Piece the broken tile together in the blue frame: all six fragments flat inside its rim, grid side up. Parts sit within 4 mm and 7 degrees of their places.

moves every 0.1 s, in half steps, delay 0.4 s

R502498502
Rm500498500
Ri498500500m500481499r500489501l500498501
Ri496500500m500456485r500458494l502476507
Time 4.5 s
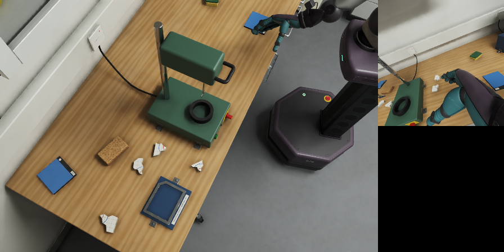C566 R575732443439561449444511582096t515488623i521606624m504606625r487607622l472604602e688642463

Ri495500500m502446462r502437467l506446496
Rm502460457r503451448l507440468
Ri498500500m502484470l505463455
Rl501490466
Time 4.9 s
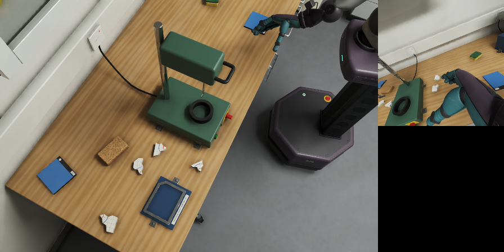C566 R575732443439561449444511582091t515488623i519605624m504582622r487589622l472597606e688642463

Rm500499494l500500486
Rm500500496r500500495l500501494
Rm500500497 B501503500
B502509500
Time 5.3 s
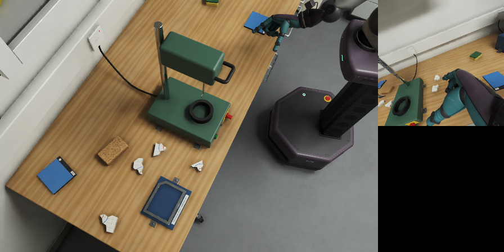C566 R575732443439561449444511582072t515488623i515605624m506544578r490540571l478538564e688642463

B505518500
B508528500
B510537501
B511545501
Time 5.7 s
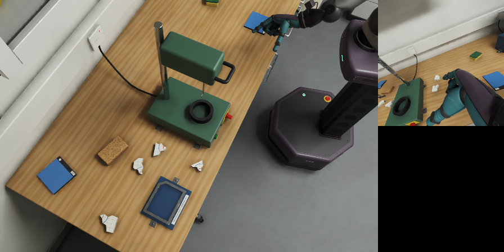C566 R574732442439561449444512582072t515488623i515606624m506544575r490540566l479539560e687642461

B513552500
B515557500
B517561501
B517565501
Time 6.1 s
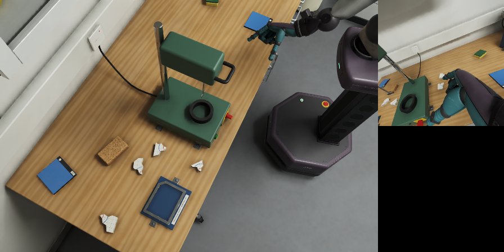C566 R566732425439561449443511582072t515488623i515606624m506544575r490540566l479539560e681642447

B518567501
R502500500 B518568501
B518567501
B517564500
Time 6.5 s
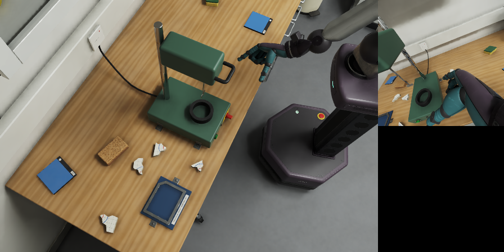C566 R554732400439561449443511582072t515488623i515606624m506544575r490540566l479539560e669642423

B516561500
B514556500
B513551501
B512544501
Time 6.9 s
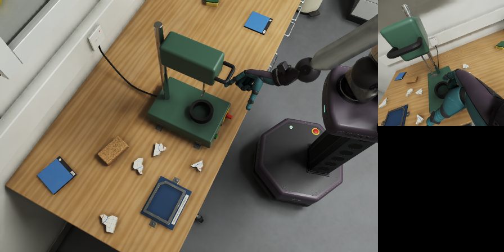C566 R542732376439561449443511582072t515488623i515606624m506544575r490540566l479539560e655642397

B510536500
B507527500
B504518500
B502509500
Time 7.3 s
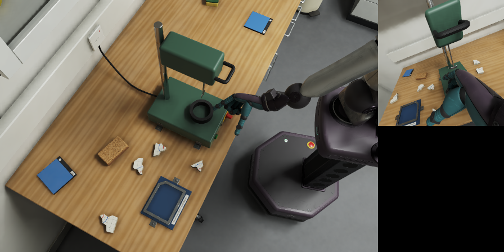C566 R531732353439561449443511581072t515488623i515606624m506544575r490540566l479539560e645642376

B503506500
B507512501
B513524501
B518536501
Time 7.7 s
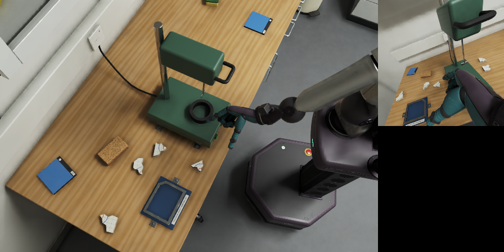C566 R528732347439561449443511581072t515488623i515606624m506544575r490540566l479539560e642642368

B523545501
B526552501
B529556501
B529557501
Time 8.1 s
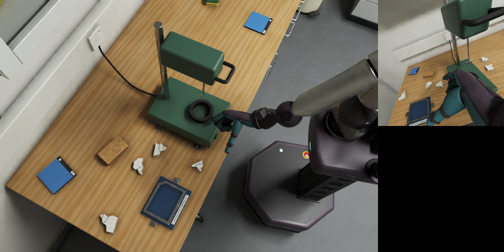C566 R521732338439561449443511581072t515488623i515606624m506544575r490540566l479539560e635642360

B529556501
B527552501
B523546501
B519537501
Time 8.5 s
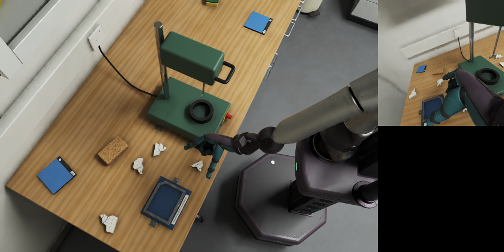C566 R506732318440561449443511581072t515488623i515606624m506544575r490540566l479539560e619642339

B514527500
B508516500
hold
hold
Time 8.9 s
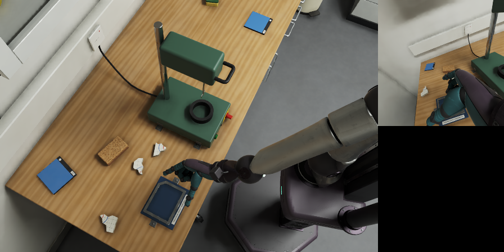C566 R492732300440561449442511581072t515488623i515606624m506544575r490540566l479539560e605642322

hold
hold
hold
hold
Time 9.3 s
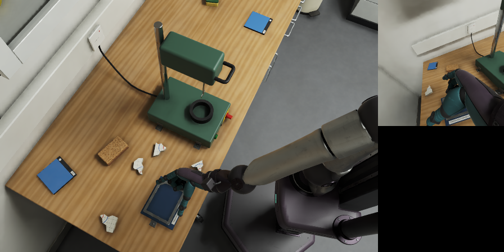C566 R489732297440561449442511581072t515488623i515606624m506544575r490540566l479539560e603642318

hold
hold
R500510516500508500500t500509502i500492502
R497524529502518498500t500512501i500489501
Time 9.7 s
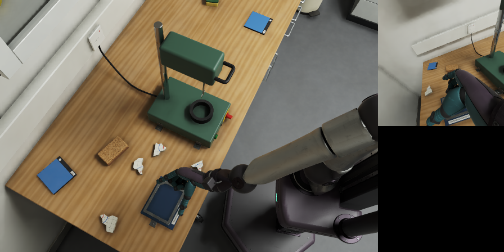C566 R489732297440561449442511581072t515488623i515606624m506544575r490540566l479539560e602642318

R493538543504534498500t500513501i500487501
R492544549507548495500t500511500i500489500
R490548552507558493500t500503500i500496500
R492548553507562491500t501518500i501481500m500500497r500501498l500500498
R492550553507564491500t500504500i500497500m500500499r500501500l501500500
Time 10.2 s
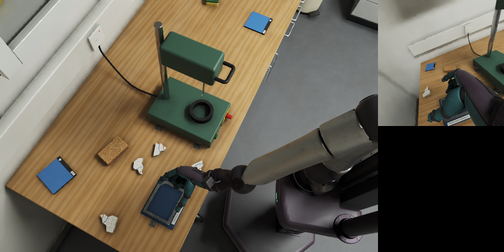C566 R488735300436562454450511586054t515500625i515594625m506544575r490540566l479539560e599642317

R490550554505564491500t499499500i499500500
R490550554505564489500t499495499m500500501r500500501l500500501
R488550554503564490500m500500501
R488550554503564490500i500501500
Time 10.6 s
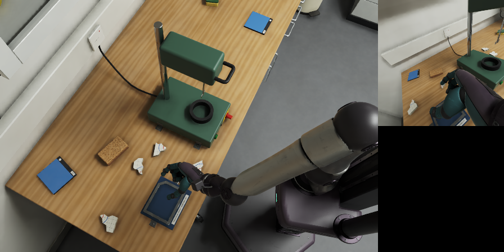C566 R486744310427566480482509598033t516513625i516579626m506544573r490541565l479539559e586644313

R486550554503564490500
R486550554501564490500
R487548556501562490500
R487548556499562490500
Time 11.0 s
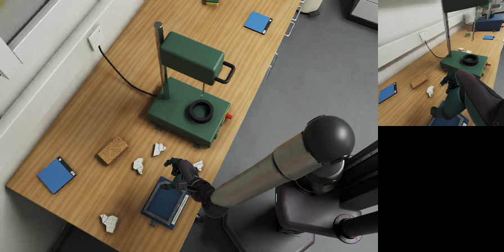C566 R484753321430571512524506597041t515508624i515585626m506544574r490541566l479539560e571650308

R485548556499562490500
R485550556497564490500
R485550556497564490500
R485552556495562491500
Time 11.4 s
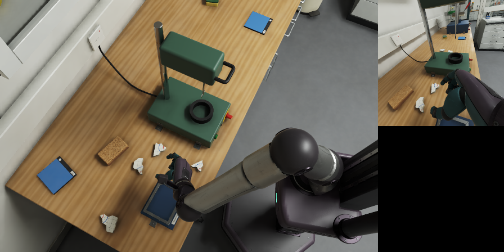C566 R482761330442574533553504585041t515508624i515585626m506544574r490541566l479539560e556659305

R483552556493562491500
R483552558493562493500
R483552556493560493500
R486554552493554495500e440596537
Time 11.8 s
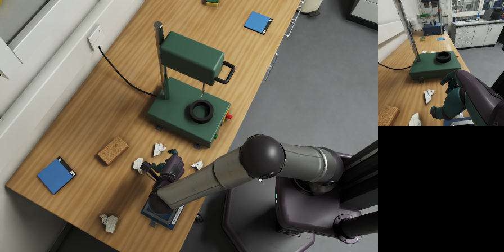C566 R479769340462578550580501560041t515508624i515585626m506544574r490541566l479539560e542672307

R489552546494544497500
R494546531496528498500
R498536516
R501522506
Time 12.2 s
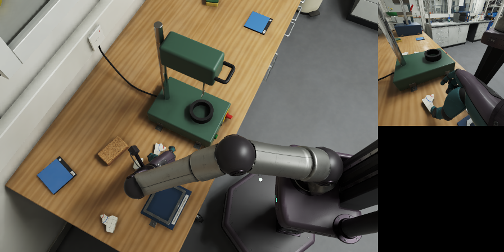C566 R477779349484581557596499528041t515508624i515585626m506544574r490541566l479539560e530687314

hold
hold
hold
hold
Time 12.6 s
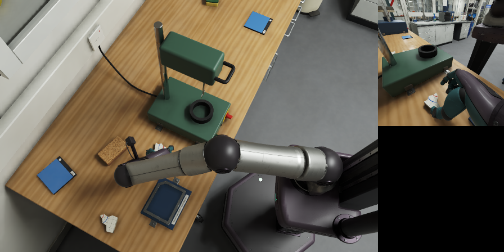C566 R476785353492582557599498516041t515508624i515585626m506544574r490541566l479539560e526696317

hold
R504498503
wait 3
R502498502
hold
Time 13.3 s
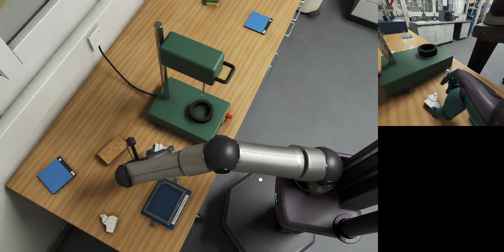C566 R476786353492582557599499516041t515508624i515585626m506544574r490541566l479539560e526696317

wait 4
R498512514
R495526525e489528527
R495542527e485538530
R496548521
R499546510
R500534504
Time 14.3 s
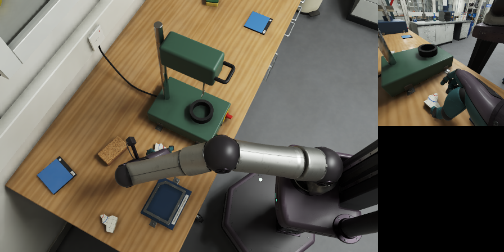C566 R476787354492582557599498516041t515508624i515585626m506544574r490541566l479539560e525697318

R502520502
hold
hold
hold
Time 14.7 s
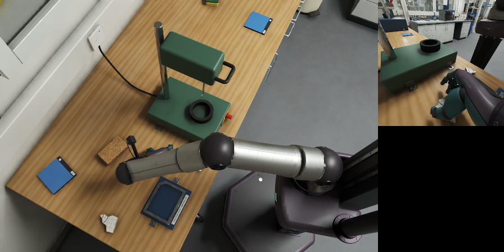C566 R475794357492582557599498516041t515508624i515585626m506544574r490541566l479539560e523703321

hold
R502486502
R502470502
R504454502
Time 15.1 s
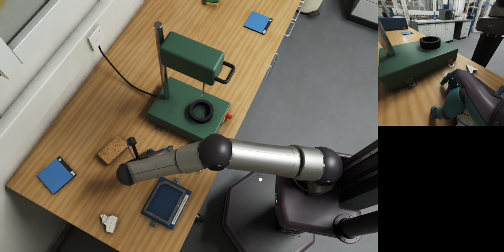C566 R475796357492582557599498516041t515508624i515585626m506544574r490541566l479539560e523704321

R504448502
R504450502
R502458502
R502474502
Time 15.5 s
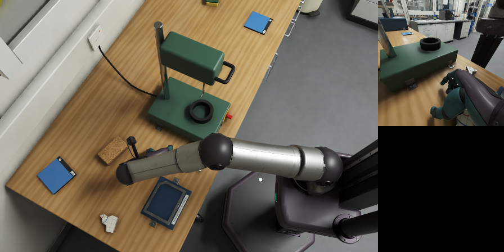C566 R475793357492582557599499516041t515508624i515585626m506544574r490541566l479539560e524701321

hold
hold
hold
R502498500
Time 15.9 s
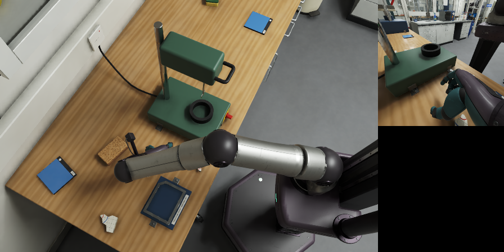C566 R475785357492582557599499517041t515508624i515585626m506544574r490541566l479539560e525696322

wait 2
R501492492500488500500t500501501
R502488482500474500500
R503484473500456500500t500501500
R503486471498444500500
R503490473498438500500e535436470
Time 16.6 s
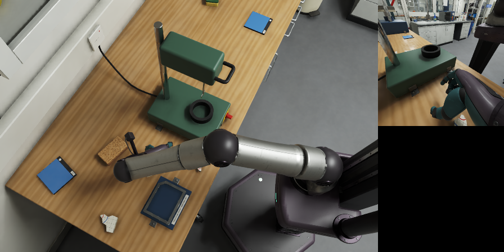C566 R475785357492582557599498517041t515508624i515585626m506544574r490541566l479539560e526696321

R503492473498434498500e537438471
R503492473498434498500e539440475
R503492473498434498500
R501492474498434500500
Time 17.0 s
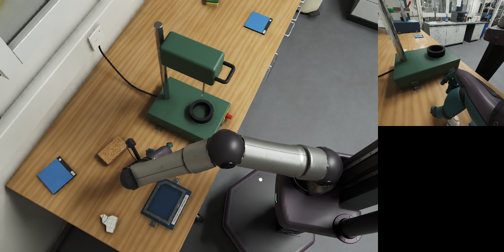C566 R474783352476582551589499545040t515509624i515585626m506544574r490541566l479539560e530686317

R501494476498434500500
R501494476498434498500
R501496476500434498500
R499496474500434498500
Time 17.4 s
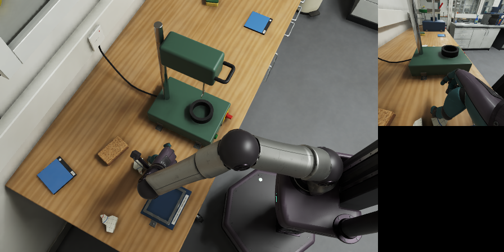C566 R474782347459583538566498575040t515509624i515585626m506544574r490541566l479539560e537676314

R499500474500434498500
R499504476500434498500
R500512480500436498500
R502520486498454498500
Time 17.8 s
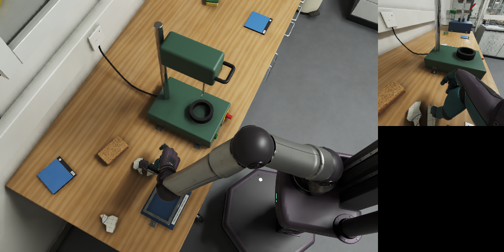C566 R473781342450584522538498593040t515509624i515585626m506544574r490541566l479539560e543669313

R503524494498474498500
R504518498
hold
hold
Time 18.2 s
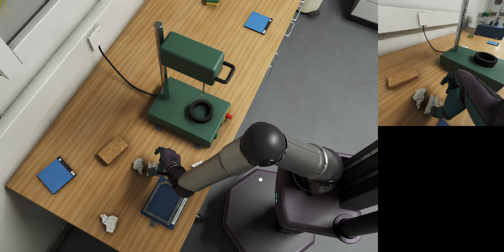C566 R472783338446584502501498600040t515509624i515585626m506544574r490541566l479539560e547666313

hold
hold
hold
hold
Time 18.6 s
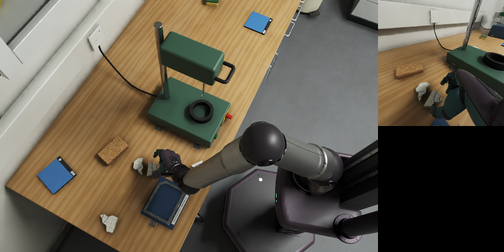C566 R472786336447585498494499600040t515509624i515585626m506544574r490541566l479539560e546666313

R488512501500500502500
R474526501
R472542501
R480548500500500502500
R492544501
R500536500
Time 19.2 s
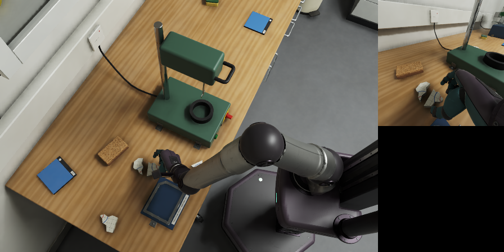C566 R471787336446584498494499600040t515509624i515585626m506544574r490541566l479539560e544668313

hold
R502510502
R502502502
hold
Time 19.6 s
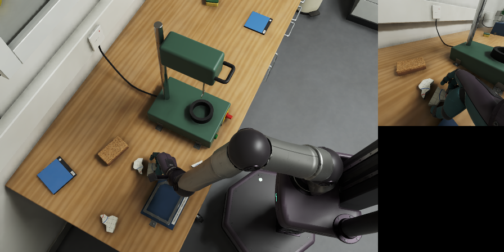C566 R468795336446584498494498600040t515509624i515585626m506544574r490541566l479539560e538675312

hold
Rt500505500i500497499
hold
Ri500496500
Rt500504500i500495500
Ri500495500
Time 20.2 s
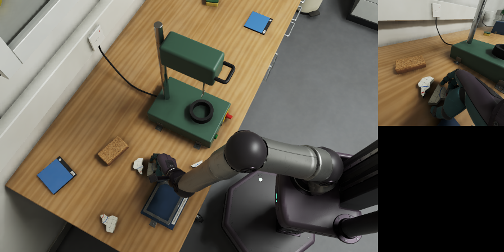C566 R468796336446584498494498600039t515510624i515584626m506544574r490541566l479539560e538676312

Rt500503500i500495500
Rt500503500i500495500
R502498502t500504500i500496500
Rt500501500i500498500
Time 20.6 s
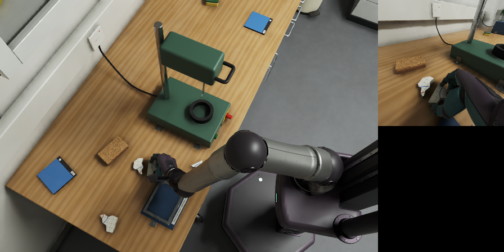C566 R468796336446584498494498600030t515516624i515578625m506544574r490541566l479539560e538676312

Rt501507499i501493499m500500499r500500498l500500499
Rt501512498i501488498m500500497r500500497l501500497
Rt501514498i501486498
Rt501515498i501485498m500500497r500500497l501501497
Rm500500497r500500497
Ri502486497m500500497l500500498
Rt501515497m500500497r500500497l500500498
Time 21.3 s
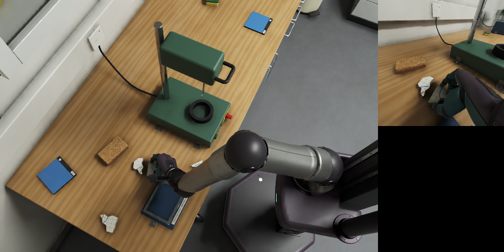C566 R468796336446584498494498600026t515518624i515574625m506544572r490541564l479539558e538676312

hold
Rm500500497r500500497l500501498
hold
R502488502m500500497r499501498l500501498
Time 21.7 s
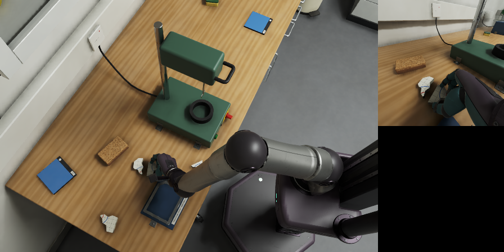C566 R468796336446584498494498600026t515518624i515574625m506544568r490540560l479540554e538676312

R502468502
R505442495500492500500e536458498
R510418485500476500500m500501499r500501499l500501499
R517410470500460500500
R523418455500448500500
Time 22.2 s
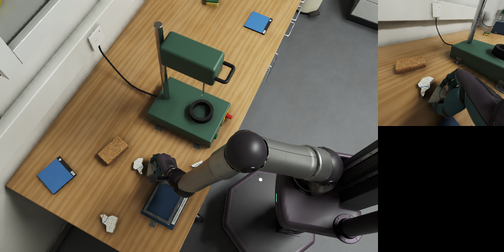C566 R468795336446584498494498600026t515518624i515574625m506544564r490541557l478541552e539674312

R528436448500440500500
R534454448500436500500
R537468453500436500500
R539480459500436500500
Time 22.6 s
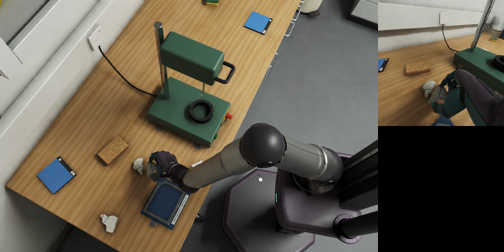C566 R470780330448584486471498596026t515518624i515574625m506545563r490542556l478542551e549663313

R538488465498436500500
R539494469498434500500
R537496473498434500500
R536498478498434500500
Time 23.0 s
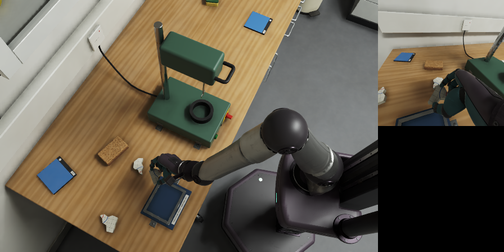C566 R476775322456584469439498579026t515518624i515574625m506545563r490542556l478542551e558656320

R534500480498434500500
R530502482498434500500
R528502485498434502500
R524504485498434502500
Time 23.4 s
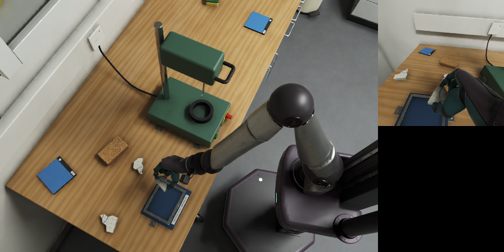C566 R482775317470585456417499555026t515518624i515574625m506545563r490542556l478542551e562656337

R522504485498434502500
R518502484498436502500
R512502484498438502500
R508502483498438504500
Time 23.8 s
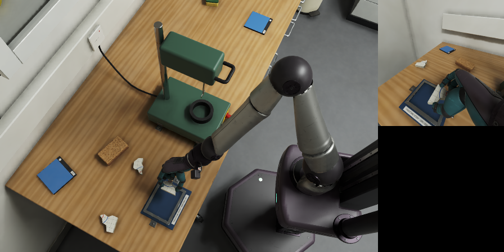C566 R488776313489585448402500520026t515518624i515574625m506545563r490542556l478542551e568664362

R504506481496436502500
R498510480496436502500
R491514479498434500500
R487516477498434500500
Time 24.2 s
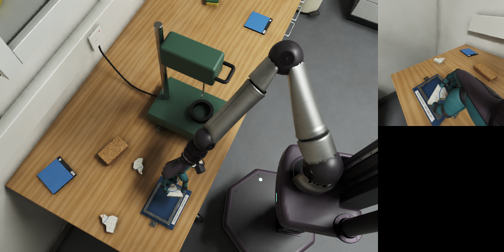C566 R491778310511585448402499479026t515518624i515574625m506545563r490542556l478542551e574693392

R485518478500434500500
R485520480500436500500
R486520482500436500500
R488522483498436500500
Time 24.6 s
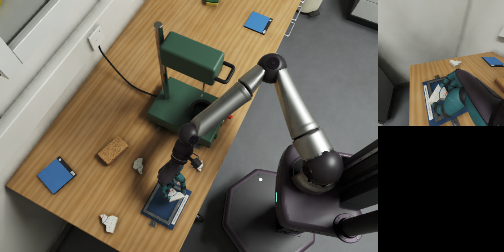C566 R491780307527584453415499448026t515518624i515574625m506545563r490542556l478542551e570720398

R488526485498436500500e416546437
R493532489500438500500e422542435
R495534491500450502500
R499532494500470502500
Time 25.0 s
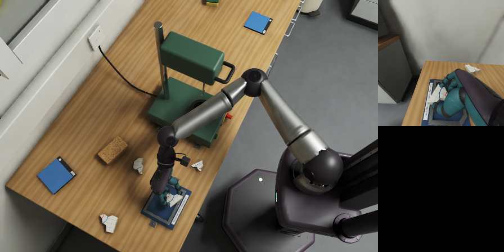C566 R489784305542584466439498421026t515518624i515574625m506545563r490542556l478542551e557731391

R502526498500486500500
hold
hold
hold
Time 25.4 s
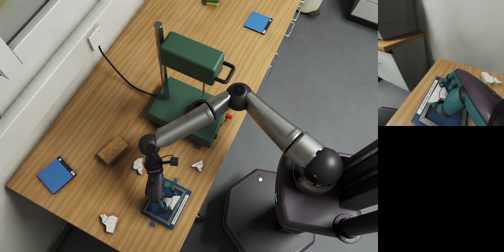C566 R487789303550584479465498406026t515518624i515574625m506545563r490542556l478542551e546737382

hold
hold
hold
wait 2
R498500500500498504500
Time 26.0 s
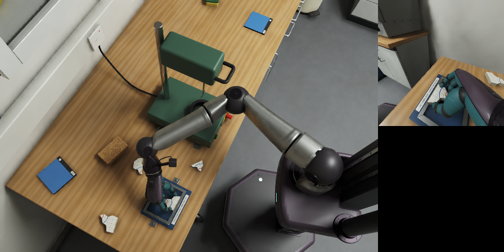C566 R488791303551584481467498405026t515518624i515574625m506545563r490542556l478542551e545738381

R496502498503498506500
R496506498
R500508498
R502508500
R502506500
R504506500
R506506497
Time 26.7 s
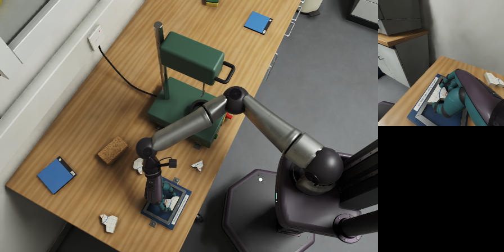C566 R487792303549585482468498405026t515518624i515574625m506545563r490542556l478542551e545738380

hold
hold
hold
hold
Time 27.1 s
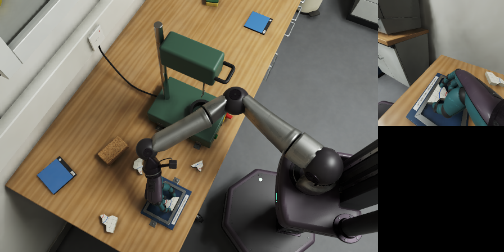C566 R487794303549585482468498405026t515518624i515574625m506545563r490542556l478542551e545738380

Rt501507499i501493499
Rt501500500i500499500
Rt500498500i500502500
Rt500496500i500504500
Ri500504500
hold
R502500500m500499505r500499504l501498502
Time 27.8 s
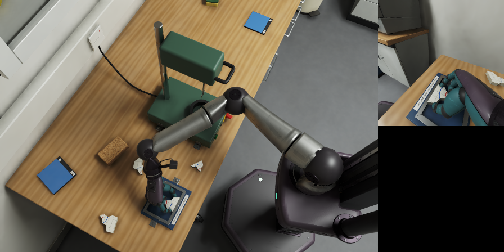C566 R487794303549585482468498405029t515516624i515576625m506545563r490542556l478542551e545738381

Rm500498507l500499502
Rm500498507r500499507l500498505
Rm500500506
Rr500500504
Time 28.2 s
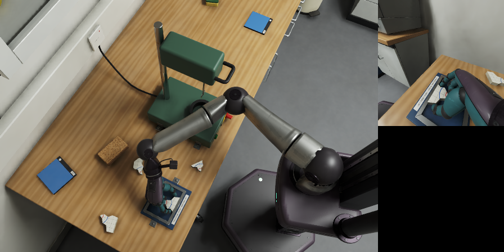C566 R487794303549585482468498405033t515514624i515579625m506544564r490542557l478541552e545738381

Rm500501503r500500502l501500502
Rr500500502
Rl500500502
R502494500l500500502
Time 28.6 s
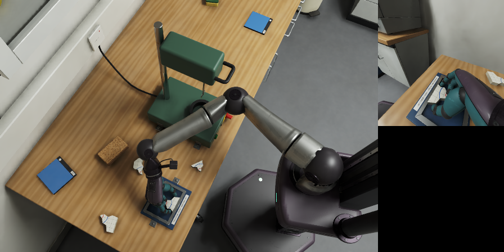C566 R487794303549585482468498405033t515514624i515579625m506543573r490541564l478539556e545739381

R504478500
R508458499500502500500
R524440499500514500500
R544432499500530500500e563462557
R564438496500546500500
R574450495498558500500
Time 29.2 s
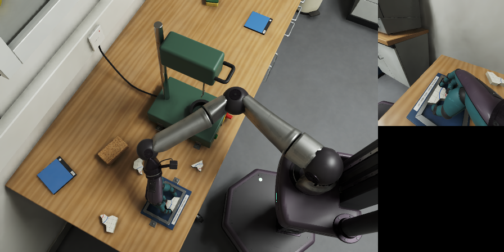C566 R487793303549585482468498405033t515514624i515579625m506544574r490540566l478539559e545737381

R580464495498564498500
R582470494498566498500
R584474494498566498500e614408543
R584474496498566500500e612386525
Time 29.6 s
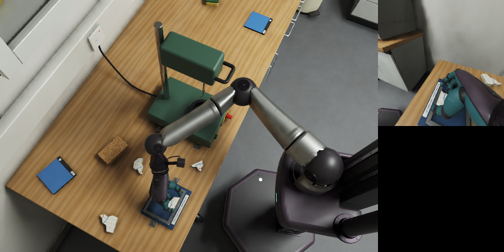C566 R494782302545586474452499412033t515514624i515579625m506544574r490541566l478539559e557729391

R585476502498566498500
R577476507498566498500
R544486511498564498500
R501494510498564498500
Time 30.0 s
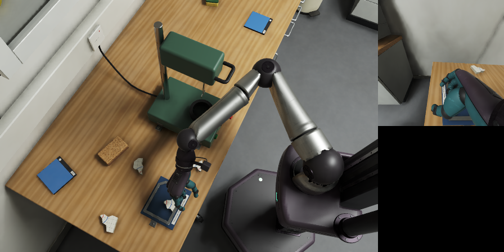C566 R507777301532585459423498436033t515514624i515579625m506544574r490541566l478539559e576715400

R462500503496562498500
R439500493498562500500e412328299
R426498489498564502500e408374299
R422498487500566504500e417414312
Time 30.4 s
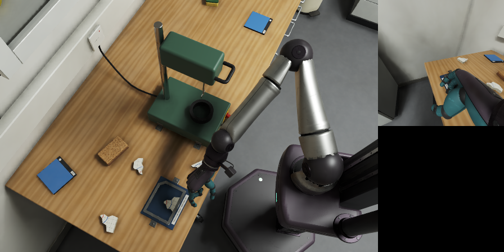C566 R517774302515585449405499470033t515514624i515579625m506544574r490541566l478539559e586684391

R420500487502568504500e427444325
R422502485502568502500
R421502481502568502500
R423504479500568502500
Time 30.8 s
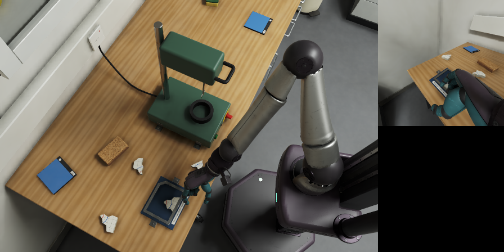C566 R507775300497583445400500505033t515514624i515579625m506544574r490541566l478539559e572660359

R423506477500568502500
R423508475500568500500
R422508473500566500500
R424510471500566498500
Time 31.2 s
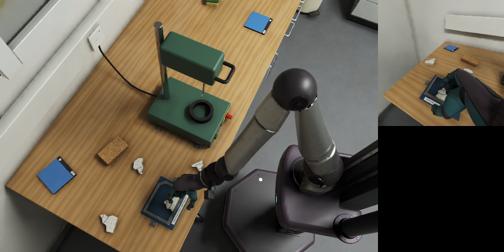C566 R492775298476583450409499543033t515514624i515579625m506544574r490541566l478539559e562656334

R424510469500566498500
R422512469500566498500
R422514469500566498500
R420514469500566500500
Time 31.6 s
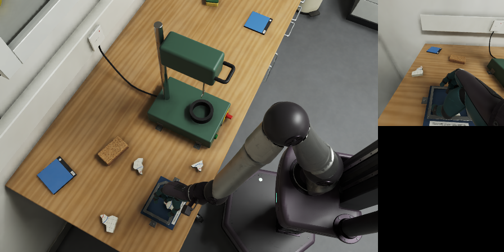C566 R476776294456583465436498577033t515514624i515579625m506544574r490541566l478539559e555659315

R420512469500566500500
R418512469500566500500
R418512471500566500500
R418516473498566500500
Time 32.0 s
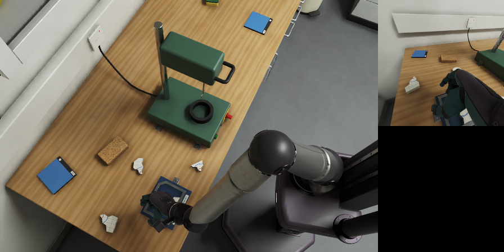C566 R461778290446583484469498595033t515514624i515579625m506544574r490541566l478539559e546668304

R423518475498556502500
R429522478498542502500
R450524488500526502500
R473526495
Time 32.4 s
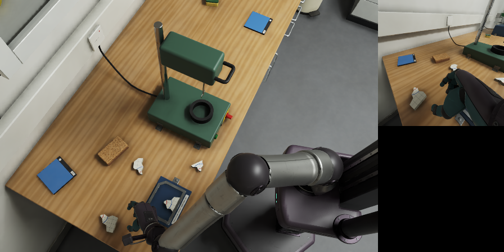C566 R449779287444583503503498600033t515514624i515579625m506544574r490541566l478539559e534686296

R492518499
R498510502
hold
hold
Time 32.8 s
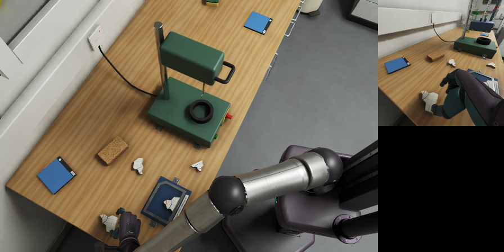C566 R438784283446583516526499596033t515514624i515579625m506544574r490541566l478539559e528705289

R502498502
hold
hold
hold
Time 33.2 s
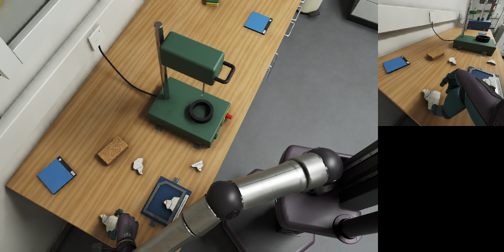C566 R437786283446582517527499596033t515514624i515579625m506544574r490541566l478539559e527707289

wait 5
R489510505t500489500i500511500
R475524509
R473540509t500492500
R481548506i500503500
R492544503
R500534502
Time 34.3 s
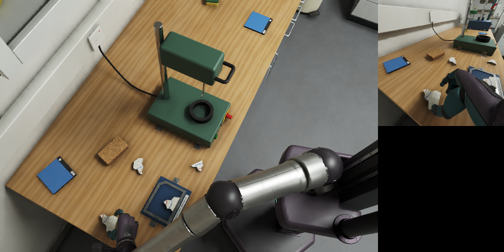C566 R436787284446582516527499596041t515508625i515585626m506544574r490541566l478539559e527709289

R502518502
hold
R502500502
hold
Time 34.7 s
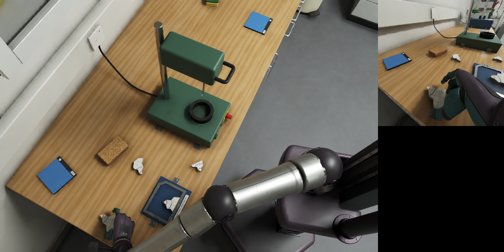C566 R432794284446582517527498596049t515503624i515591626m506544574r490541566l478539559e525718288

hold
Rt500505500i500496500
hold
Ri500496500
Rt500504500i500496500
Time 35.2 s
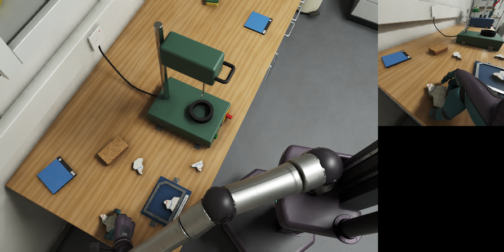C566 R432796284446582516527499596049t515503624i515591626m506544574r490541566l478539559e525719288

Rt500504500i500496500
Rt500504500i500496500
Rt500504500i500496500
Rt500498500i500495500
Rt500499500i500499500
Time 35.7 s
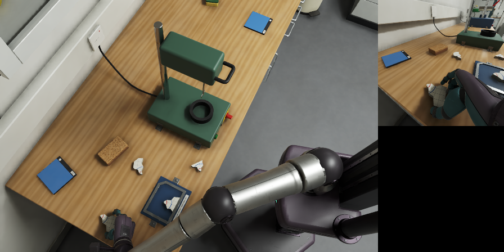C566 R432796284446582516527499596040t515509624i515585626m506544574r490541566l478539559e525719288

Rt501506500i501495500m500500499r500500499
Rt501512499i501490499m500500497r500500497l500500497
Rt501515498i501486498l501500497
Rt501514499m500500497r500500497
Rt501516499i501484498m500500497r500500497l501501498
Rm500500497l501500498
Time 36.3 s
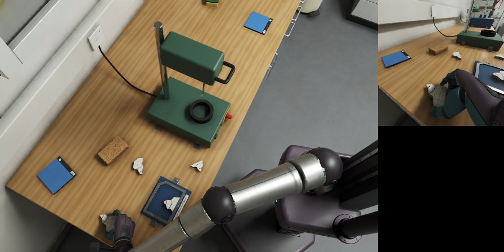C566 R432796284446582516527499596037t515511625i515581626m506544574r490541565l478539559e525719288

Rt501516498m500500497r500500497l500500498
Rm500500497l500500498
Rm500500497r500501497l500500498
R502494502
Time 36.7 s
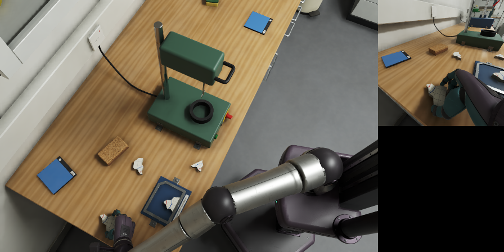C566 R432796284446582516527499596035t515512625i515580625m506544569r490540561l479540556e525719288

R504478502m500500497r500501498l500501498
R506460503498498500500
R520446512498488500500
R537444522500476500500m500501499r499501499l500501499
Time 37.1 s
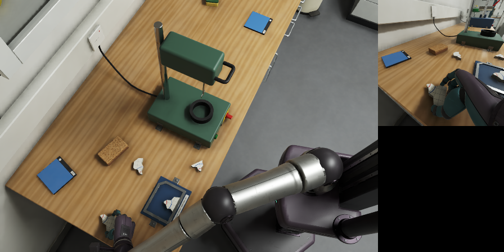C566 R432796284446582516527498596035t515512624i515580625m506544565r490541558l479540553e525719288

R558450533500462500500
R575460541500452500500
R587472550500444500500
R593484553500440500500
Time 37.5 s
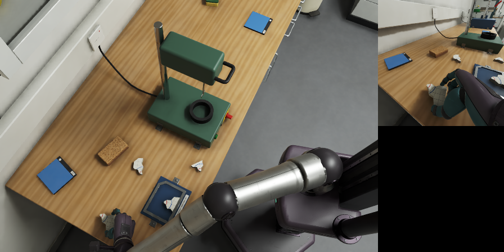C566 R434789286445582513521499598035t515512624i515580625m506544563r490542557l478541551e526707291

R597490555500438500500
R599496555500438498500
R599498555500436498500
R599500555500436498500
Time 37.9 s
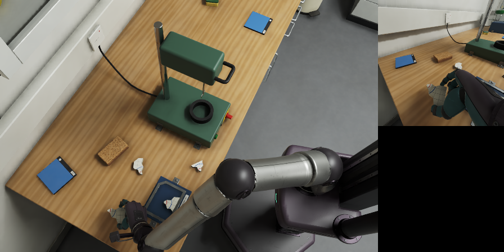C566 R447784292442582496491499600035t515512624i515580625m506545563r490542556l478542551e535682301

R597502555502438498500
R597502553502438498500
R595504551500436498500
R592506549500436498500
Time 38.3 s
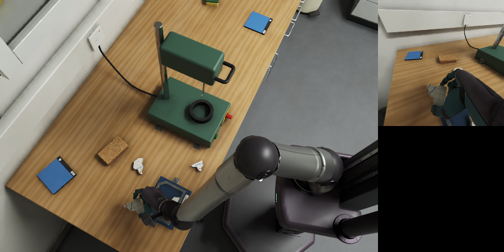C566 R462783300448582476456498590035t515512624i515580625m506545563r490542556l478542551e545668309

R586508546498442500500
R575512537498452500500
R556516528498466500500
R532522514500480502500
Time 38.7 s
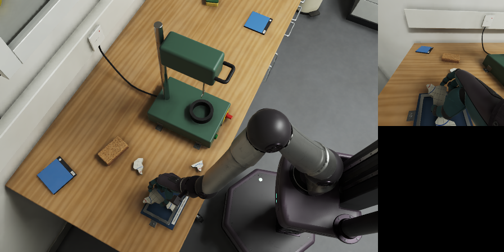C566 R480785310462583458425499566035t515512624i515580625m506545563r490542556l478542551e551662326

R513520507
hold
R500504502
hold
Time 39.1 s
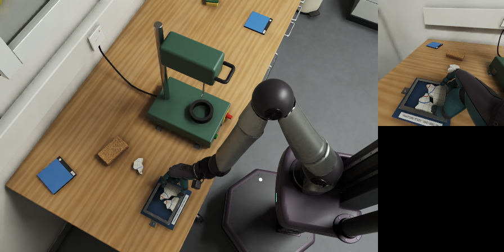C566 R489788314471583452414499551035t515512624i515580625m506545563r490542556l478542551e554664342

hold
hold
hold
hold
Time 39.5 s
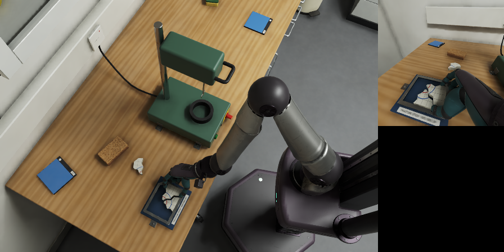C566 R489789314471583452413499550035t515512624i515580625m506545563r490542556l478542551e552665344

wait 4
R502502502491500505500
R500506502483498508500
R500508502485498508500
R500508502491500505500
R502510500
R502512500
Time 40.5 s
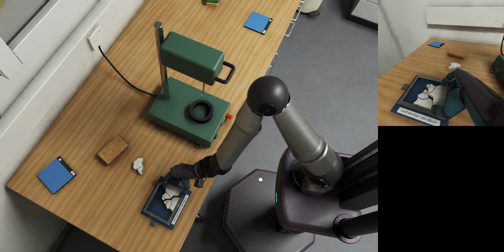C566 R489790314469579447413499550035t515512624i515580625m506545563r490542556l478542551e552667347

R502510500
hold
R502502500
hold
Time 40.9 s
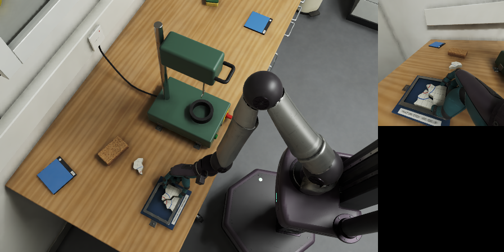C566 R489791314468577445413499550035t515512624i515580625m506545563r490542556l478542551e550671351

R502504500
R502506500t500515498r500501499
R504506500
R506504499
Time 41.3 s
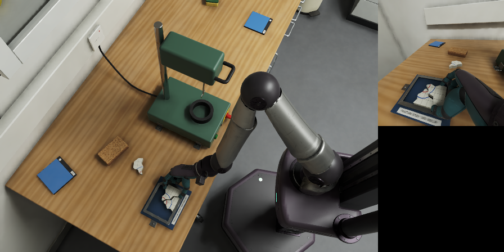C566 R489792314468577445413499550035t515512624i515580625m506545563r490542556l478542551e549672351

R510504499
R510500499
hold
hold
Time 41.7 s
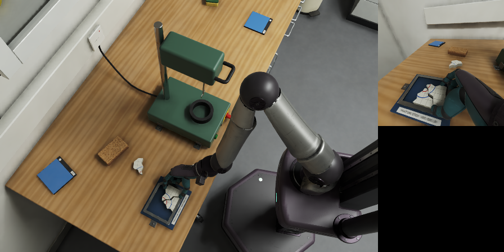C566 R489793314468577445413499550035t514512624i515580625m506545563r490543556l478542551e548672351

hold
R504500500t500511499i501488499
Rt500504500i500496500
Rt500499500i500501500
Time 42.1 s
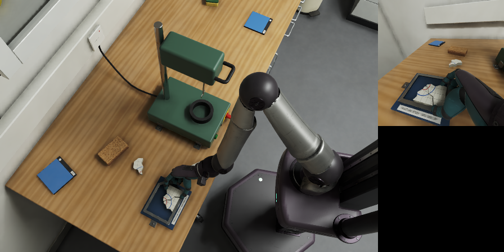C566 R490793313468577445413499550035t514512624i515580625m506545563r490543556l478542551e548672351

Rt500496500i500503500
Rt499495500i500504500
hold
Rt500498500m500500501r500500501l500500501
Rt501500500m500499505r500498504l500499504
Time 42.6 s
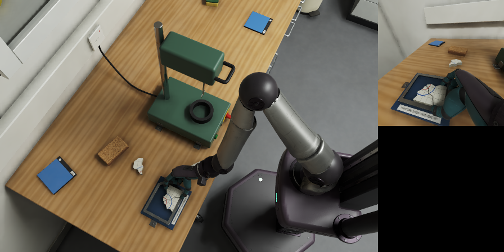C566 R490794313468577445413499550038t515511624i515583626m506545563r490543556l478542551e548673351

Rm500500506r500499504l500499503
Rm500500506r500498506l501498505
Rm500500506l500500503
R502498502m500499505r500500504l500500503
Rr500500502l500500502
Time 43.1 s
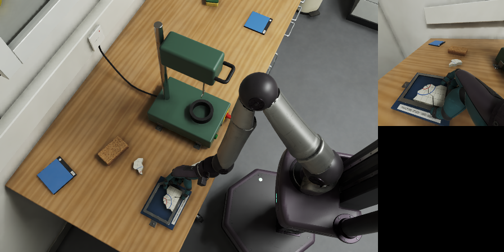C566 R490794313468577445413499550043t515507624i514586626m506544566r490542558l478541553e548673351

Rm500500502r500500502
Rr500500502
R502488502l501500501
R502468502r500500501
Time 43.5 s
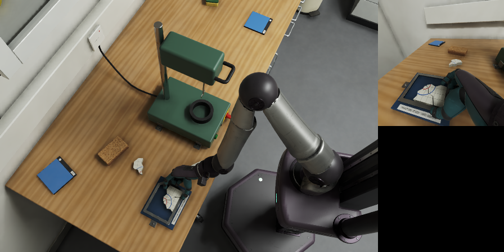C566 R490794313468577445413499550042t515507624i514586626m506544574r490540564l478540558e548673351

R514448516
R535432540l500499501
R560426567
R579428591502502500500
R593434606502504500500
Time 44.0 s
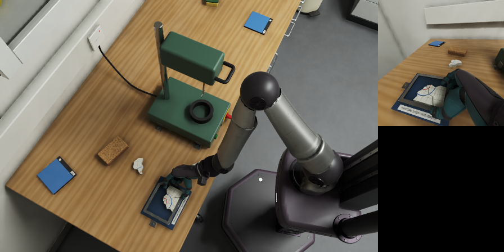C566 R490790314468577445413499550042t515507624i514586626m506544574r490540566l479540559e552669351

R598442615502504498500
R602448617502504498500
R604452616
R608456614504504498500
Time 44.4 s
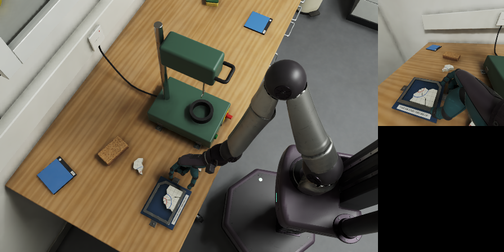C566 R500779325467578446414499551042t515508624i514586626m506544574r490540566l478539560e571658355

R610458614e600468458
R614460611504504498500
R616464609
R618468609502502498500
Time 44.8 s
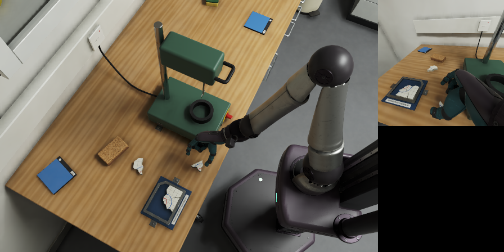C566 R516770344466578448415499553042t515508624i514586626m506544574r490540566l478539560e596651356

R616470611502502498500
R607478618502504496500
R592486628
R563500640502504498500e522526566
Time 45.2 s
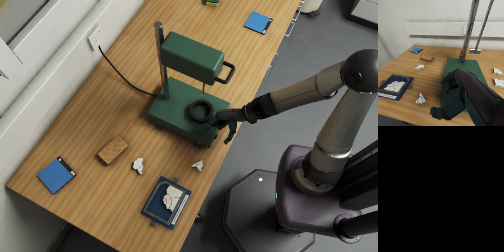C566 R534764363465580451417498555042t515508624i514586626m506544574r490540566l478539560e606647347

R530514650504504498500e517540591
R494526652e506552604
R465536649504504498500e491562608
R442544642504504498500e477568608
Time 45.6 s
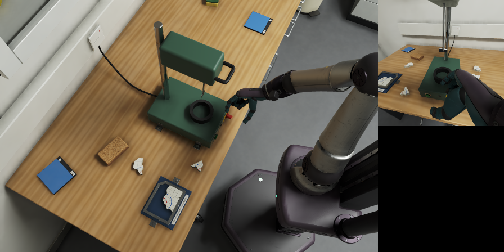C566 R551760384465581452418499557042t515508624i514586626m506544574r490540566l478539560e610648351

R427548636504504498500e466574603
R421550630504506498500
R419552629
R422552620504506500500
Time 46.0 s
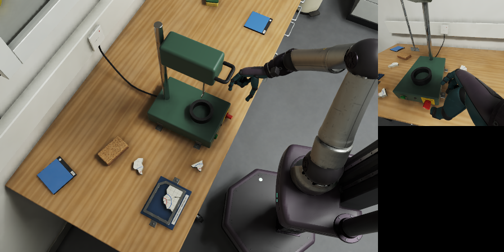C566 R549765412466582454419499559042t515508624i514586626m506544574r490540566l478539560e610658369

R428550609506504499500
R440546592504504500500e458580555
R450542572504504500500e467572546
R466538550
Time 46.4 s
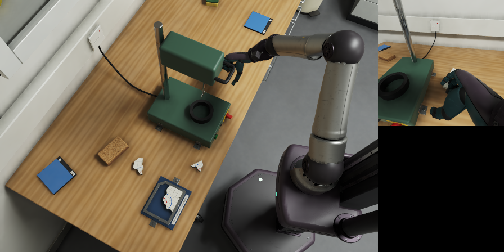C566 R538773431466583455420500560042t515508624i514586626m506544574r490540566l478539560e602671384

R479534529
R491526511
hold
R500506498
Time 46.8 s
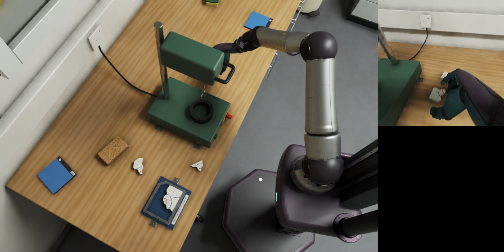C566 R528782448466584457421499562042t515508624i514586626m506544574r490540566l478539560e595684393

hold
hold
hold
hold
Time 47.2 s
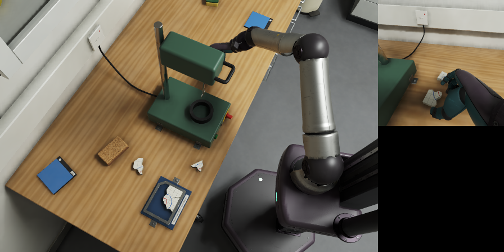C566 R527786450465584458422499562042t515508624i514586626m506544574r490540566l478539560e594687395

hold
R502496496
R501496494
hold
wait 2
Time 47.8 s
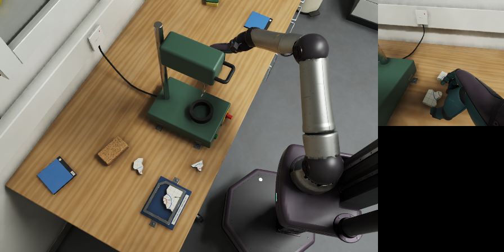C566 R527786450465584458422499562042t515508624i514586626m506544574r490540566l478539560e594687395

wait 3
R490512487t500502500i501499500
R479526478t500507500i501494500m500500498r500500499l501500499
R477542477t500502500i500499500m500499500r500499500l501500500
R484548482t500508500i500493500m500500499r500500499l500500499
R493546491t500499500i500501500m500500501r500500501l500500501
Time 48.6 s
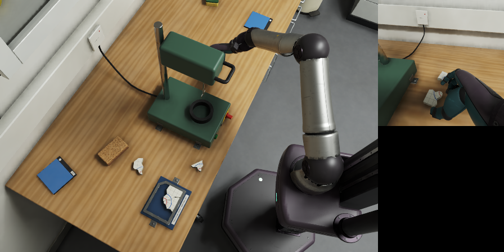C566 R527786449465584458422499562042t515508624i514586626m506544574r490540566l478539560e594687394

R497536494500498502500
R500522498
R502510498
Rr500500499
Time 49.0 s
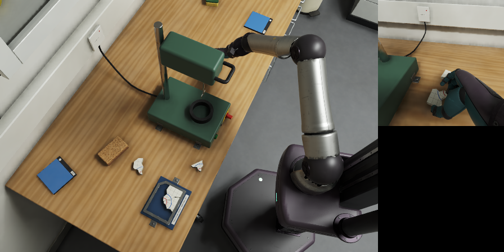C566 R523793446465584458422499562033t515514624i515580626m506544573r490540566l479539559e592691396

hold
hold
Rt500505500i500496500
hold
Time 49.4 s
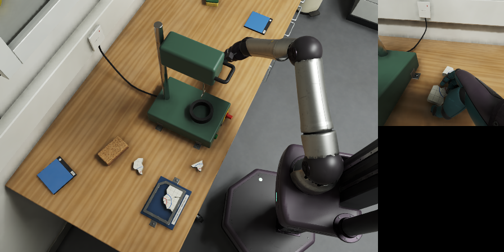C566 R523796446465584458421498562037t515511624i515583626m506544574r490540566l479539560e592693397

Ri500496500
Rt500504500i500495500
Ri500495500
Rt500504500i500494500
Rt500504500i500494500
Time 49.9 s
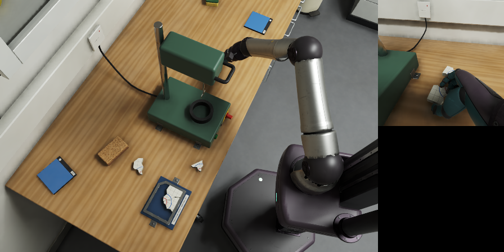C566 R523797446465584458421498562031t515515624i515579626m506544574r490540566l479539560e592693397

Rt500499500i500494500
Rt500502499i500496499l500500499
Rt501508499i501492498m500500498r500500499l500500498
Rt501515498i501488497m500500497r500500497l501500497
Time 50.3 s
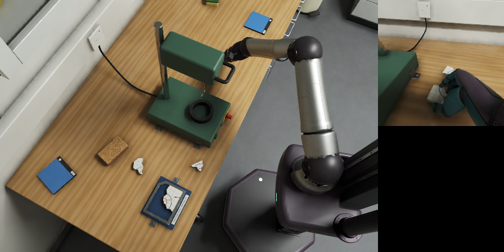C566 R523796446465584458421498562025t515518625i515573626m506544574r490540566l479539560e592693397

Rt501516497i501487497m500500497
Rt501516497i502486497m500500497r500500497l501501497
Rm500500497r500500497
Rm500500497l500500498
Rm500500497r500500497l500500498
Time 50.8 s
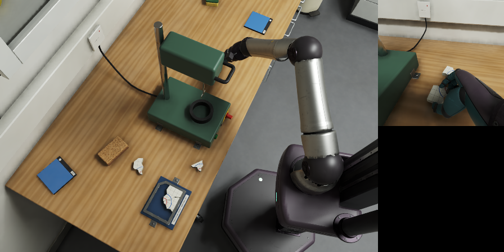C566 R523797446465584458421498562023t515519624i515571625m506544572r490540563l479539557e592693397

hold
Rm500500497r500501497l500501498
R502494498e504500502
R502476498m500500497l500501498e507486495
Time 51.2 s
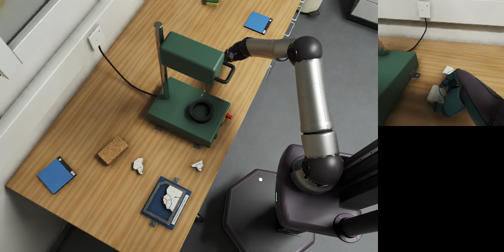C566 R523797446465584458421498562023t515520624i516571625m506544567r490540560l479540554e592693397

R503454494m500501498r500501499e508468485
R516428478e515440470
R533410454500498500500e525416455
R552402427500496500500r499501499l500501499e539398439
R567404405500492500500e548392428
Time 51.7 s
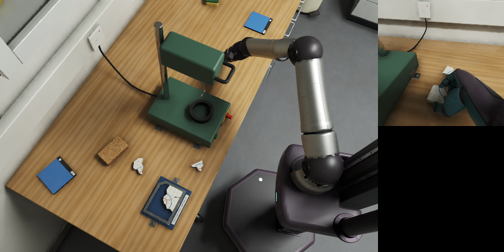C566 R523794446465584458421498562023t515520624i516571625m506544564r490541557l478541552e593691397

R578412390500492500500e553396417
R583418381500490500500e550402410
R586424377498492500500e547408402
R586426377498490500500e540414393
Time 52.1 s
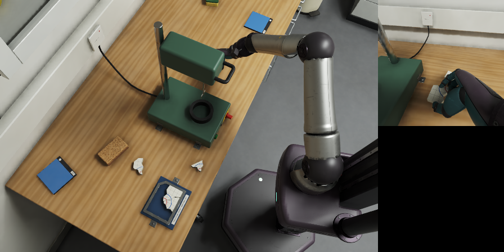C566 R528781438465584458421498561023t515520624i516571625m506545563r490542556l478542551e599676388

R582428373e531420386
R573430370498490498500e522426377
R554434361498492498500
R529442354498490500500
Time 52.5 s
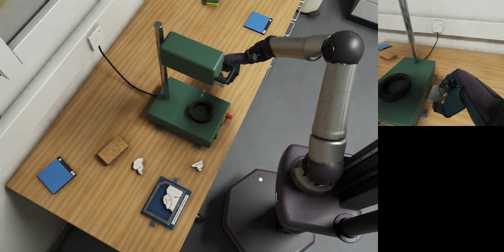C566 R544766417467584456418498557023t515520624i516571625m506545563r490542556l478542551e607659372

R492458350498492500500
R456472352498492500500
R421490364498492500500
R399502377t503515497r500501500
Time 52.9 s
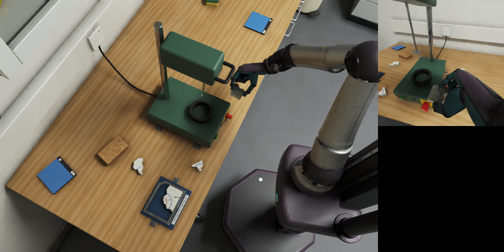C566 R554755395470584455416498554023t515520624i516571625m506545563r490542556l478542551e610648350

R384512389500494500500
R379516396
R375518398500496500500e482504520
R375518398
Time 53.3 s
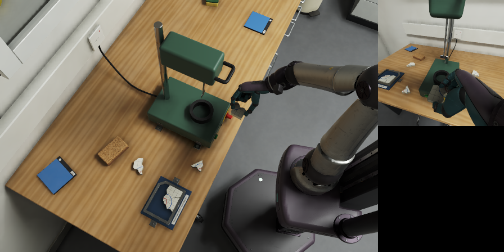C566 R543752371471584453413498550023t515520624i516571625m506545563r490542556l478542551e606643334

R373518398498496500500
R373518398
R371518399500498502500
R373518398500498502500
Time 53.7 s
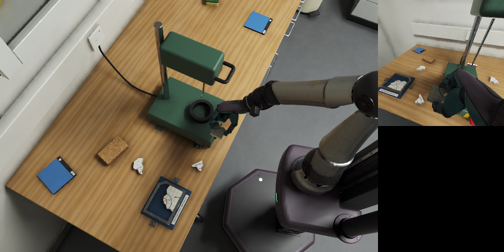C566 R523755354473584453412499548023t516520624i516571625m506545563r490543556l478542551e603643335

R375520396e395526516
R379522396e384528492
R386530391500500500500e379530468
R400540389e378530442
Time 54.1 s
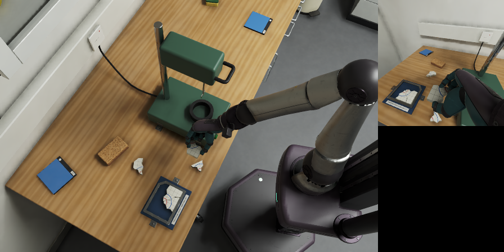C566 R504758339473584452411498546023t516520624i516571625m506545563r490543556l478542551e593647344

R430558383e381532417
R462574384e392536402
R498586396502500502500e406538404
R522588415e420540419
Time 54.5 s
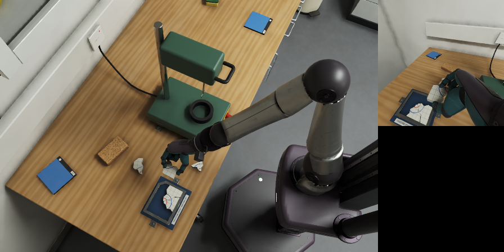C566 R484762322474583451411499545023t516520624i516571625m506545563r490543556l478542551e573652341

R533582438t500514497e432540440
R531572456e443540458
R521558475e453538475
R513544488
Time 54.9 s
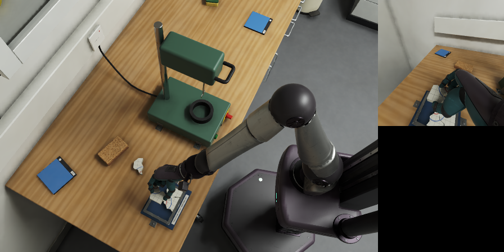C566 R479777301474583451411499545023t516520624i516571625m506545563r490543556l478542551e557657327

R506524497
hold
hold
hold
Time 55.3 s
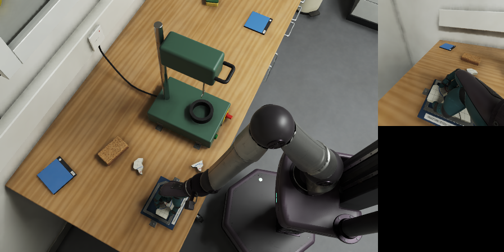C566 R482787295474584452411499545023t515520624i516571625m506545563r490543556l478542551e549664321

hold
hold
R502500502
R502500504
hold
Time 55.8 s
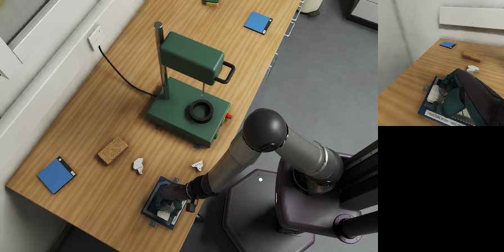C566 R483789295474584452411499545023t515520624i516571625m506545563r490543556l478542551e547665321

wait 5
R500500502496500502500
R498502502494500503500
R500506502
R500508502
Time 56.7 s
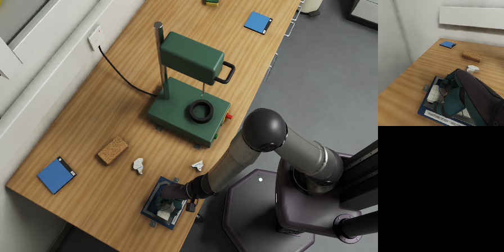C566 R483789295474584452411499545023t515520624i516571625m506545563r490543556l478542551e547665321

R502510502
R502512502
R504508503
R505504505
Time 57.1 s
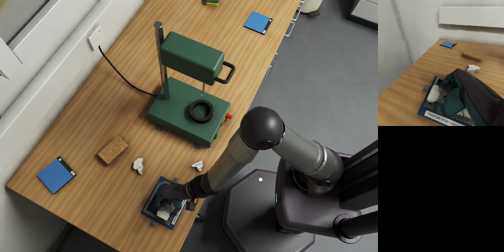C566 R482790295473582450411499545023t515520624i516571625m506545563r490543556l478542551e546666323

R505502505
hold
R502504504502500500500
R502504502
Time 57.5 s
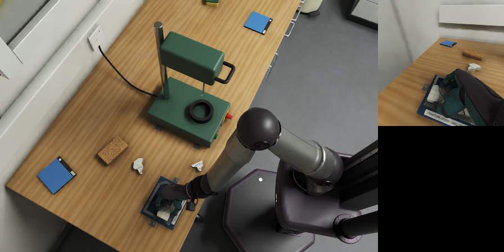C566 R482792295473582450411499545023t515520624i516571625m506545563r490543556l478542551e544668323

R502502502504500500500
R502500500506500497500t502515498i501485497
hold
hold
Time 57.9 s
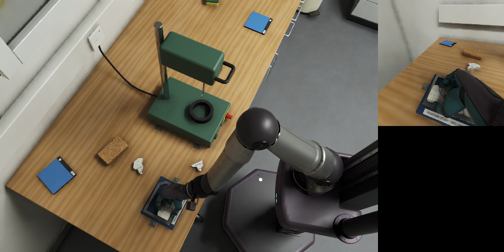C566 R483793296473582450411499545023t515520624i516571625m506545563r490543556l478542551e544668323

hold
hold
Rt501507499i501492499
Rt499500500i500501500
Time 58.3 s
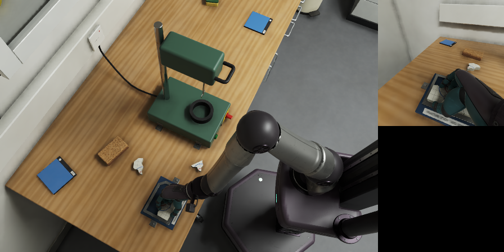C566 R483793295474584452411498545023t516520625i515571626m506545563r490543556l478542551e544668321

Rt500498500i500502500
Rt500496500i500504500
Rt500496500i500503500
Rt500498500i500503500m500500502r500499501l500499501
Rt500501500m500499505r500500503
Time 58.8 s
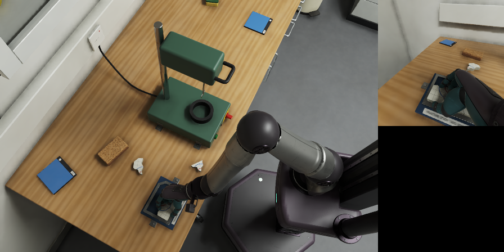C566 R483793295474584452411499545026t515518625i515573626m506545563r490543556l478542551e544668321

Rm500498507r500499504l501498505
Rm500499507l501499503
Rm500500505r500497504l501499506
Rt499500500m500501503r500498504
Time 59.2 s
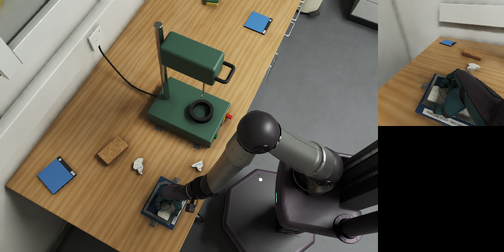C566 R483793295474584452411498545030t516516625i515577626m506544565r490542557l478541551e544668321

Rm500500502l500499504
Rr500500502l500500502
Rm500500501r500500502
R502496502
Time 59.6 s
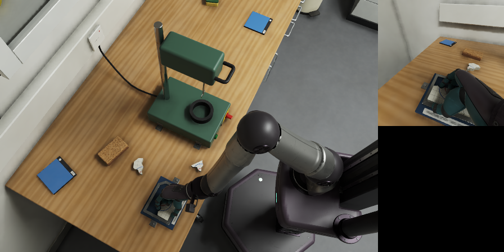C566 R483793295474584452411498545028t516517625i515577626m506543573r490540562l479539557e544668321

R502486502
R502470502
R502456502
R502450502
R502462500
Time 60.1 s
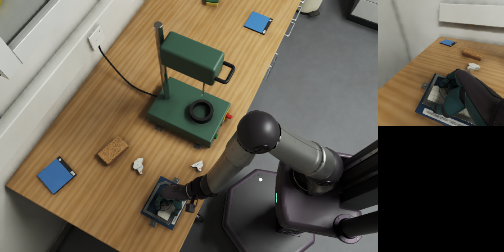C566 R483793295474584452411499545029t515517625i515577626m506543574r490540566l478539560e545667321

hold
hold
hold
hold
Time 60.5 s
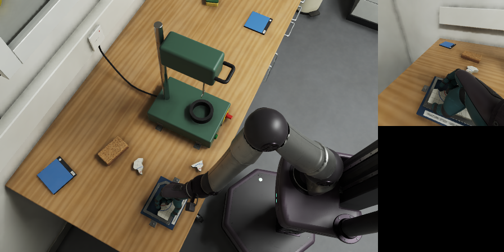C566 R483786296474584452411498545029t515517625i515577626m506543574r490540566l478539560e550662321

B499496500
R502498502 B496486500
B492472500
B488459500
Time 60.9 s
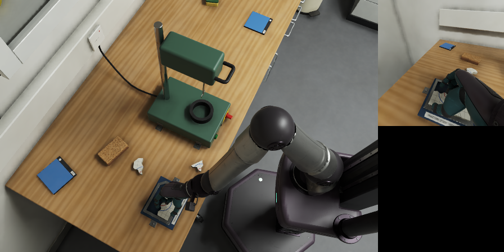C566 R482785295474584452411499545029t515517625i515577626m506543574r490540566l478539560e551662321

B486449500
B484444500
B484443500
B485446500
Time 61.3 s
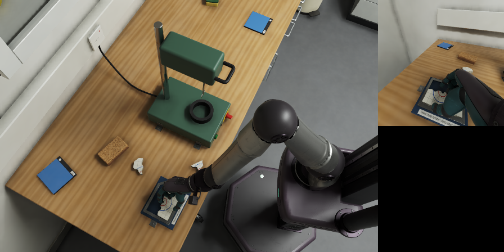C566 R487785305474584452411498545029t515517625i515577626m506543574r490540566l478539560e556661331

B487453500
B490465500
B494479500
hold
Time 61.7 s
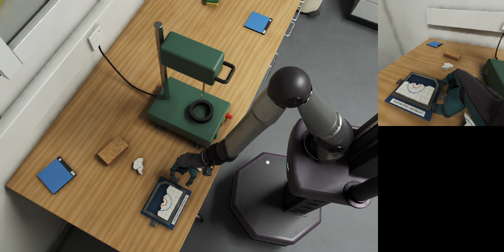C566 R500785330474584452411499545029t515517625i515577626m506543574r490540566l478539560e567662353

hold
hold
hold
hold
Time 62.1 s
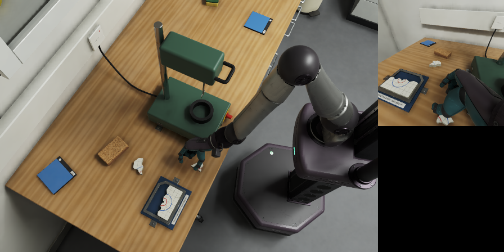C566 R504785338474584452411499545029t515517625i515577626m506543574r490540566l478539560e572662363

hold
hold
hold
R519494494t500493500i500506500
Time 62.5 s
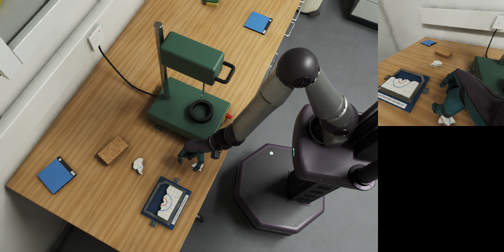C566 R503785337474584452411498545029t515517625i515577626m506543574r490540566l478539560e572662362

R540490483502496500500
R571488467504488498500
R598490458508476497500
R624492461512464497500
R640494477516454496500
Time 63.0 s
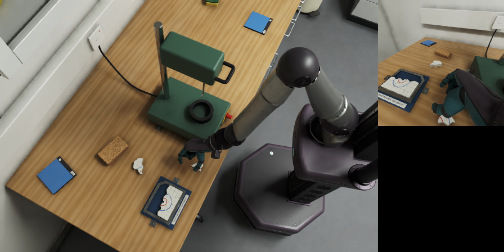C566 R505784336475584452411498545036t515512625i515582626m506543574r490540566l478539560e573661362

R643496517518450496500
R636498560518450496500
R618498597518450496500
R602498617516452498500
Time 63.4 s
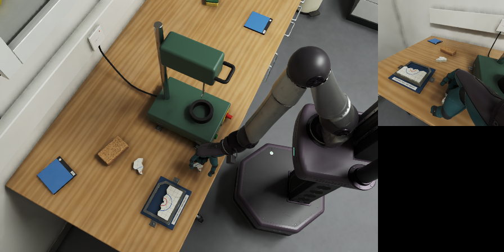C566 R521783330483587454405498532038t515510625i515583626m506543574r490540566l478539560e580656361

R590498628516454500500e567484589
R585498635516456500500e565488575
R581500639516458502500e559492559
R582500643514460502500e548496551
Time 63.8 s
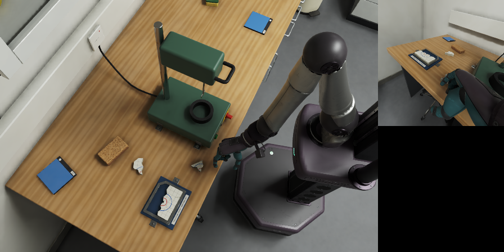C566 R543783340496592460400498504038t515510625i515583626m506543574r490540566l478539560e589651373

R584502645514462502500
R586500647512464501500
R578500650512466501500
R569500655510468501500
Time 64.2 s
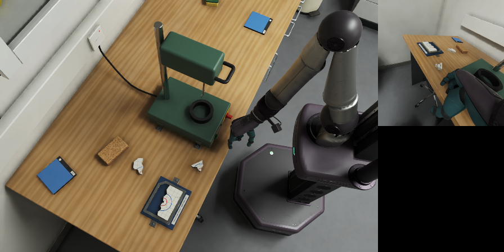C566 R556783362504595469402497479038t515510625i515583626m506543574r490540566l478539560e599650384

R543500660510472503500
R515498661508474503500
R474498656508478503500
R439496646506480501500e462544557
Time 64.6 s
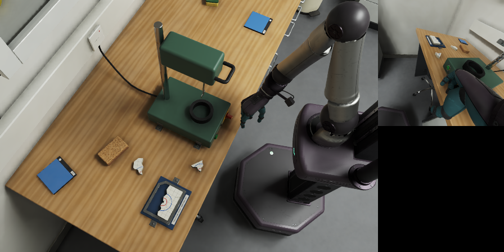C566 R570783389507597478410497457038t515510625i515583626m506543574r490540566l478539560e603651391

R406496628506482501500e456550552
R385494614506486501500e449552546
R373494602504488503500
R366494596504490503500
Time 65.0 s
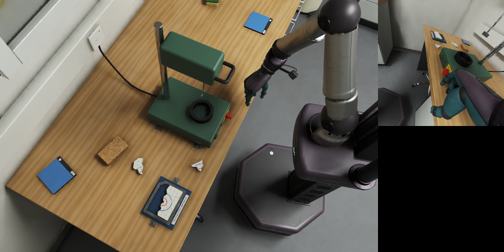C566 R570782413508598483416497446038t515510625i515583626m506543574r490540566l478539560e598657401

R366494592502492504500
R364494591502494504500
R366494590e443590545
R368496590502498502500e445602547
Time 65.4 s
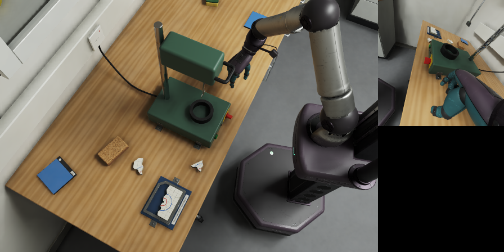C566 R549782434509599486421498438038t515510625i515583626m506543574r490540566l478539560e589667408

R375498585502498502500e451612548
R384500578
R403506566
R424512553
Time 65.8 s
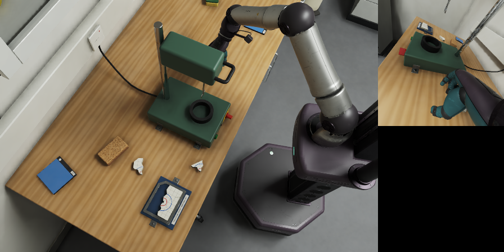C566 R526781450508599487423498436038t515510625i515583626m506543574r490540566l478539560e579681416

R450520534
R474524517
R491520505
hold
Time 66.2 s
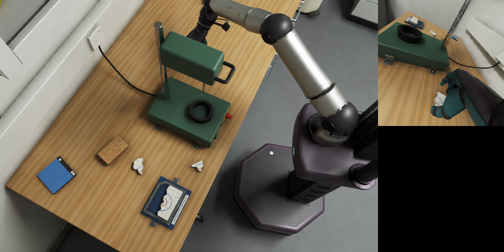C566 R510782461508599488424498435038t515510625i515583626m506543574r490540566l478539560e572702423

hold
hold
hold
hold
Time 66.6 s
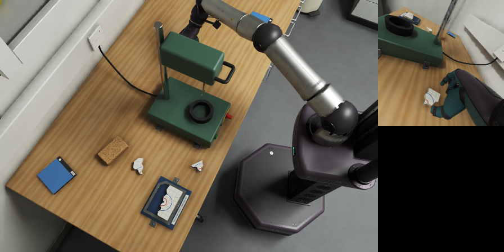C566 R505785464508599488424498435038t515510625i515583626m506543574r490540566l478539560e571710424

hold
R501498494
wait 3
R502498498
hold
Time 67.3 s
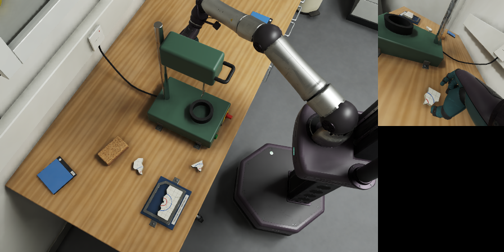C566 R505786464508599488424498435038t515510625i515583626m506543574r490540566l478539560e571709424

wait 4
R503514496
R505530491
R505546491
R503546494
R502540496502498502500
R502530498
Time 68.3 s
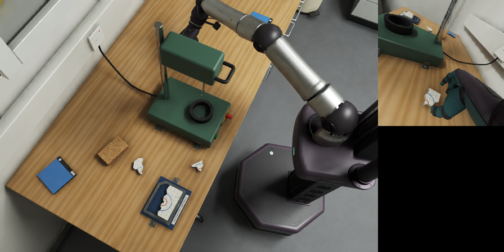C566 R505788464508599488424498435038t515510625i515583626m506543574r490540566l478539560e570710424

R502518498
R502506498500500500500
hold
hold
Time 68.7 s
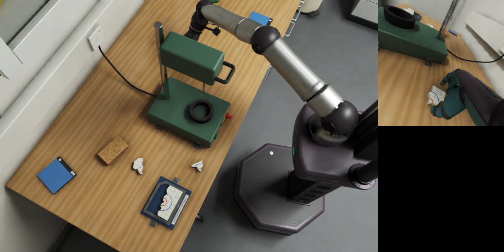C566 R505795463507599488424498435038t515510625i515583626m506543574r490540566l478539560e570713424

hold
R504500498t500506500i500497500
hold
R502500498t500506500i500496500
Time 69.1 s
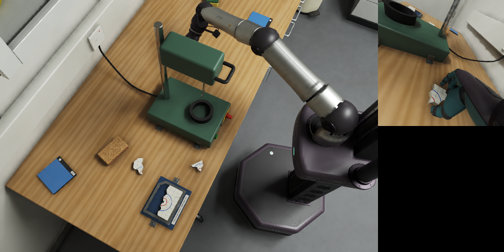C566 R505796463507599488424498435038t515510625i515583626m506543574r490540566l478539560e569714425

Rt500504500i500495500
Rt500504500i500494500
Ri500494500
Rt500499500i500493500
Rt500501499i500497499
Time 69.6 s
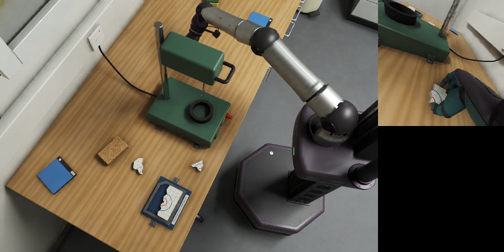C566 R505796463507599488424498435030t515516625i515579626m506543574r490540566l478539560e569714425

Rt501508498i501492498m500500499r500501499l501500499
Rt501515497i501489497m500500497r500500497l501500497
Rt501517497i501486497
Rm500500497r500500497l501500497
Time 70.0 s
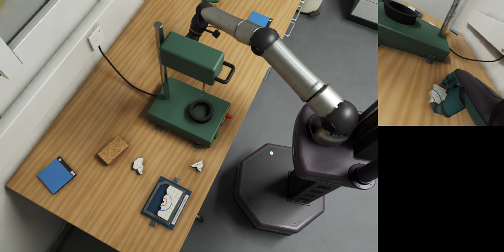C566 R505796463507599488424498435027t515517624i515573626m506543574r490540566l478539560e569714425

Ri502486497m500500497r500500497
Rm500500497l500500498
Rm500500497r500500497l500500498
hold
Rm500500497r500501497l500501498
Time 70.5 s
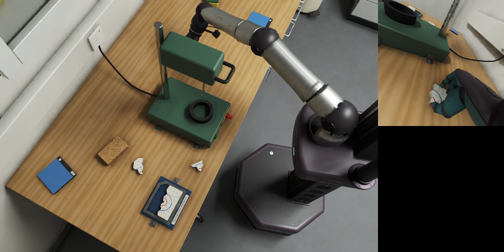C566 R505796463507599488424498435024t515519624i514573625m506544571r490540562l479539556e569714425

hold
R502494498m500500497l500501498
R502478498
R505456495m500501498r500501499l500501499
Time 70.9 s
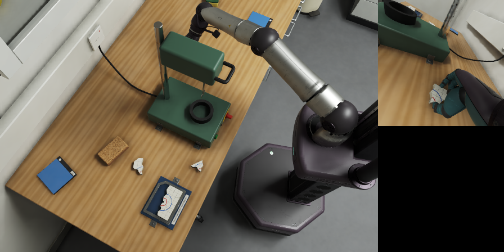C566 R505796463507599488424498435024t515519624i515573625m506544567r490540559l479540554e569714425

R519434478e514420484
R539420453
R563420422r499502499
R581426400
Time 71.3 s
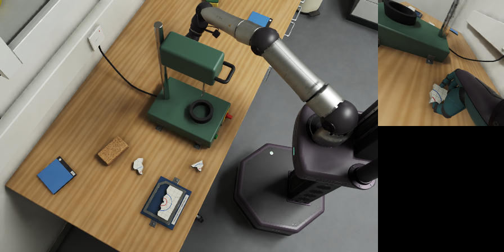C566 R505795463507599488424498435024t515519624i515573625m506544564r490541557l478541552e570712424

R593438386
R600446379
R602452377
R602454377500498498500e565392424
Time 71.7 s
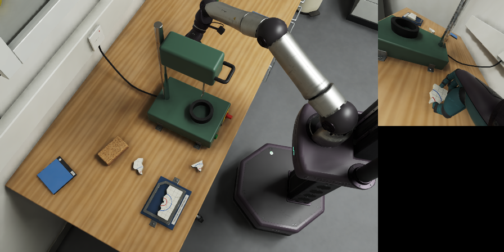C566 R511783455507599488424498435025t515519624i515573625m506545563r490542556l478542551e574689417

R602456377e572404425
R600458375500496498500
R594462372498496500500
R585466365498496500500
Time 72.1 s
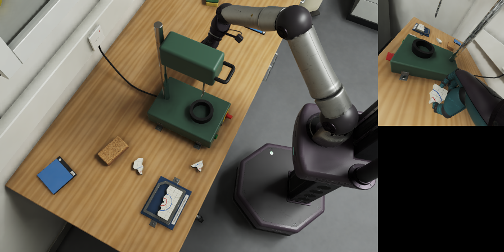C566 R530773433507599489424498435025t515519624i515573625m506545563r490543556l478542551e584667404

R568476357498496500500
R551484351500494498500
R526498346500494498500
R505508342500494498500
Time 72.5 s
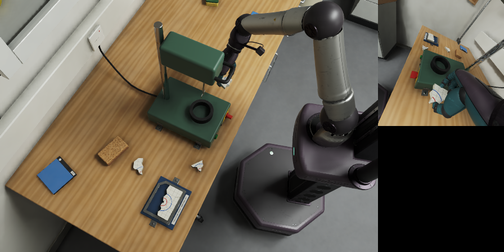C566 R545767412507599489425498434025t515519624i515573625m506545563r490543556l478542551e596653390

R484520345498494500500
R466528349498492500500
R452534355498492500500
R447538355500490500500e453514496
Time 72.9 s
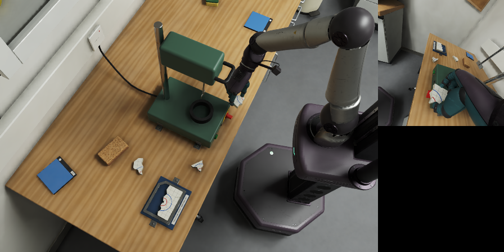C566 R551765390508599489427498432025t515519624i515573625m506545563r490543556l478542551e605647377

R443538356500490500500
R443538356500490500500
R437536358498490502500
R429534361498490502500
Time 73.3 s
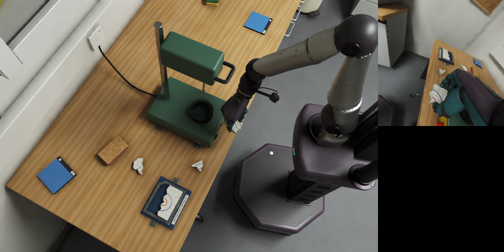C566 R545770365509599489430498428025t515519624i515573625m506545563r490543556l478542551e601647374

R416532367498488502500
R404528374498488502500
R390522386498488502500
R379516398498488502500
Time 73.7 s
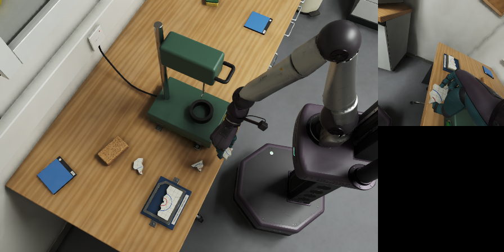C566 R535777341510599490435499424025t515519624i515573625m506545563r490543556l478542551e588652372

R367512411498486502500t502515497
R360508424500486502500e420574437
R356504437500486502500
R357502447500486502500
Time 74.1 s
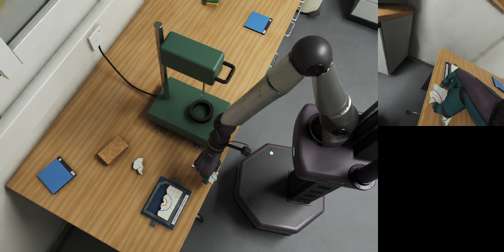C566 R516782318511599490441498419025t515519624i515573625m506545563r490543556l478542551e573660363

R366502454498486502500
R380506460500488502500
R401512467
R424516473
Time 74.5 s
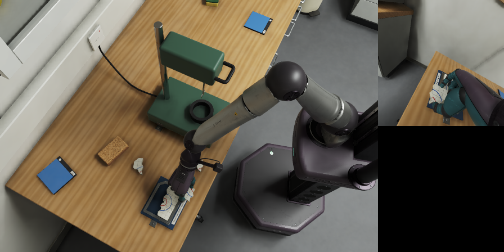C566 R493784306511599491448498415024t515519624i515573625m506545563r490543556l478542551e561673353

R452522484
R477524493e476542501
R492518501498500500500e487524506
Re493512507
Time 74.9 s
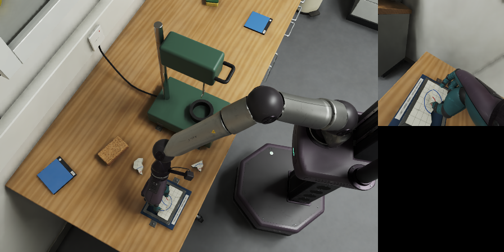C566 R476785301512599492453499412024t515519624i515573625m506545563r490543556l478542551e552688345

hold
R504498500
hold
hold
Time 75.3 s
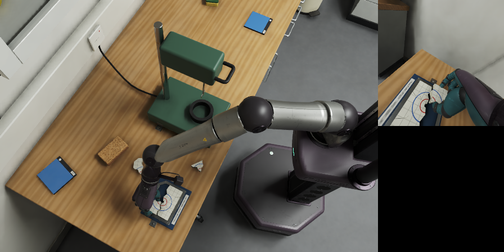C566 R471789299512599492453498412024t515519624i515573625m506545563r490543556l478542551e549693345

hold
hold
R502498504
R503498506
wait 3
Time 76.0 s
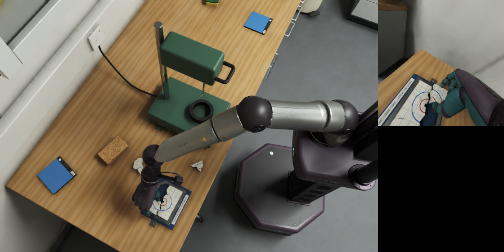C566 R471789299512599491453498412024t515519624i515573625m506545563r490543556l478542551e549693345

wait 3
R504498502500498502500
R504500502502498504500
R504502502
R504506502
R502510502
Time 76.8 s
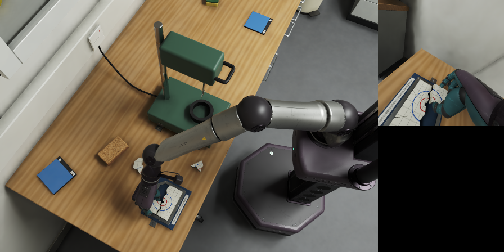C566 R471789299512599491453498412024t515519624i515573625m506545563r490543556l478542551e549693346

R502512502
R504508500
R506504499
hold
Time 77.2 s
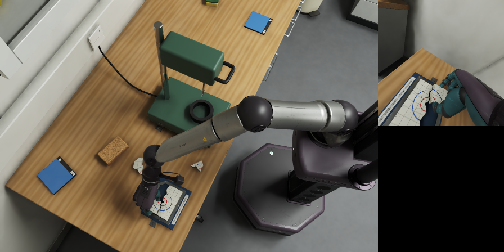C566 R472791299510599493454498411024t515519624i515573625m506545563r490543556l478542551e549693345

R506500499
R504504502
R502506502
R500506502
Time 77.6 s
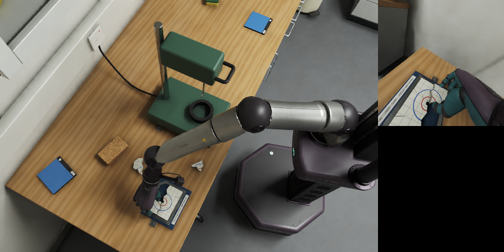C566 R472792299510599493454498411024t515519624i515573625m506545563r490543556l478542551e549693345

R498502500
hold
hold
hold
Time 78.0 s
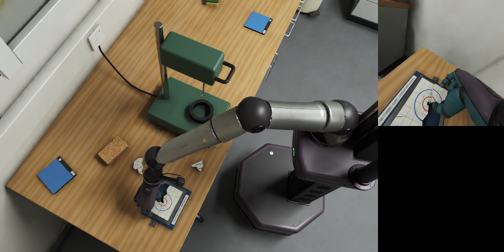C566 R472793299510599493454498411024t515519624i515573625m506545563r490543556l478542551e548694345

hold
Rt500507499i501493499
Rt499500500i500499500
Rt500498500i500502500
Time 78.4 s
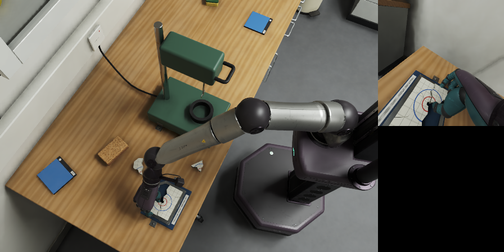C566 R472794299510599493454498411025t515519624i515573625m506545563r490543556l478542551e548694345

Rt500496500i500504500
Ri500504500
Rt500497500
Rt500499500i500502500m500499505r500498504l500499502
Rm500500506r500499504l501498505
Ri500501500m500500506r500498507l500499504
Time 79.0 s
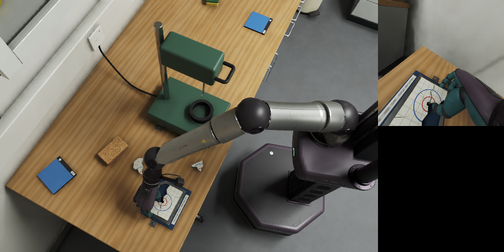C566 R472793299510599493454498411030t515516624i515576625m506545563r490543556l478542551e548694345

Rm500500506
Rm500499505r500501503l500500502
Rr500500502
Rr500500502l501500502
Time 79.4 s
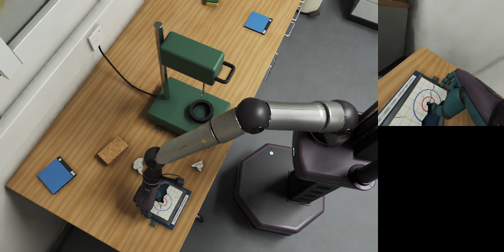C566 R472793299510599493454498411032t515514624i515579625m506544568r490541560l478540555e548694345

hold
R502494502r500500501
R502478502l500499501
R511458507
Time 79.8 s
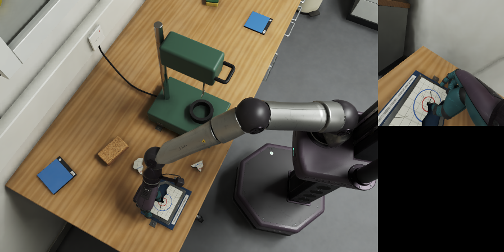C566 R472793299510599493454498411032t515514624i515579625m506543574r490541565l478540558e548694345

R539442520498502500500
R571436538498504500500l501500501e548408533
R603440556498510498500e564388547
R625446568500514498500e579384555
R640456574500520496500
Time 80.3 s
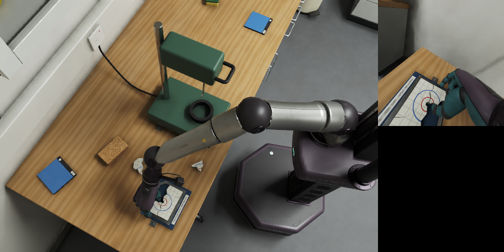C566 R473788300510599492454498411032t515514624i515579625m506543574r490541566l478539559e550690346

R644462578500524496500
R646466579497532494500
R646470579495538495500
R643474584495548493500
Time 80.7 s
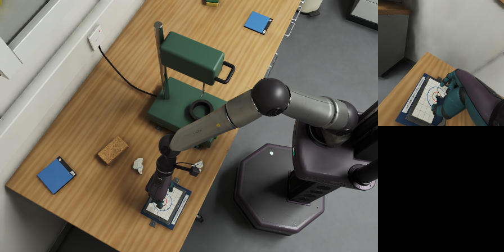C566 R488780308510599491448497414032t515514624i515579625m506543574r490541566l479539560e563671354

R635482589493556491500
R608498596493562491500
R574516596491564493500
R518532584491566493500
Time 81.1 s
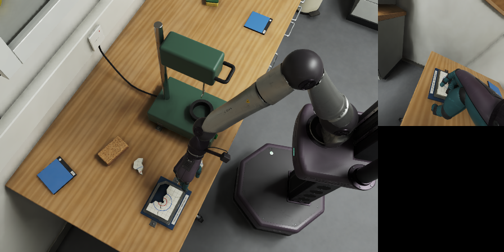C566 R515774322510599486430497428032t515514624i515579625m506543574r490541566l479539560e581655363

R472540566491566495500
R439538546491566495500
R423530529490566497500
R420518518490566499500
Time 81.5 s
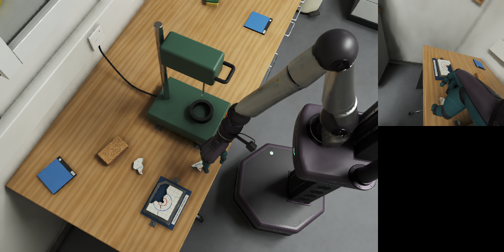C566 R529775337507597478409497458032t515514624i515579625m506543574r490541566l479539560e592650368

R421512511490566499500
R422506505490566501500
R424502503490568503500
R427500499491568505500
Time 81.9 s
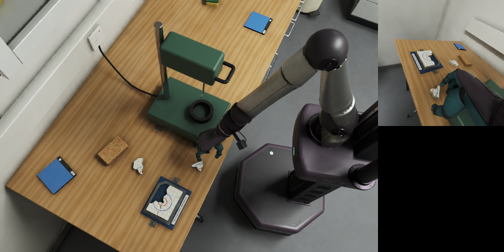C566 R519780343501596471400498490032t515514624i515579625m506543574r490541566l479539560e583654366

R429498498491568505500
R431496496491566507500
R433494494491566507500
R435494492493566509500
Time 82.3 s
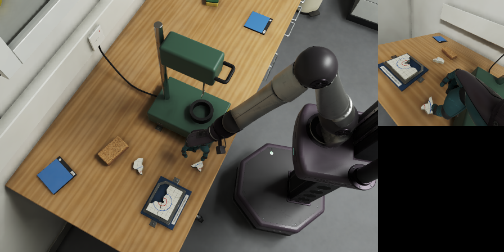C566 R505782344489594467404499528032t515514624i515579625m506543574r490541566l479539560e579657351

R435494492493568511500
R436492489493568511500
R436492487495566513500
R436490485495566513500e533672337
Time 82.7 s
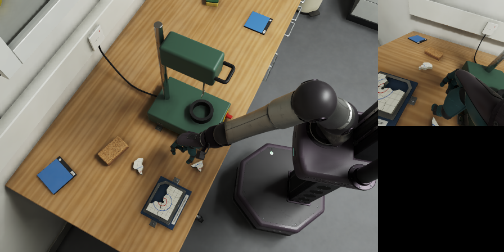C566 R494782344475592469422500562032t515514624i515579625m506543574r490541566l479539560e578665328

R438492483497566512500
R438492483497566512500
R440496485497566512500
R440500487499566512500
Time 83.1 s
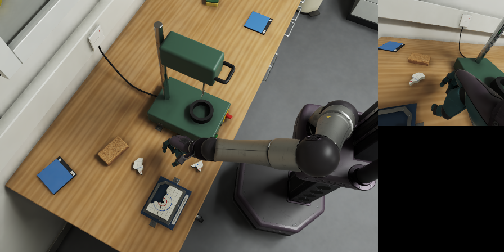C566 R483782344460589479451499587032t515514624i515579625m506543574r490541566l479539560e582686299

R440504489501564512500
R437510491501556510500
R439514493501544508500
R456520499501528506500
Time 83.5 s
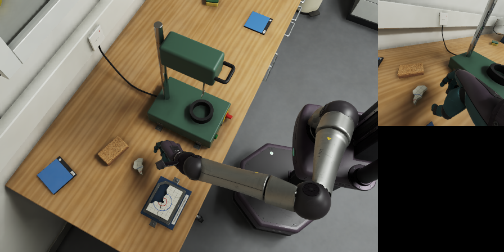C566 R471781341449586494488499599032t515514624i515579625m506543574r490541566l479539560e582714287

R478524501
R494518501
hold
hold
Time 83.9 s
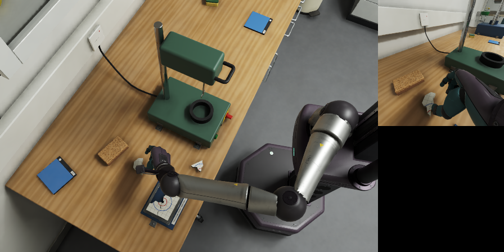C566 R460783340445583512519498598032t515514624i515579625m506543574r490541566l479539560e571728293

hold
hold
hold
hold
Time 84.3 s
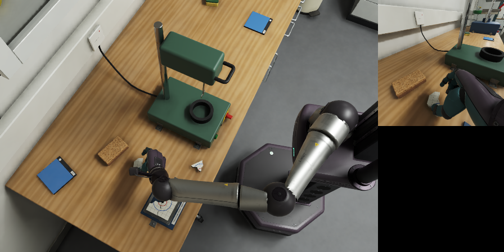C566 R458786340445582514522498597032t515514624i515579625m506543574r490541566l479539560e570730294

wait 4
R489510505t500494500i500506500
R477524511
R475540511i500505500
R483548508
R494544503
R500534502
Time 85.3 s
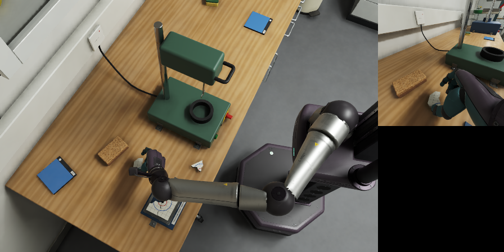C566 R457787341445582514522498598038t515510624i515583625m506543574r490541566l479539560e568731296

R502518502
R502508502
hold
hold
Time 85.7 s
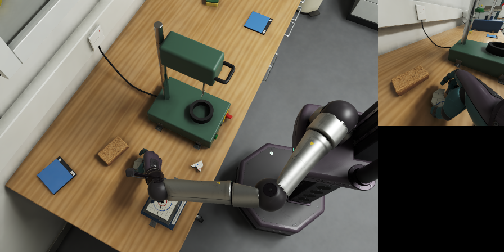C566 R454795342445582514522498597041t515508624i515585625m506543574r490541566l479539560e565736299

hold
Rt500507500i500495500
hold
Ri500495500
Rt500504500i500495500
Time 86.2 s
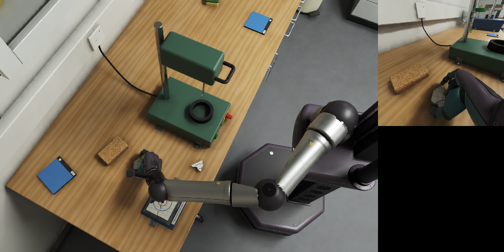C566 R454796342445582514522499598041t515509624i515585625m506543574r490541566l479539560e565736299

Ri500495500
Rt500498500i500495500
Ri500495500
Rt501504500
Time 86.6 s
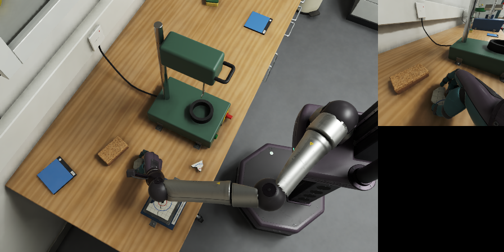C566 R454796342445582514522499598031t515515624i515579625m506543574r490541566l479539560e565736299

Rt501512499i501491498m500500498r500500497l500500498
Rt501516498i501487497m500500497
Rm500500497r500500497l501500497
Rt501515498i502485497m500500497r500500497
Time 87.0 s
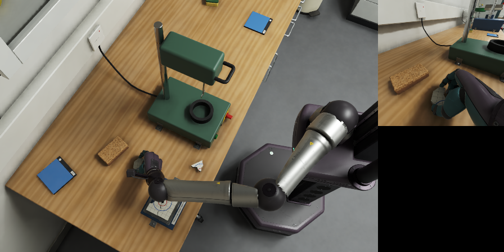C566 R454796342445582514522499598030t515514624i515574626m506543574r490541566l479539560e565736299

Rm500500497l501501498
Rm500500497r500500497l500500498
hold
Ri501486497m500500497r500501497l500500498
hold
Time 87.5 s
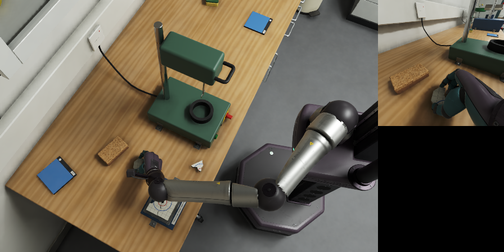C566 R454796342445582514522499598027t515516624i515574625m506543568r490540561l479540555e565736299

R502486502m500500497r500501498l500501498
R502468502
R513446490500504500500m500501498r500501498l500501498
R532432468500514500500e518476480
R559436441500526500500
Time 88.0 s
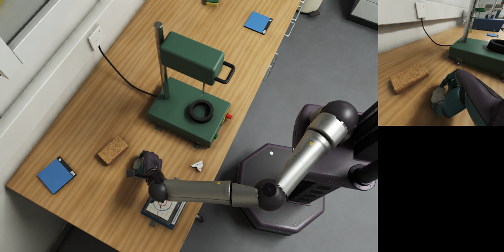C566 R454796342445582514522499598027t515516624i515574625m506543565r490541558l478540553e565736299

R585454415500538500500
R595476402498542500500
R595492402500542500500
R583504416500536500500
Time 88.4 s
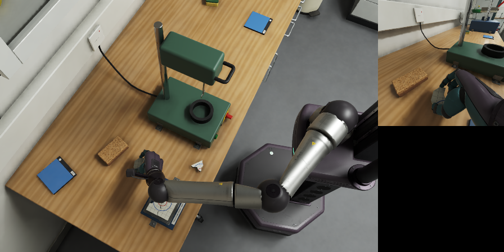C566 R458787337446582517528499596028t515516624i515574625m506544563r490542556l478541551e568732296

R569516433500530500500
R549524454500520500500
R529528474500512500500t500515497m500501500r499501500l500501500
R515524490
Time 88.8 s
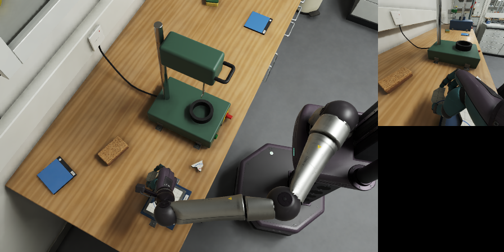C566 R475784320451582530551499586028t515516624i515574625m506544563r490542556l478541551e574731291

hold
hold
hold
hold
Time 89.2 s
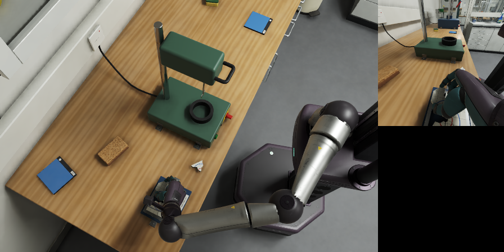C566 R479789316453582533557499582028t514516624i515574625m506545563r490543556l478542551e575733290

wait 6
R502498502498502498500
R500500504496502497500
R500504504
R500506504
R502510502
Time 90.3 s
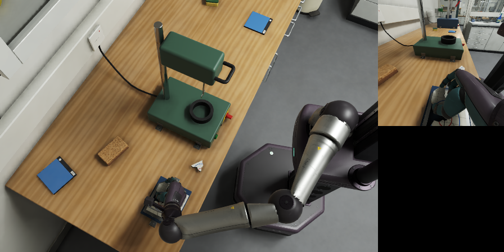C566 R480789316454582533557499582028t514516624i515574625m506545563r489543556l478542551e575734290

R502510502
R504508500
R504504500
R504502500
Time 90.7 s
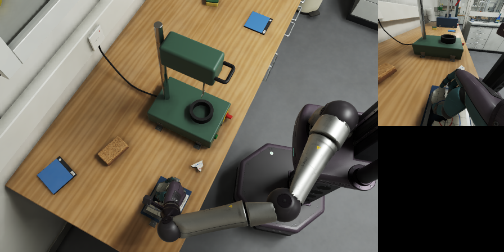C566 R479790316455583532558500582028t514516624i515574625m506545563r489543556l478542551e574734291

R504502502
R504504502
R504506502
R502504504
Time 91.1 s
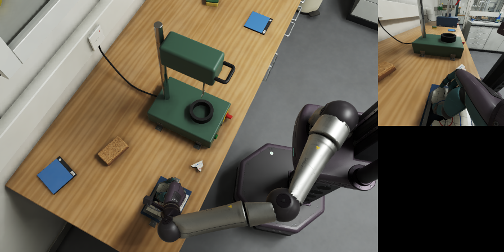C566 R480792316455583532558500582028t514516624i515574625m506545563r489543556l478542551e574734291

R503502506
hold
hold
hold
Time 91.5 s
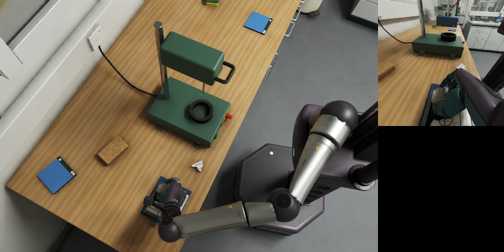C566 R480793316455583532558500582028t514516624i515574625m506545563r489543556l478542551e574735291

Rt501508499i501493499
Rt500501500i500500501
Rt500498500i500502500
Rt500496500i500504500
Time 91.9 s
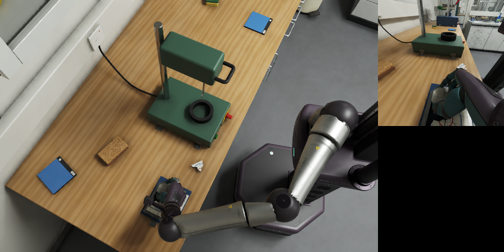C566 R480794316455583532558500582028t514516624i515573625m506545563r489543556l478542551e574735291

Rt500496500
Ri500503500
Rt501500500i500503500m500499505r500500503l500500502
Rm500498507r500499504l501498505
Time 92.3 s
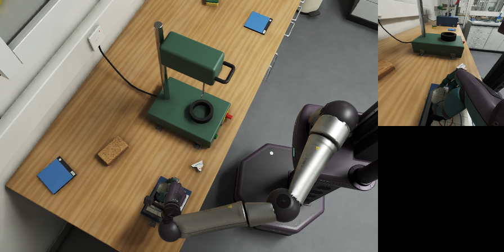C566 R480793317455583532558500582032t514513624i515576625m506545563r489543556l478542551e574735291

Rm500498508r501497505l500499503
Rm500500506r500498505l501498505
Rt500501500r500501503
Rr500501503
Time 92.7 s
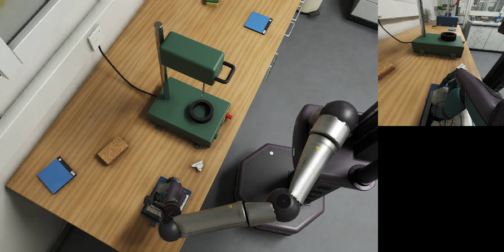C566 R480793317455583532558500582036t514511624i515579625m506544566r490543558l478542552e574735291

Rm500500501r500500502l500500502
hold
R502496502r500499501
R502480502r500499501l501500500
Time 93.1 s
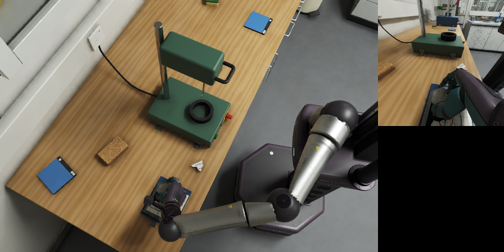C566 R480793317455583532558500582035t515512624i515580625m506544573r490541563l478539558e574735291

R507460505500498500500
R526448517500484500500e556472459
R548448531500468500500e599466436
R569456542500452498500
R581464551500444498500
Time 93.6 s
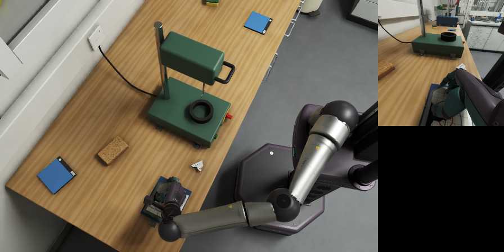C566 R480792317455583532558500582035t515512624i515580625m506544574r490540566l479539559e575734290

R585478556500438498500
R587486558502436498500
R587488558502434498500
R587490558504436498500
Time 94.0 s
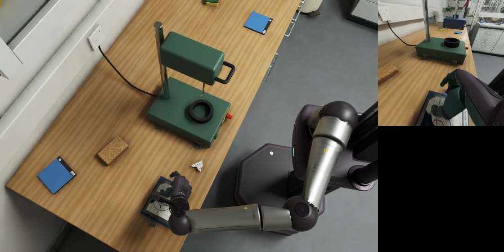C566 R488784322450584520538500593035t515512624i515580625m506544574r490540566l479539559e593726280

R587494558504436498500
R587498558504438500500
R581504553502444500500
R570512546502452500500
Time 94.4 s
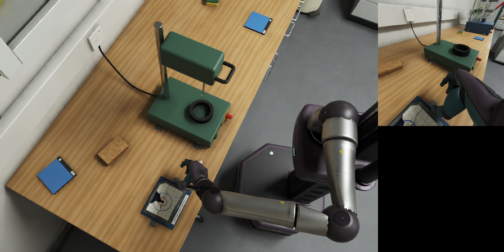C566 R500782329447585503506500600035t515512624i515580625m506544574r490540566l479539559e611713276

R546518531502468500500
R524522515502482500500
R509516505
R504510502
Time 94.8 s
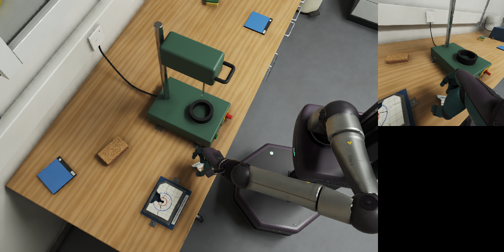C566 R515782339451586484468499595035t515512624i515580625m506544574r490540566l479539559e613687285

hold
hold
hold
hold
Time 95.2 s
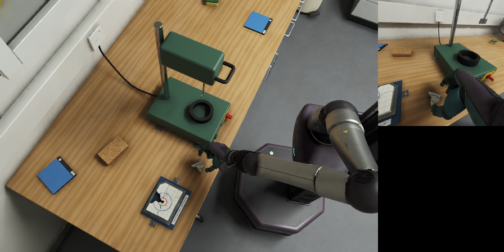C566 R518785340452586481461498592035t515512624i515580625m506544574r490540566l479539559e608682289

hold
R500498502
hold
hold
R500500502
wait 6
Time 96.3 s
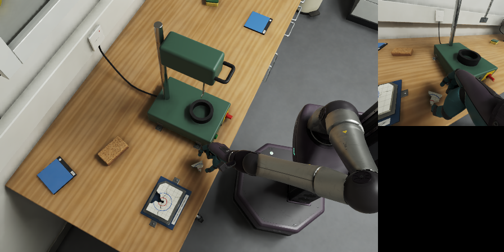C566 R518786340452586481461498592035t515512624i515580625m506544574r490540566l479539559e608682289

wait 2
R490512497t500501500i500499500
R479526494
R477540493
R483546496500500502500t500501500
R494544499
R500534502
R502520502
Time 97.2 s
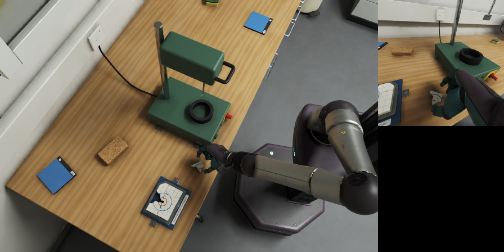C566 R515789339452586481461498592034t515513624i515579625m506544574r490540566l479539559e605685288

hold
hold
hold
hold
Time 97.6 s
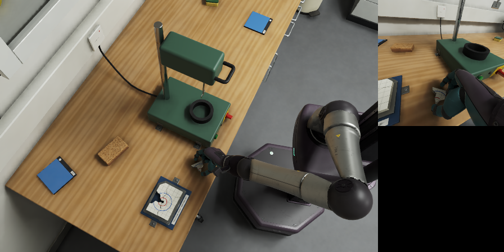C566 R514796339451585482461498592033t515514624i515579625m506544574r490540566l479539559e601690287

Rt500505500i500495500
hold
Ri500495500
Rt500504500i500495500
Ri500495500
Rt500503500i500495500
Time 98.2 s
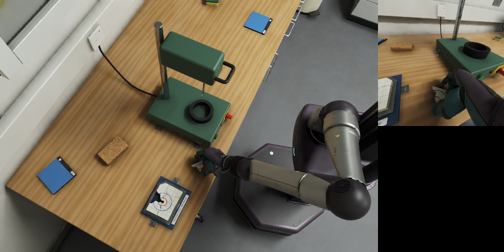C566 R514796339451585481461498592029t515516624i515577625m506544574r490540566l479539559e600690287

Rt500504500i500495500
Ri500499500
Ri500496499
Rt501508499i502490498m500500498r500501498l500500498
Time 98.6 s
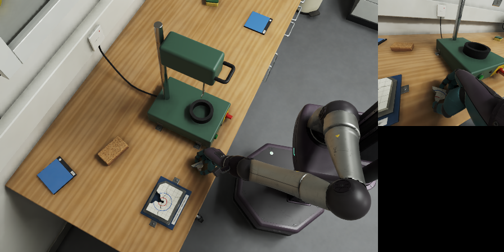C566 R514796339451585481461498592022t515520624i515571626m506544574r490540566l479539559e600690287

Rt501513497i502485496m500500497r500500497
Rt501514497m500500497r500500497l501500497
Rt501515497i502485496m500500497r500500497
Rm500500497r500500497l501501498
R502496502m500500497r500500497l500500498
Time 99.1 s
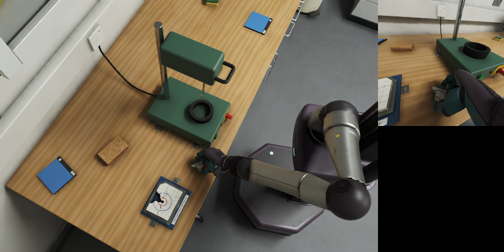C566 R514796339451585481461498592019t515522624i515569625m507544572r490540564l479539558e600690287

R502478502m500500497r500500497l500500498
R496458498500498500500
R476442481500486500500m500500497r500501497l500501498
R447436462498474500500
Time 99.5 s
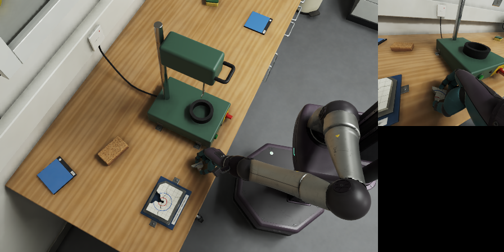C566 R514796339452585481461498592019t515522624i516568625m507544568r490540560l479540555e600690287

R414448440498460500500
R390464424498450500500m500501498r500501499l500501498
R379480414500444500500
R375488410500442500500
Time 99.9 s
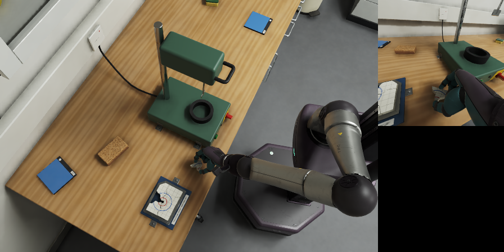C566 R511788336453586478455498589019t515522624i516568625m507544565r490541557l479541553e602683290

R383496415498446500500t502515497r499501499
R394500422498450500500
R414506436498460502500
R432512450498470502500
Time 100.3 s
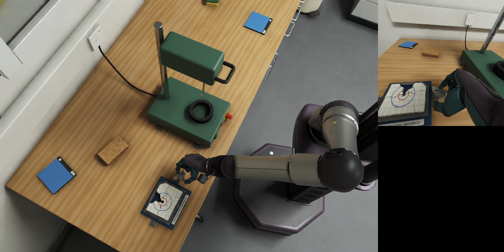C566 R492784322462586466431499572020t515522624i516568625m507545563r490542556l478541551e588675304

R460520469498482500500
R480524484498490500500
R495520495
hold
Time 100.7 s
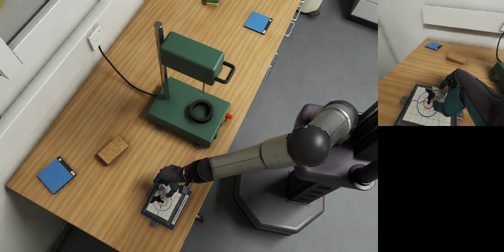C566 R476786309472586457414499552020t515522624i516568625m507545563r490542556l478542551e573675317

hold
hold
hold
hold
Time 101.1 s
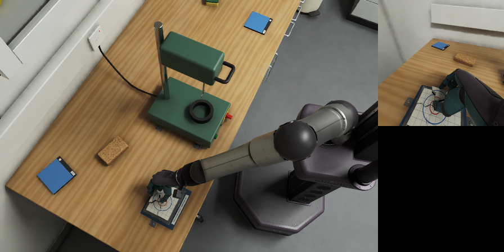C566 R474789307474586455413499549020t515522624i516568625m507545563r490542556l478542551e569678320

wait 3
R504500503
R504500503500500498500
hold
R502498504
hold
R502498502
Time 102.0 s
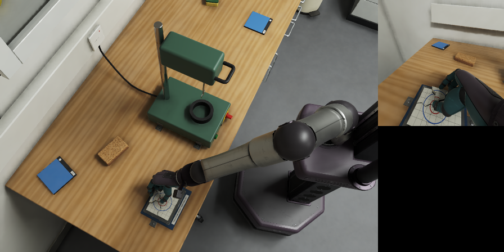C566 R474789308474586455413499549020t515522624i516568625m507545563r490542556l478542551e569678320

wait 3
R502498502502498500500
hold
R500502502
R500504502
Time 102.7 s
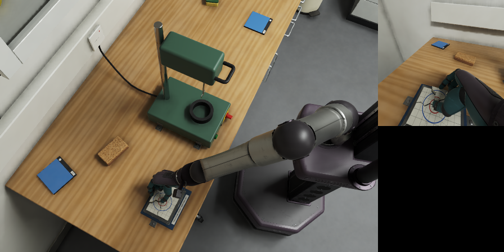C566 R474790308475586455413500549020t515522624i516568625m507545563r490542556l478542551e568678321

R502508502
R502508502
R504508502
R506504501
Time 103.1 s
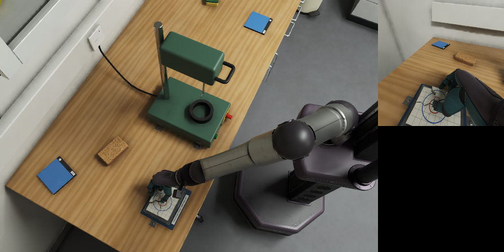C566 R474790308475586456413500549020t515522624i516568625m507545563r490542556l478542551e568678321

hold
R504500502
R502502502497500494500
R498502502492500487500
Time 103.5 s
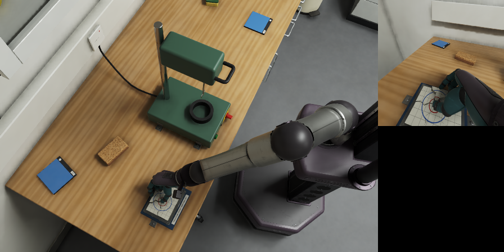C566 R474792308475586456413500549020t516522624i516568625m507545563r490542556l478542551e567679320

R497504504490500481500
R497502504489500479500
R497500504492500485500
hold
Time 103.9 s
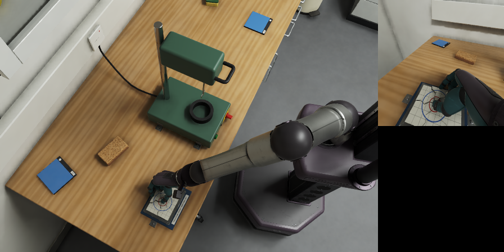C566 R474792308478586455413503549019t516522624i516568625m507545563r490542556l478542551e566679323

hold
R502496502
hold
hold
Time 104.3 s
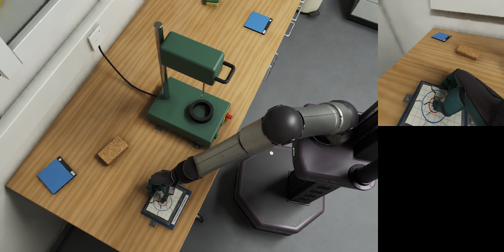C566 R474793308486586450414514548019t516522624i516568625m507545563r490542556l478542551e562678331

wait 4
Rt500508499i500493499
Rt501500500i500499500
Rt500498500i500502500
Rt500496500i501503500
hold
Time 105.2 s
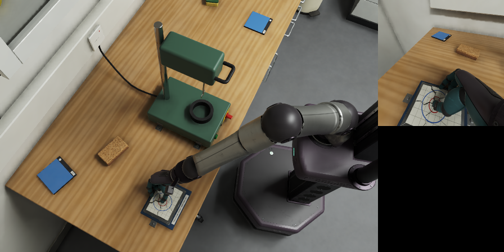C566 R474793308486586450414514548020t516522625i515569625m507545563r490542556l478542551e562678332

Ri500502500
R504498502t500498500
Rt500498500
Rt500497500
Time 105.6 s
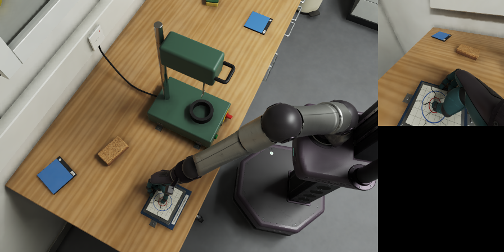C566 R474793308486586450414514548024t516519625i516572626m507545563r490542556l478542551e562678332

Rt499497500
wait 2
R502480502
R504458502
R516432498t500501500i500501500m500499503r500499502l500499502
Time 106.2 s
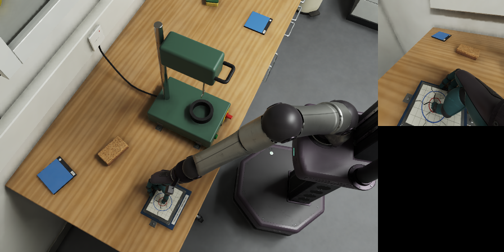C566 R474793308486586450414514548027t516517624i516573626m507545563r490542556l478542551e562678332

R536416494t500502500m500499507r500499503l500499503
R561408487t499502500m500498507r500499507l501498506
R584410480t499502500m500500506r500499506l500500504
R598420478m500500505r500500504l500500502
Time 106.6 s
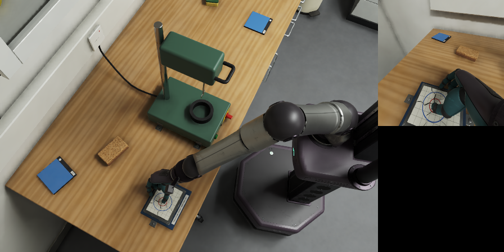C566 R475787308486586450414514548027t516517624i516573626m507544563r490542556l478541551e565674332

R604428476r500500502l500500502
R598440478r500500502
R590448479r500500502
R573460485l501500501
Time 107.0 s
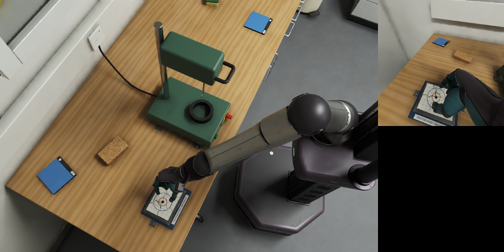C566 R486773305486586450414514549025t515519624i516574626m507543572r490540563l478540556e579662331

R557468489r500500501l501500501
R536480494
Rl500499501
hold
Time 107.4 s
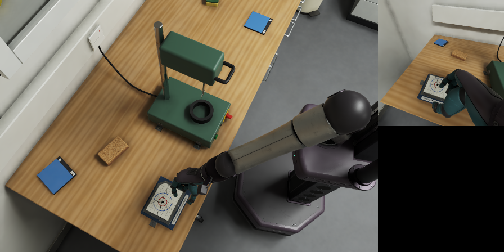C566 R502763301486586450414514549024t515519624i516574626m507543574r490541565l478540558e595654328

R504498500
hold
hold
hold
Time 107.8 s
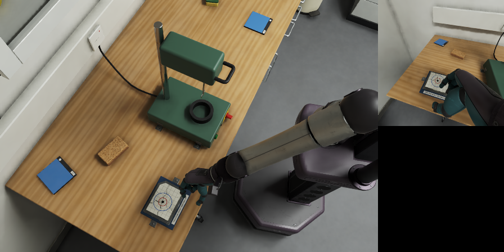C566 R506761300486586450414514549024t515519624i516574626m507543574r490540566l478539559e600653328

hold
hold
hold
hold
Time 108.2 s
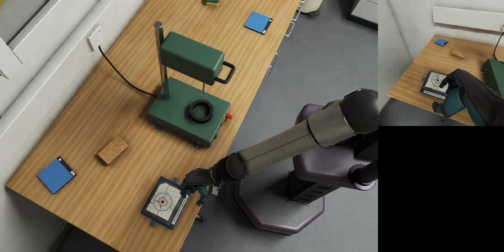C566 R506761300486586450414514548024t515519624i516574626m507543574r490540566l478539559e600653328

hold
hold
hold
hold
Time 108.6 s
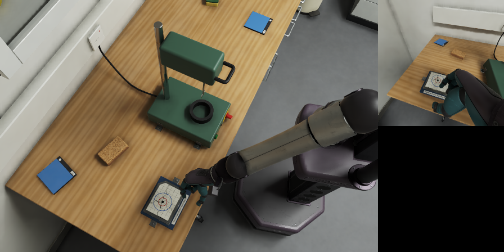C566 R506761300486586450414514548024t515519624i516574626m507543574r490540566l478539559e600653328

done
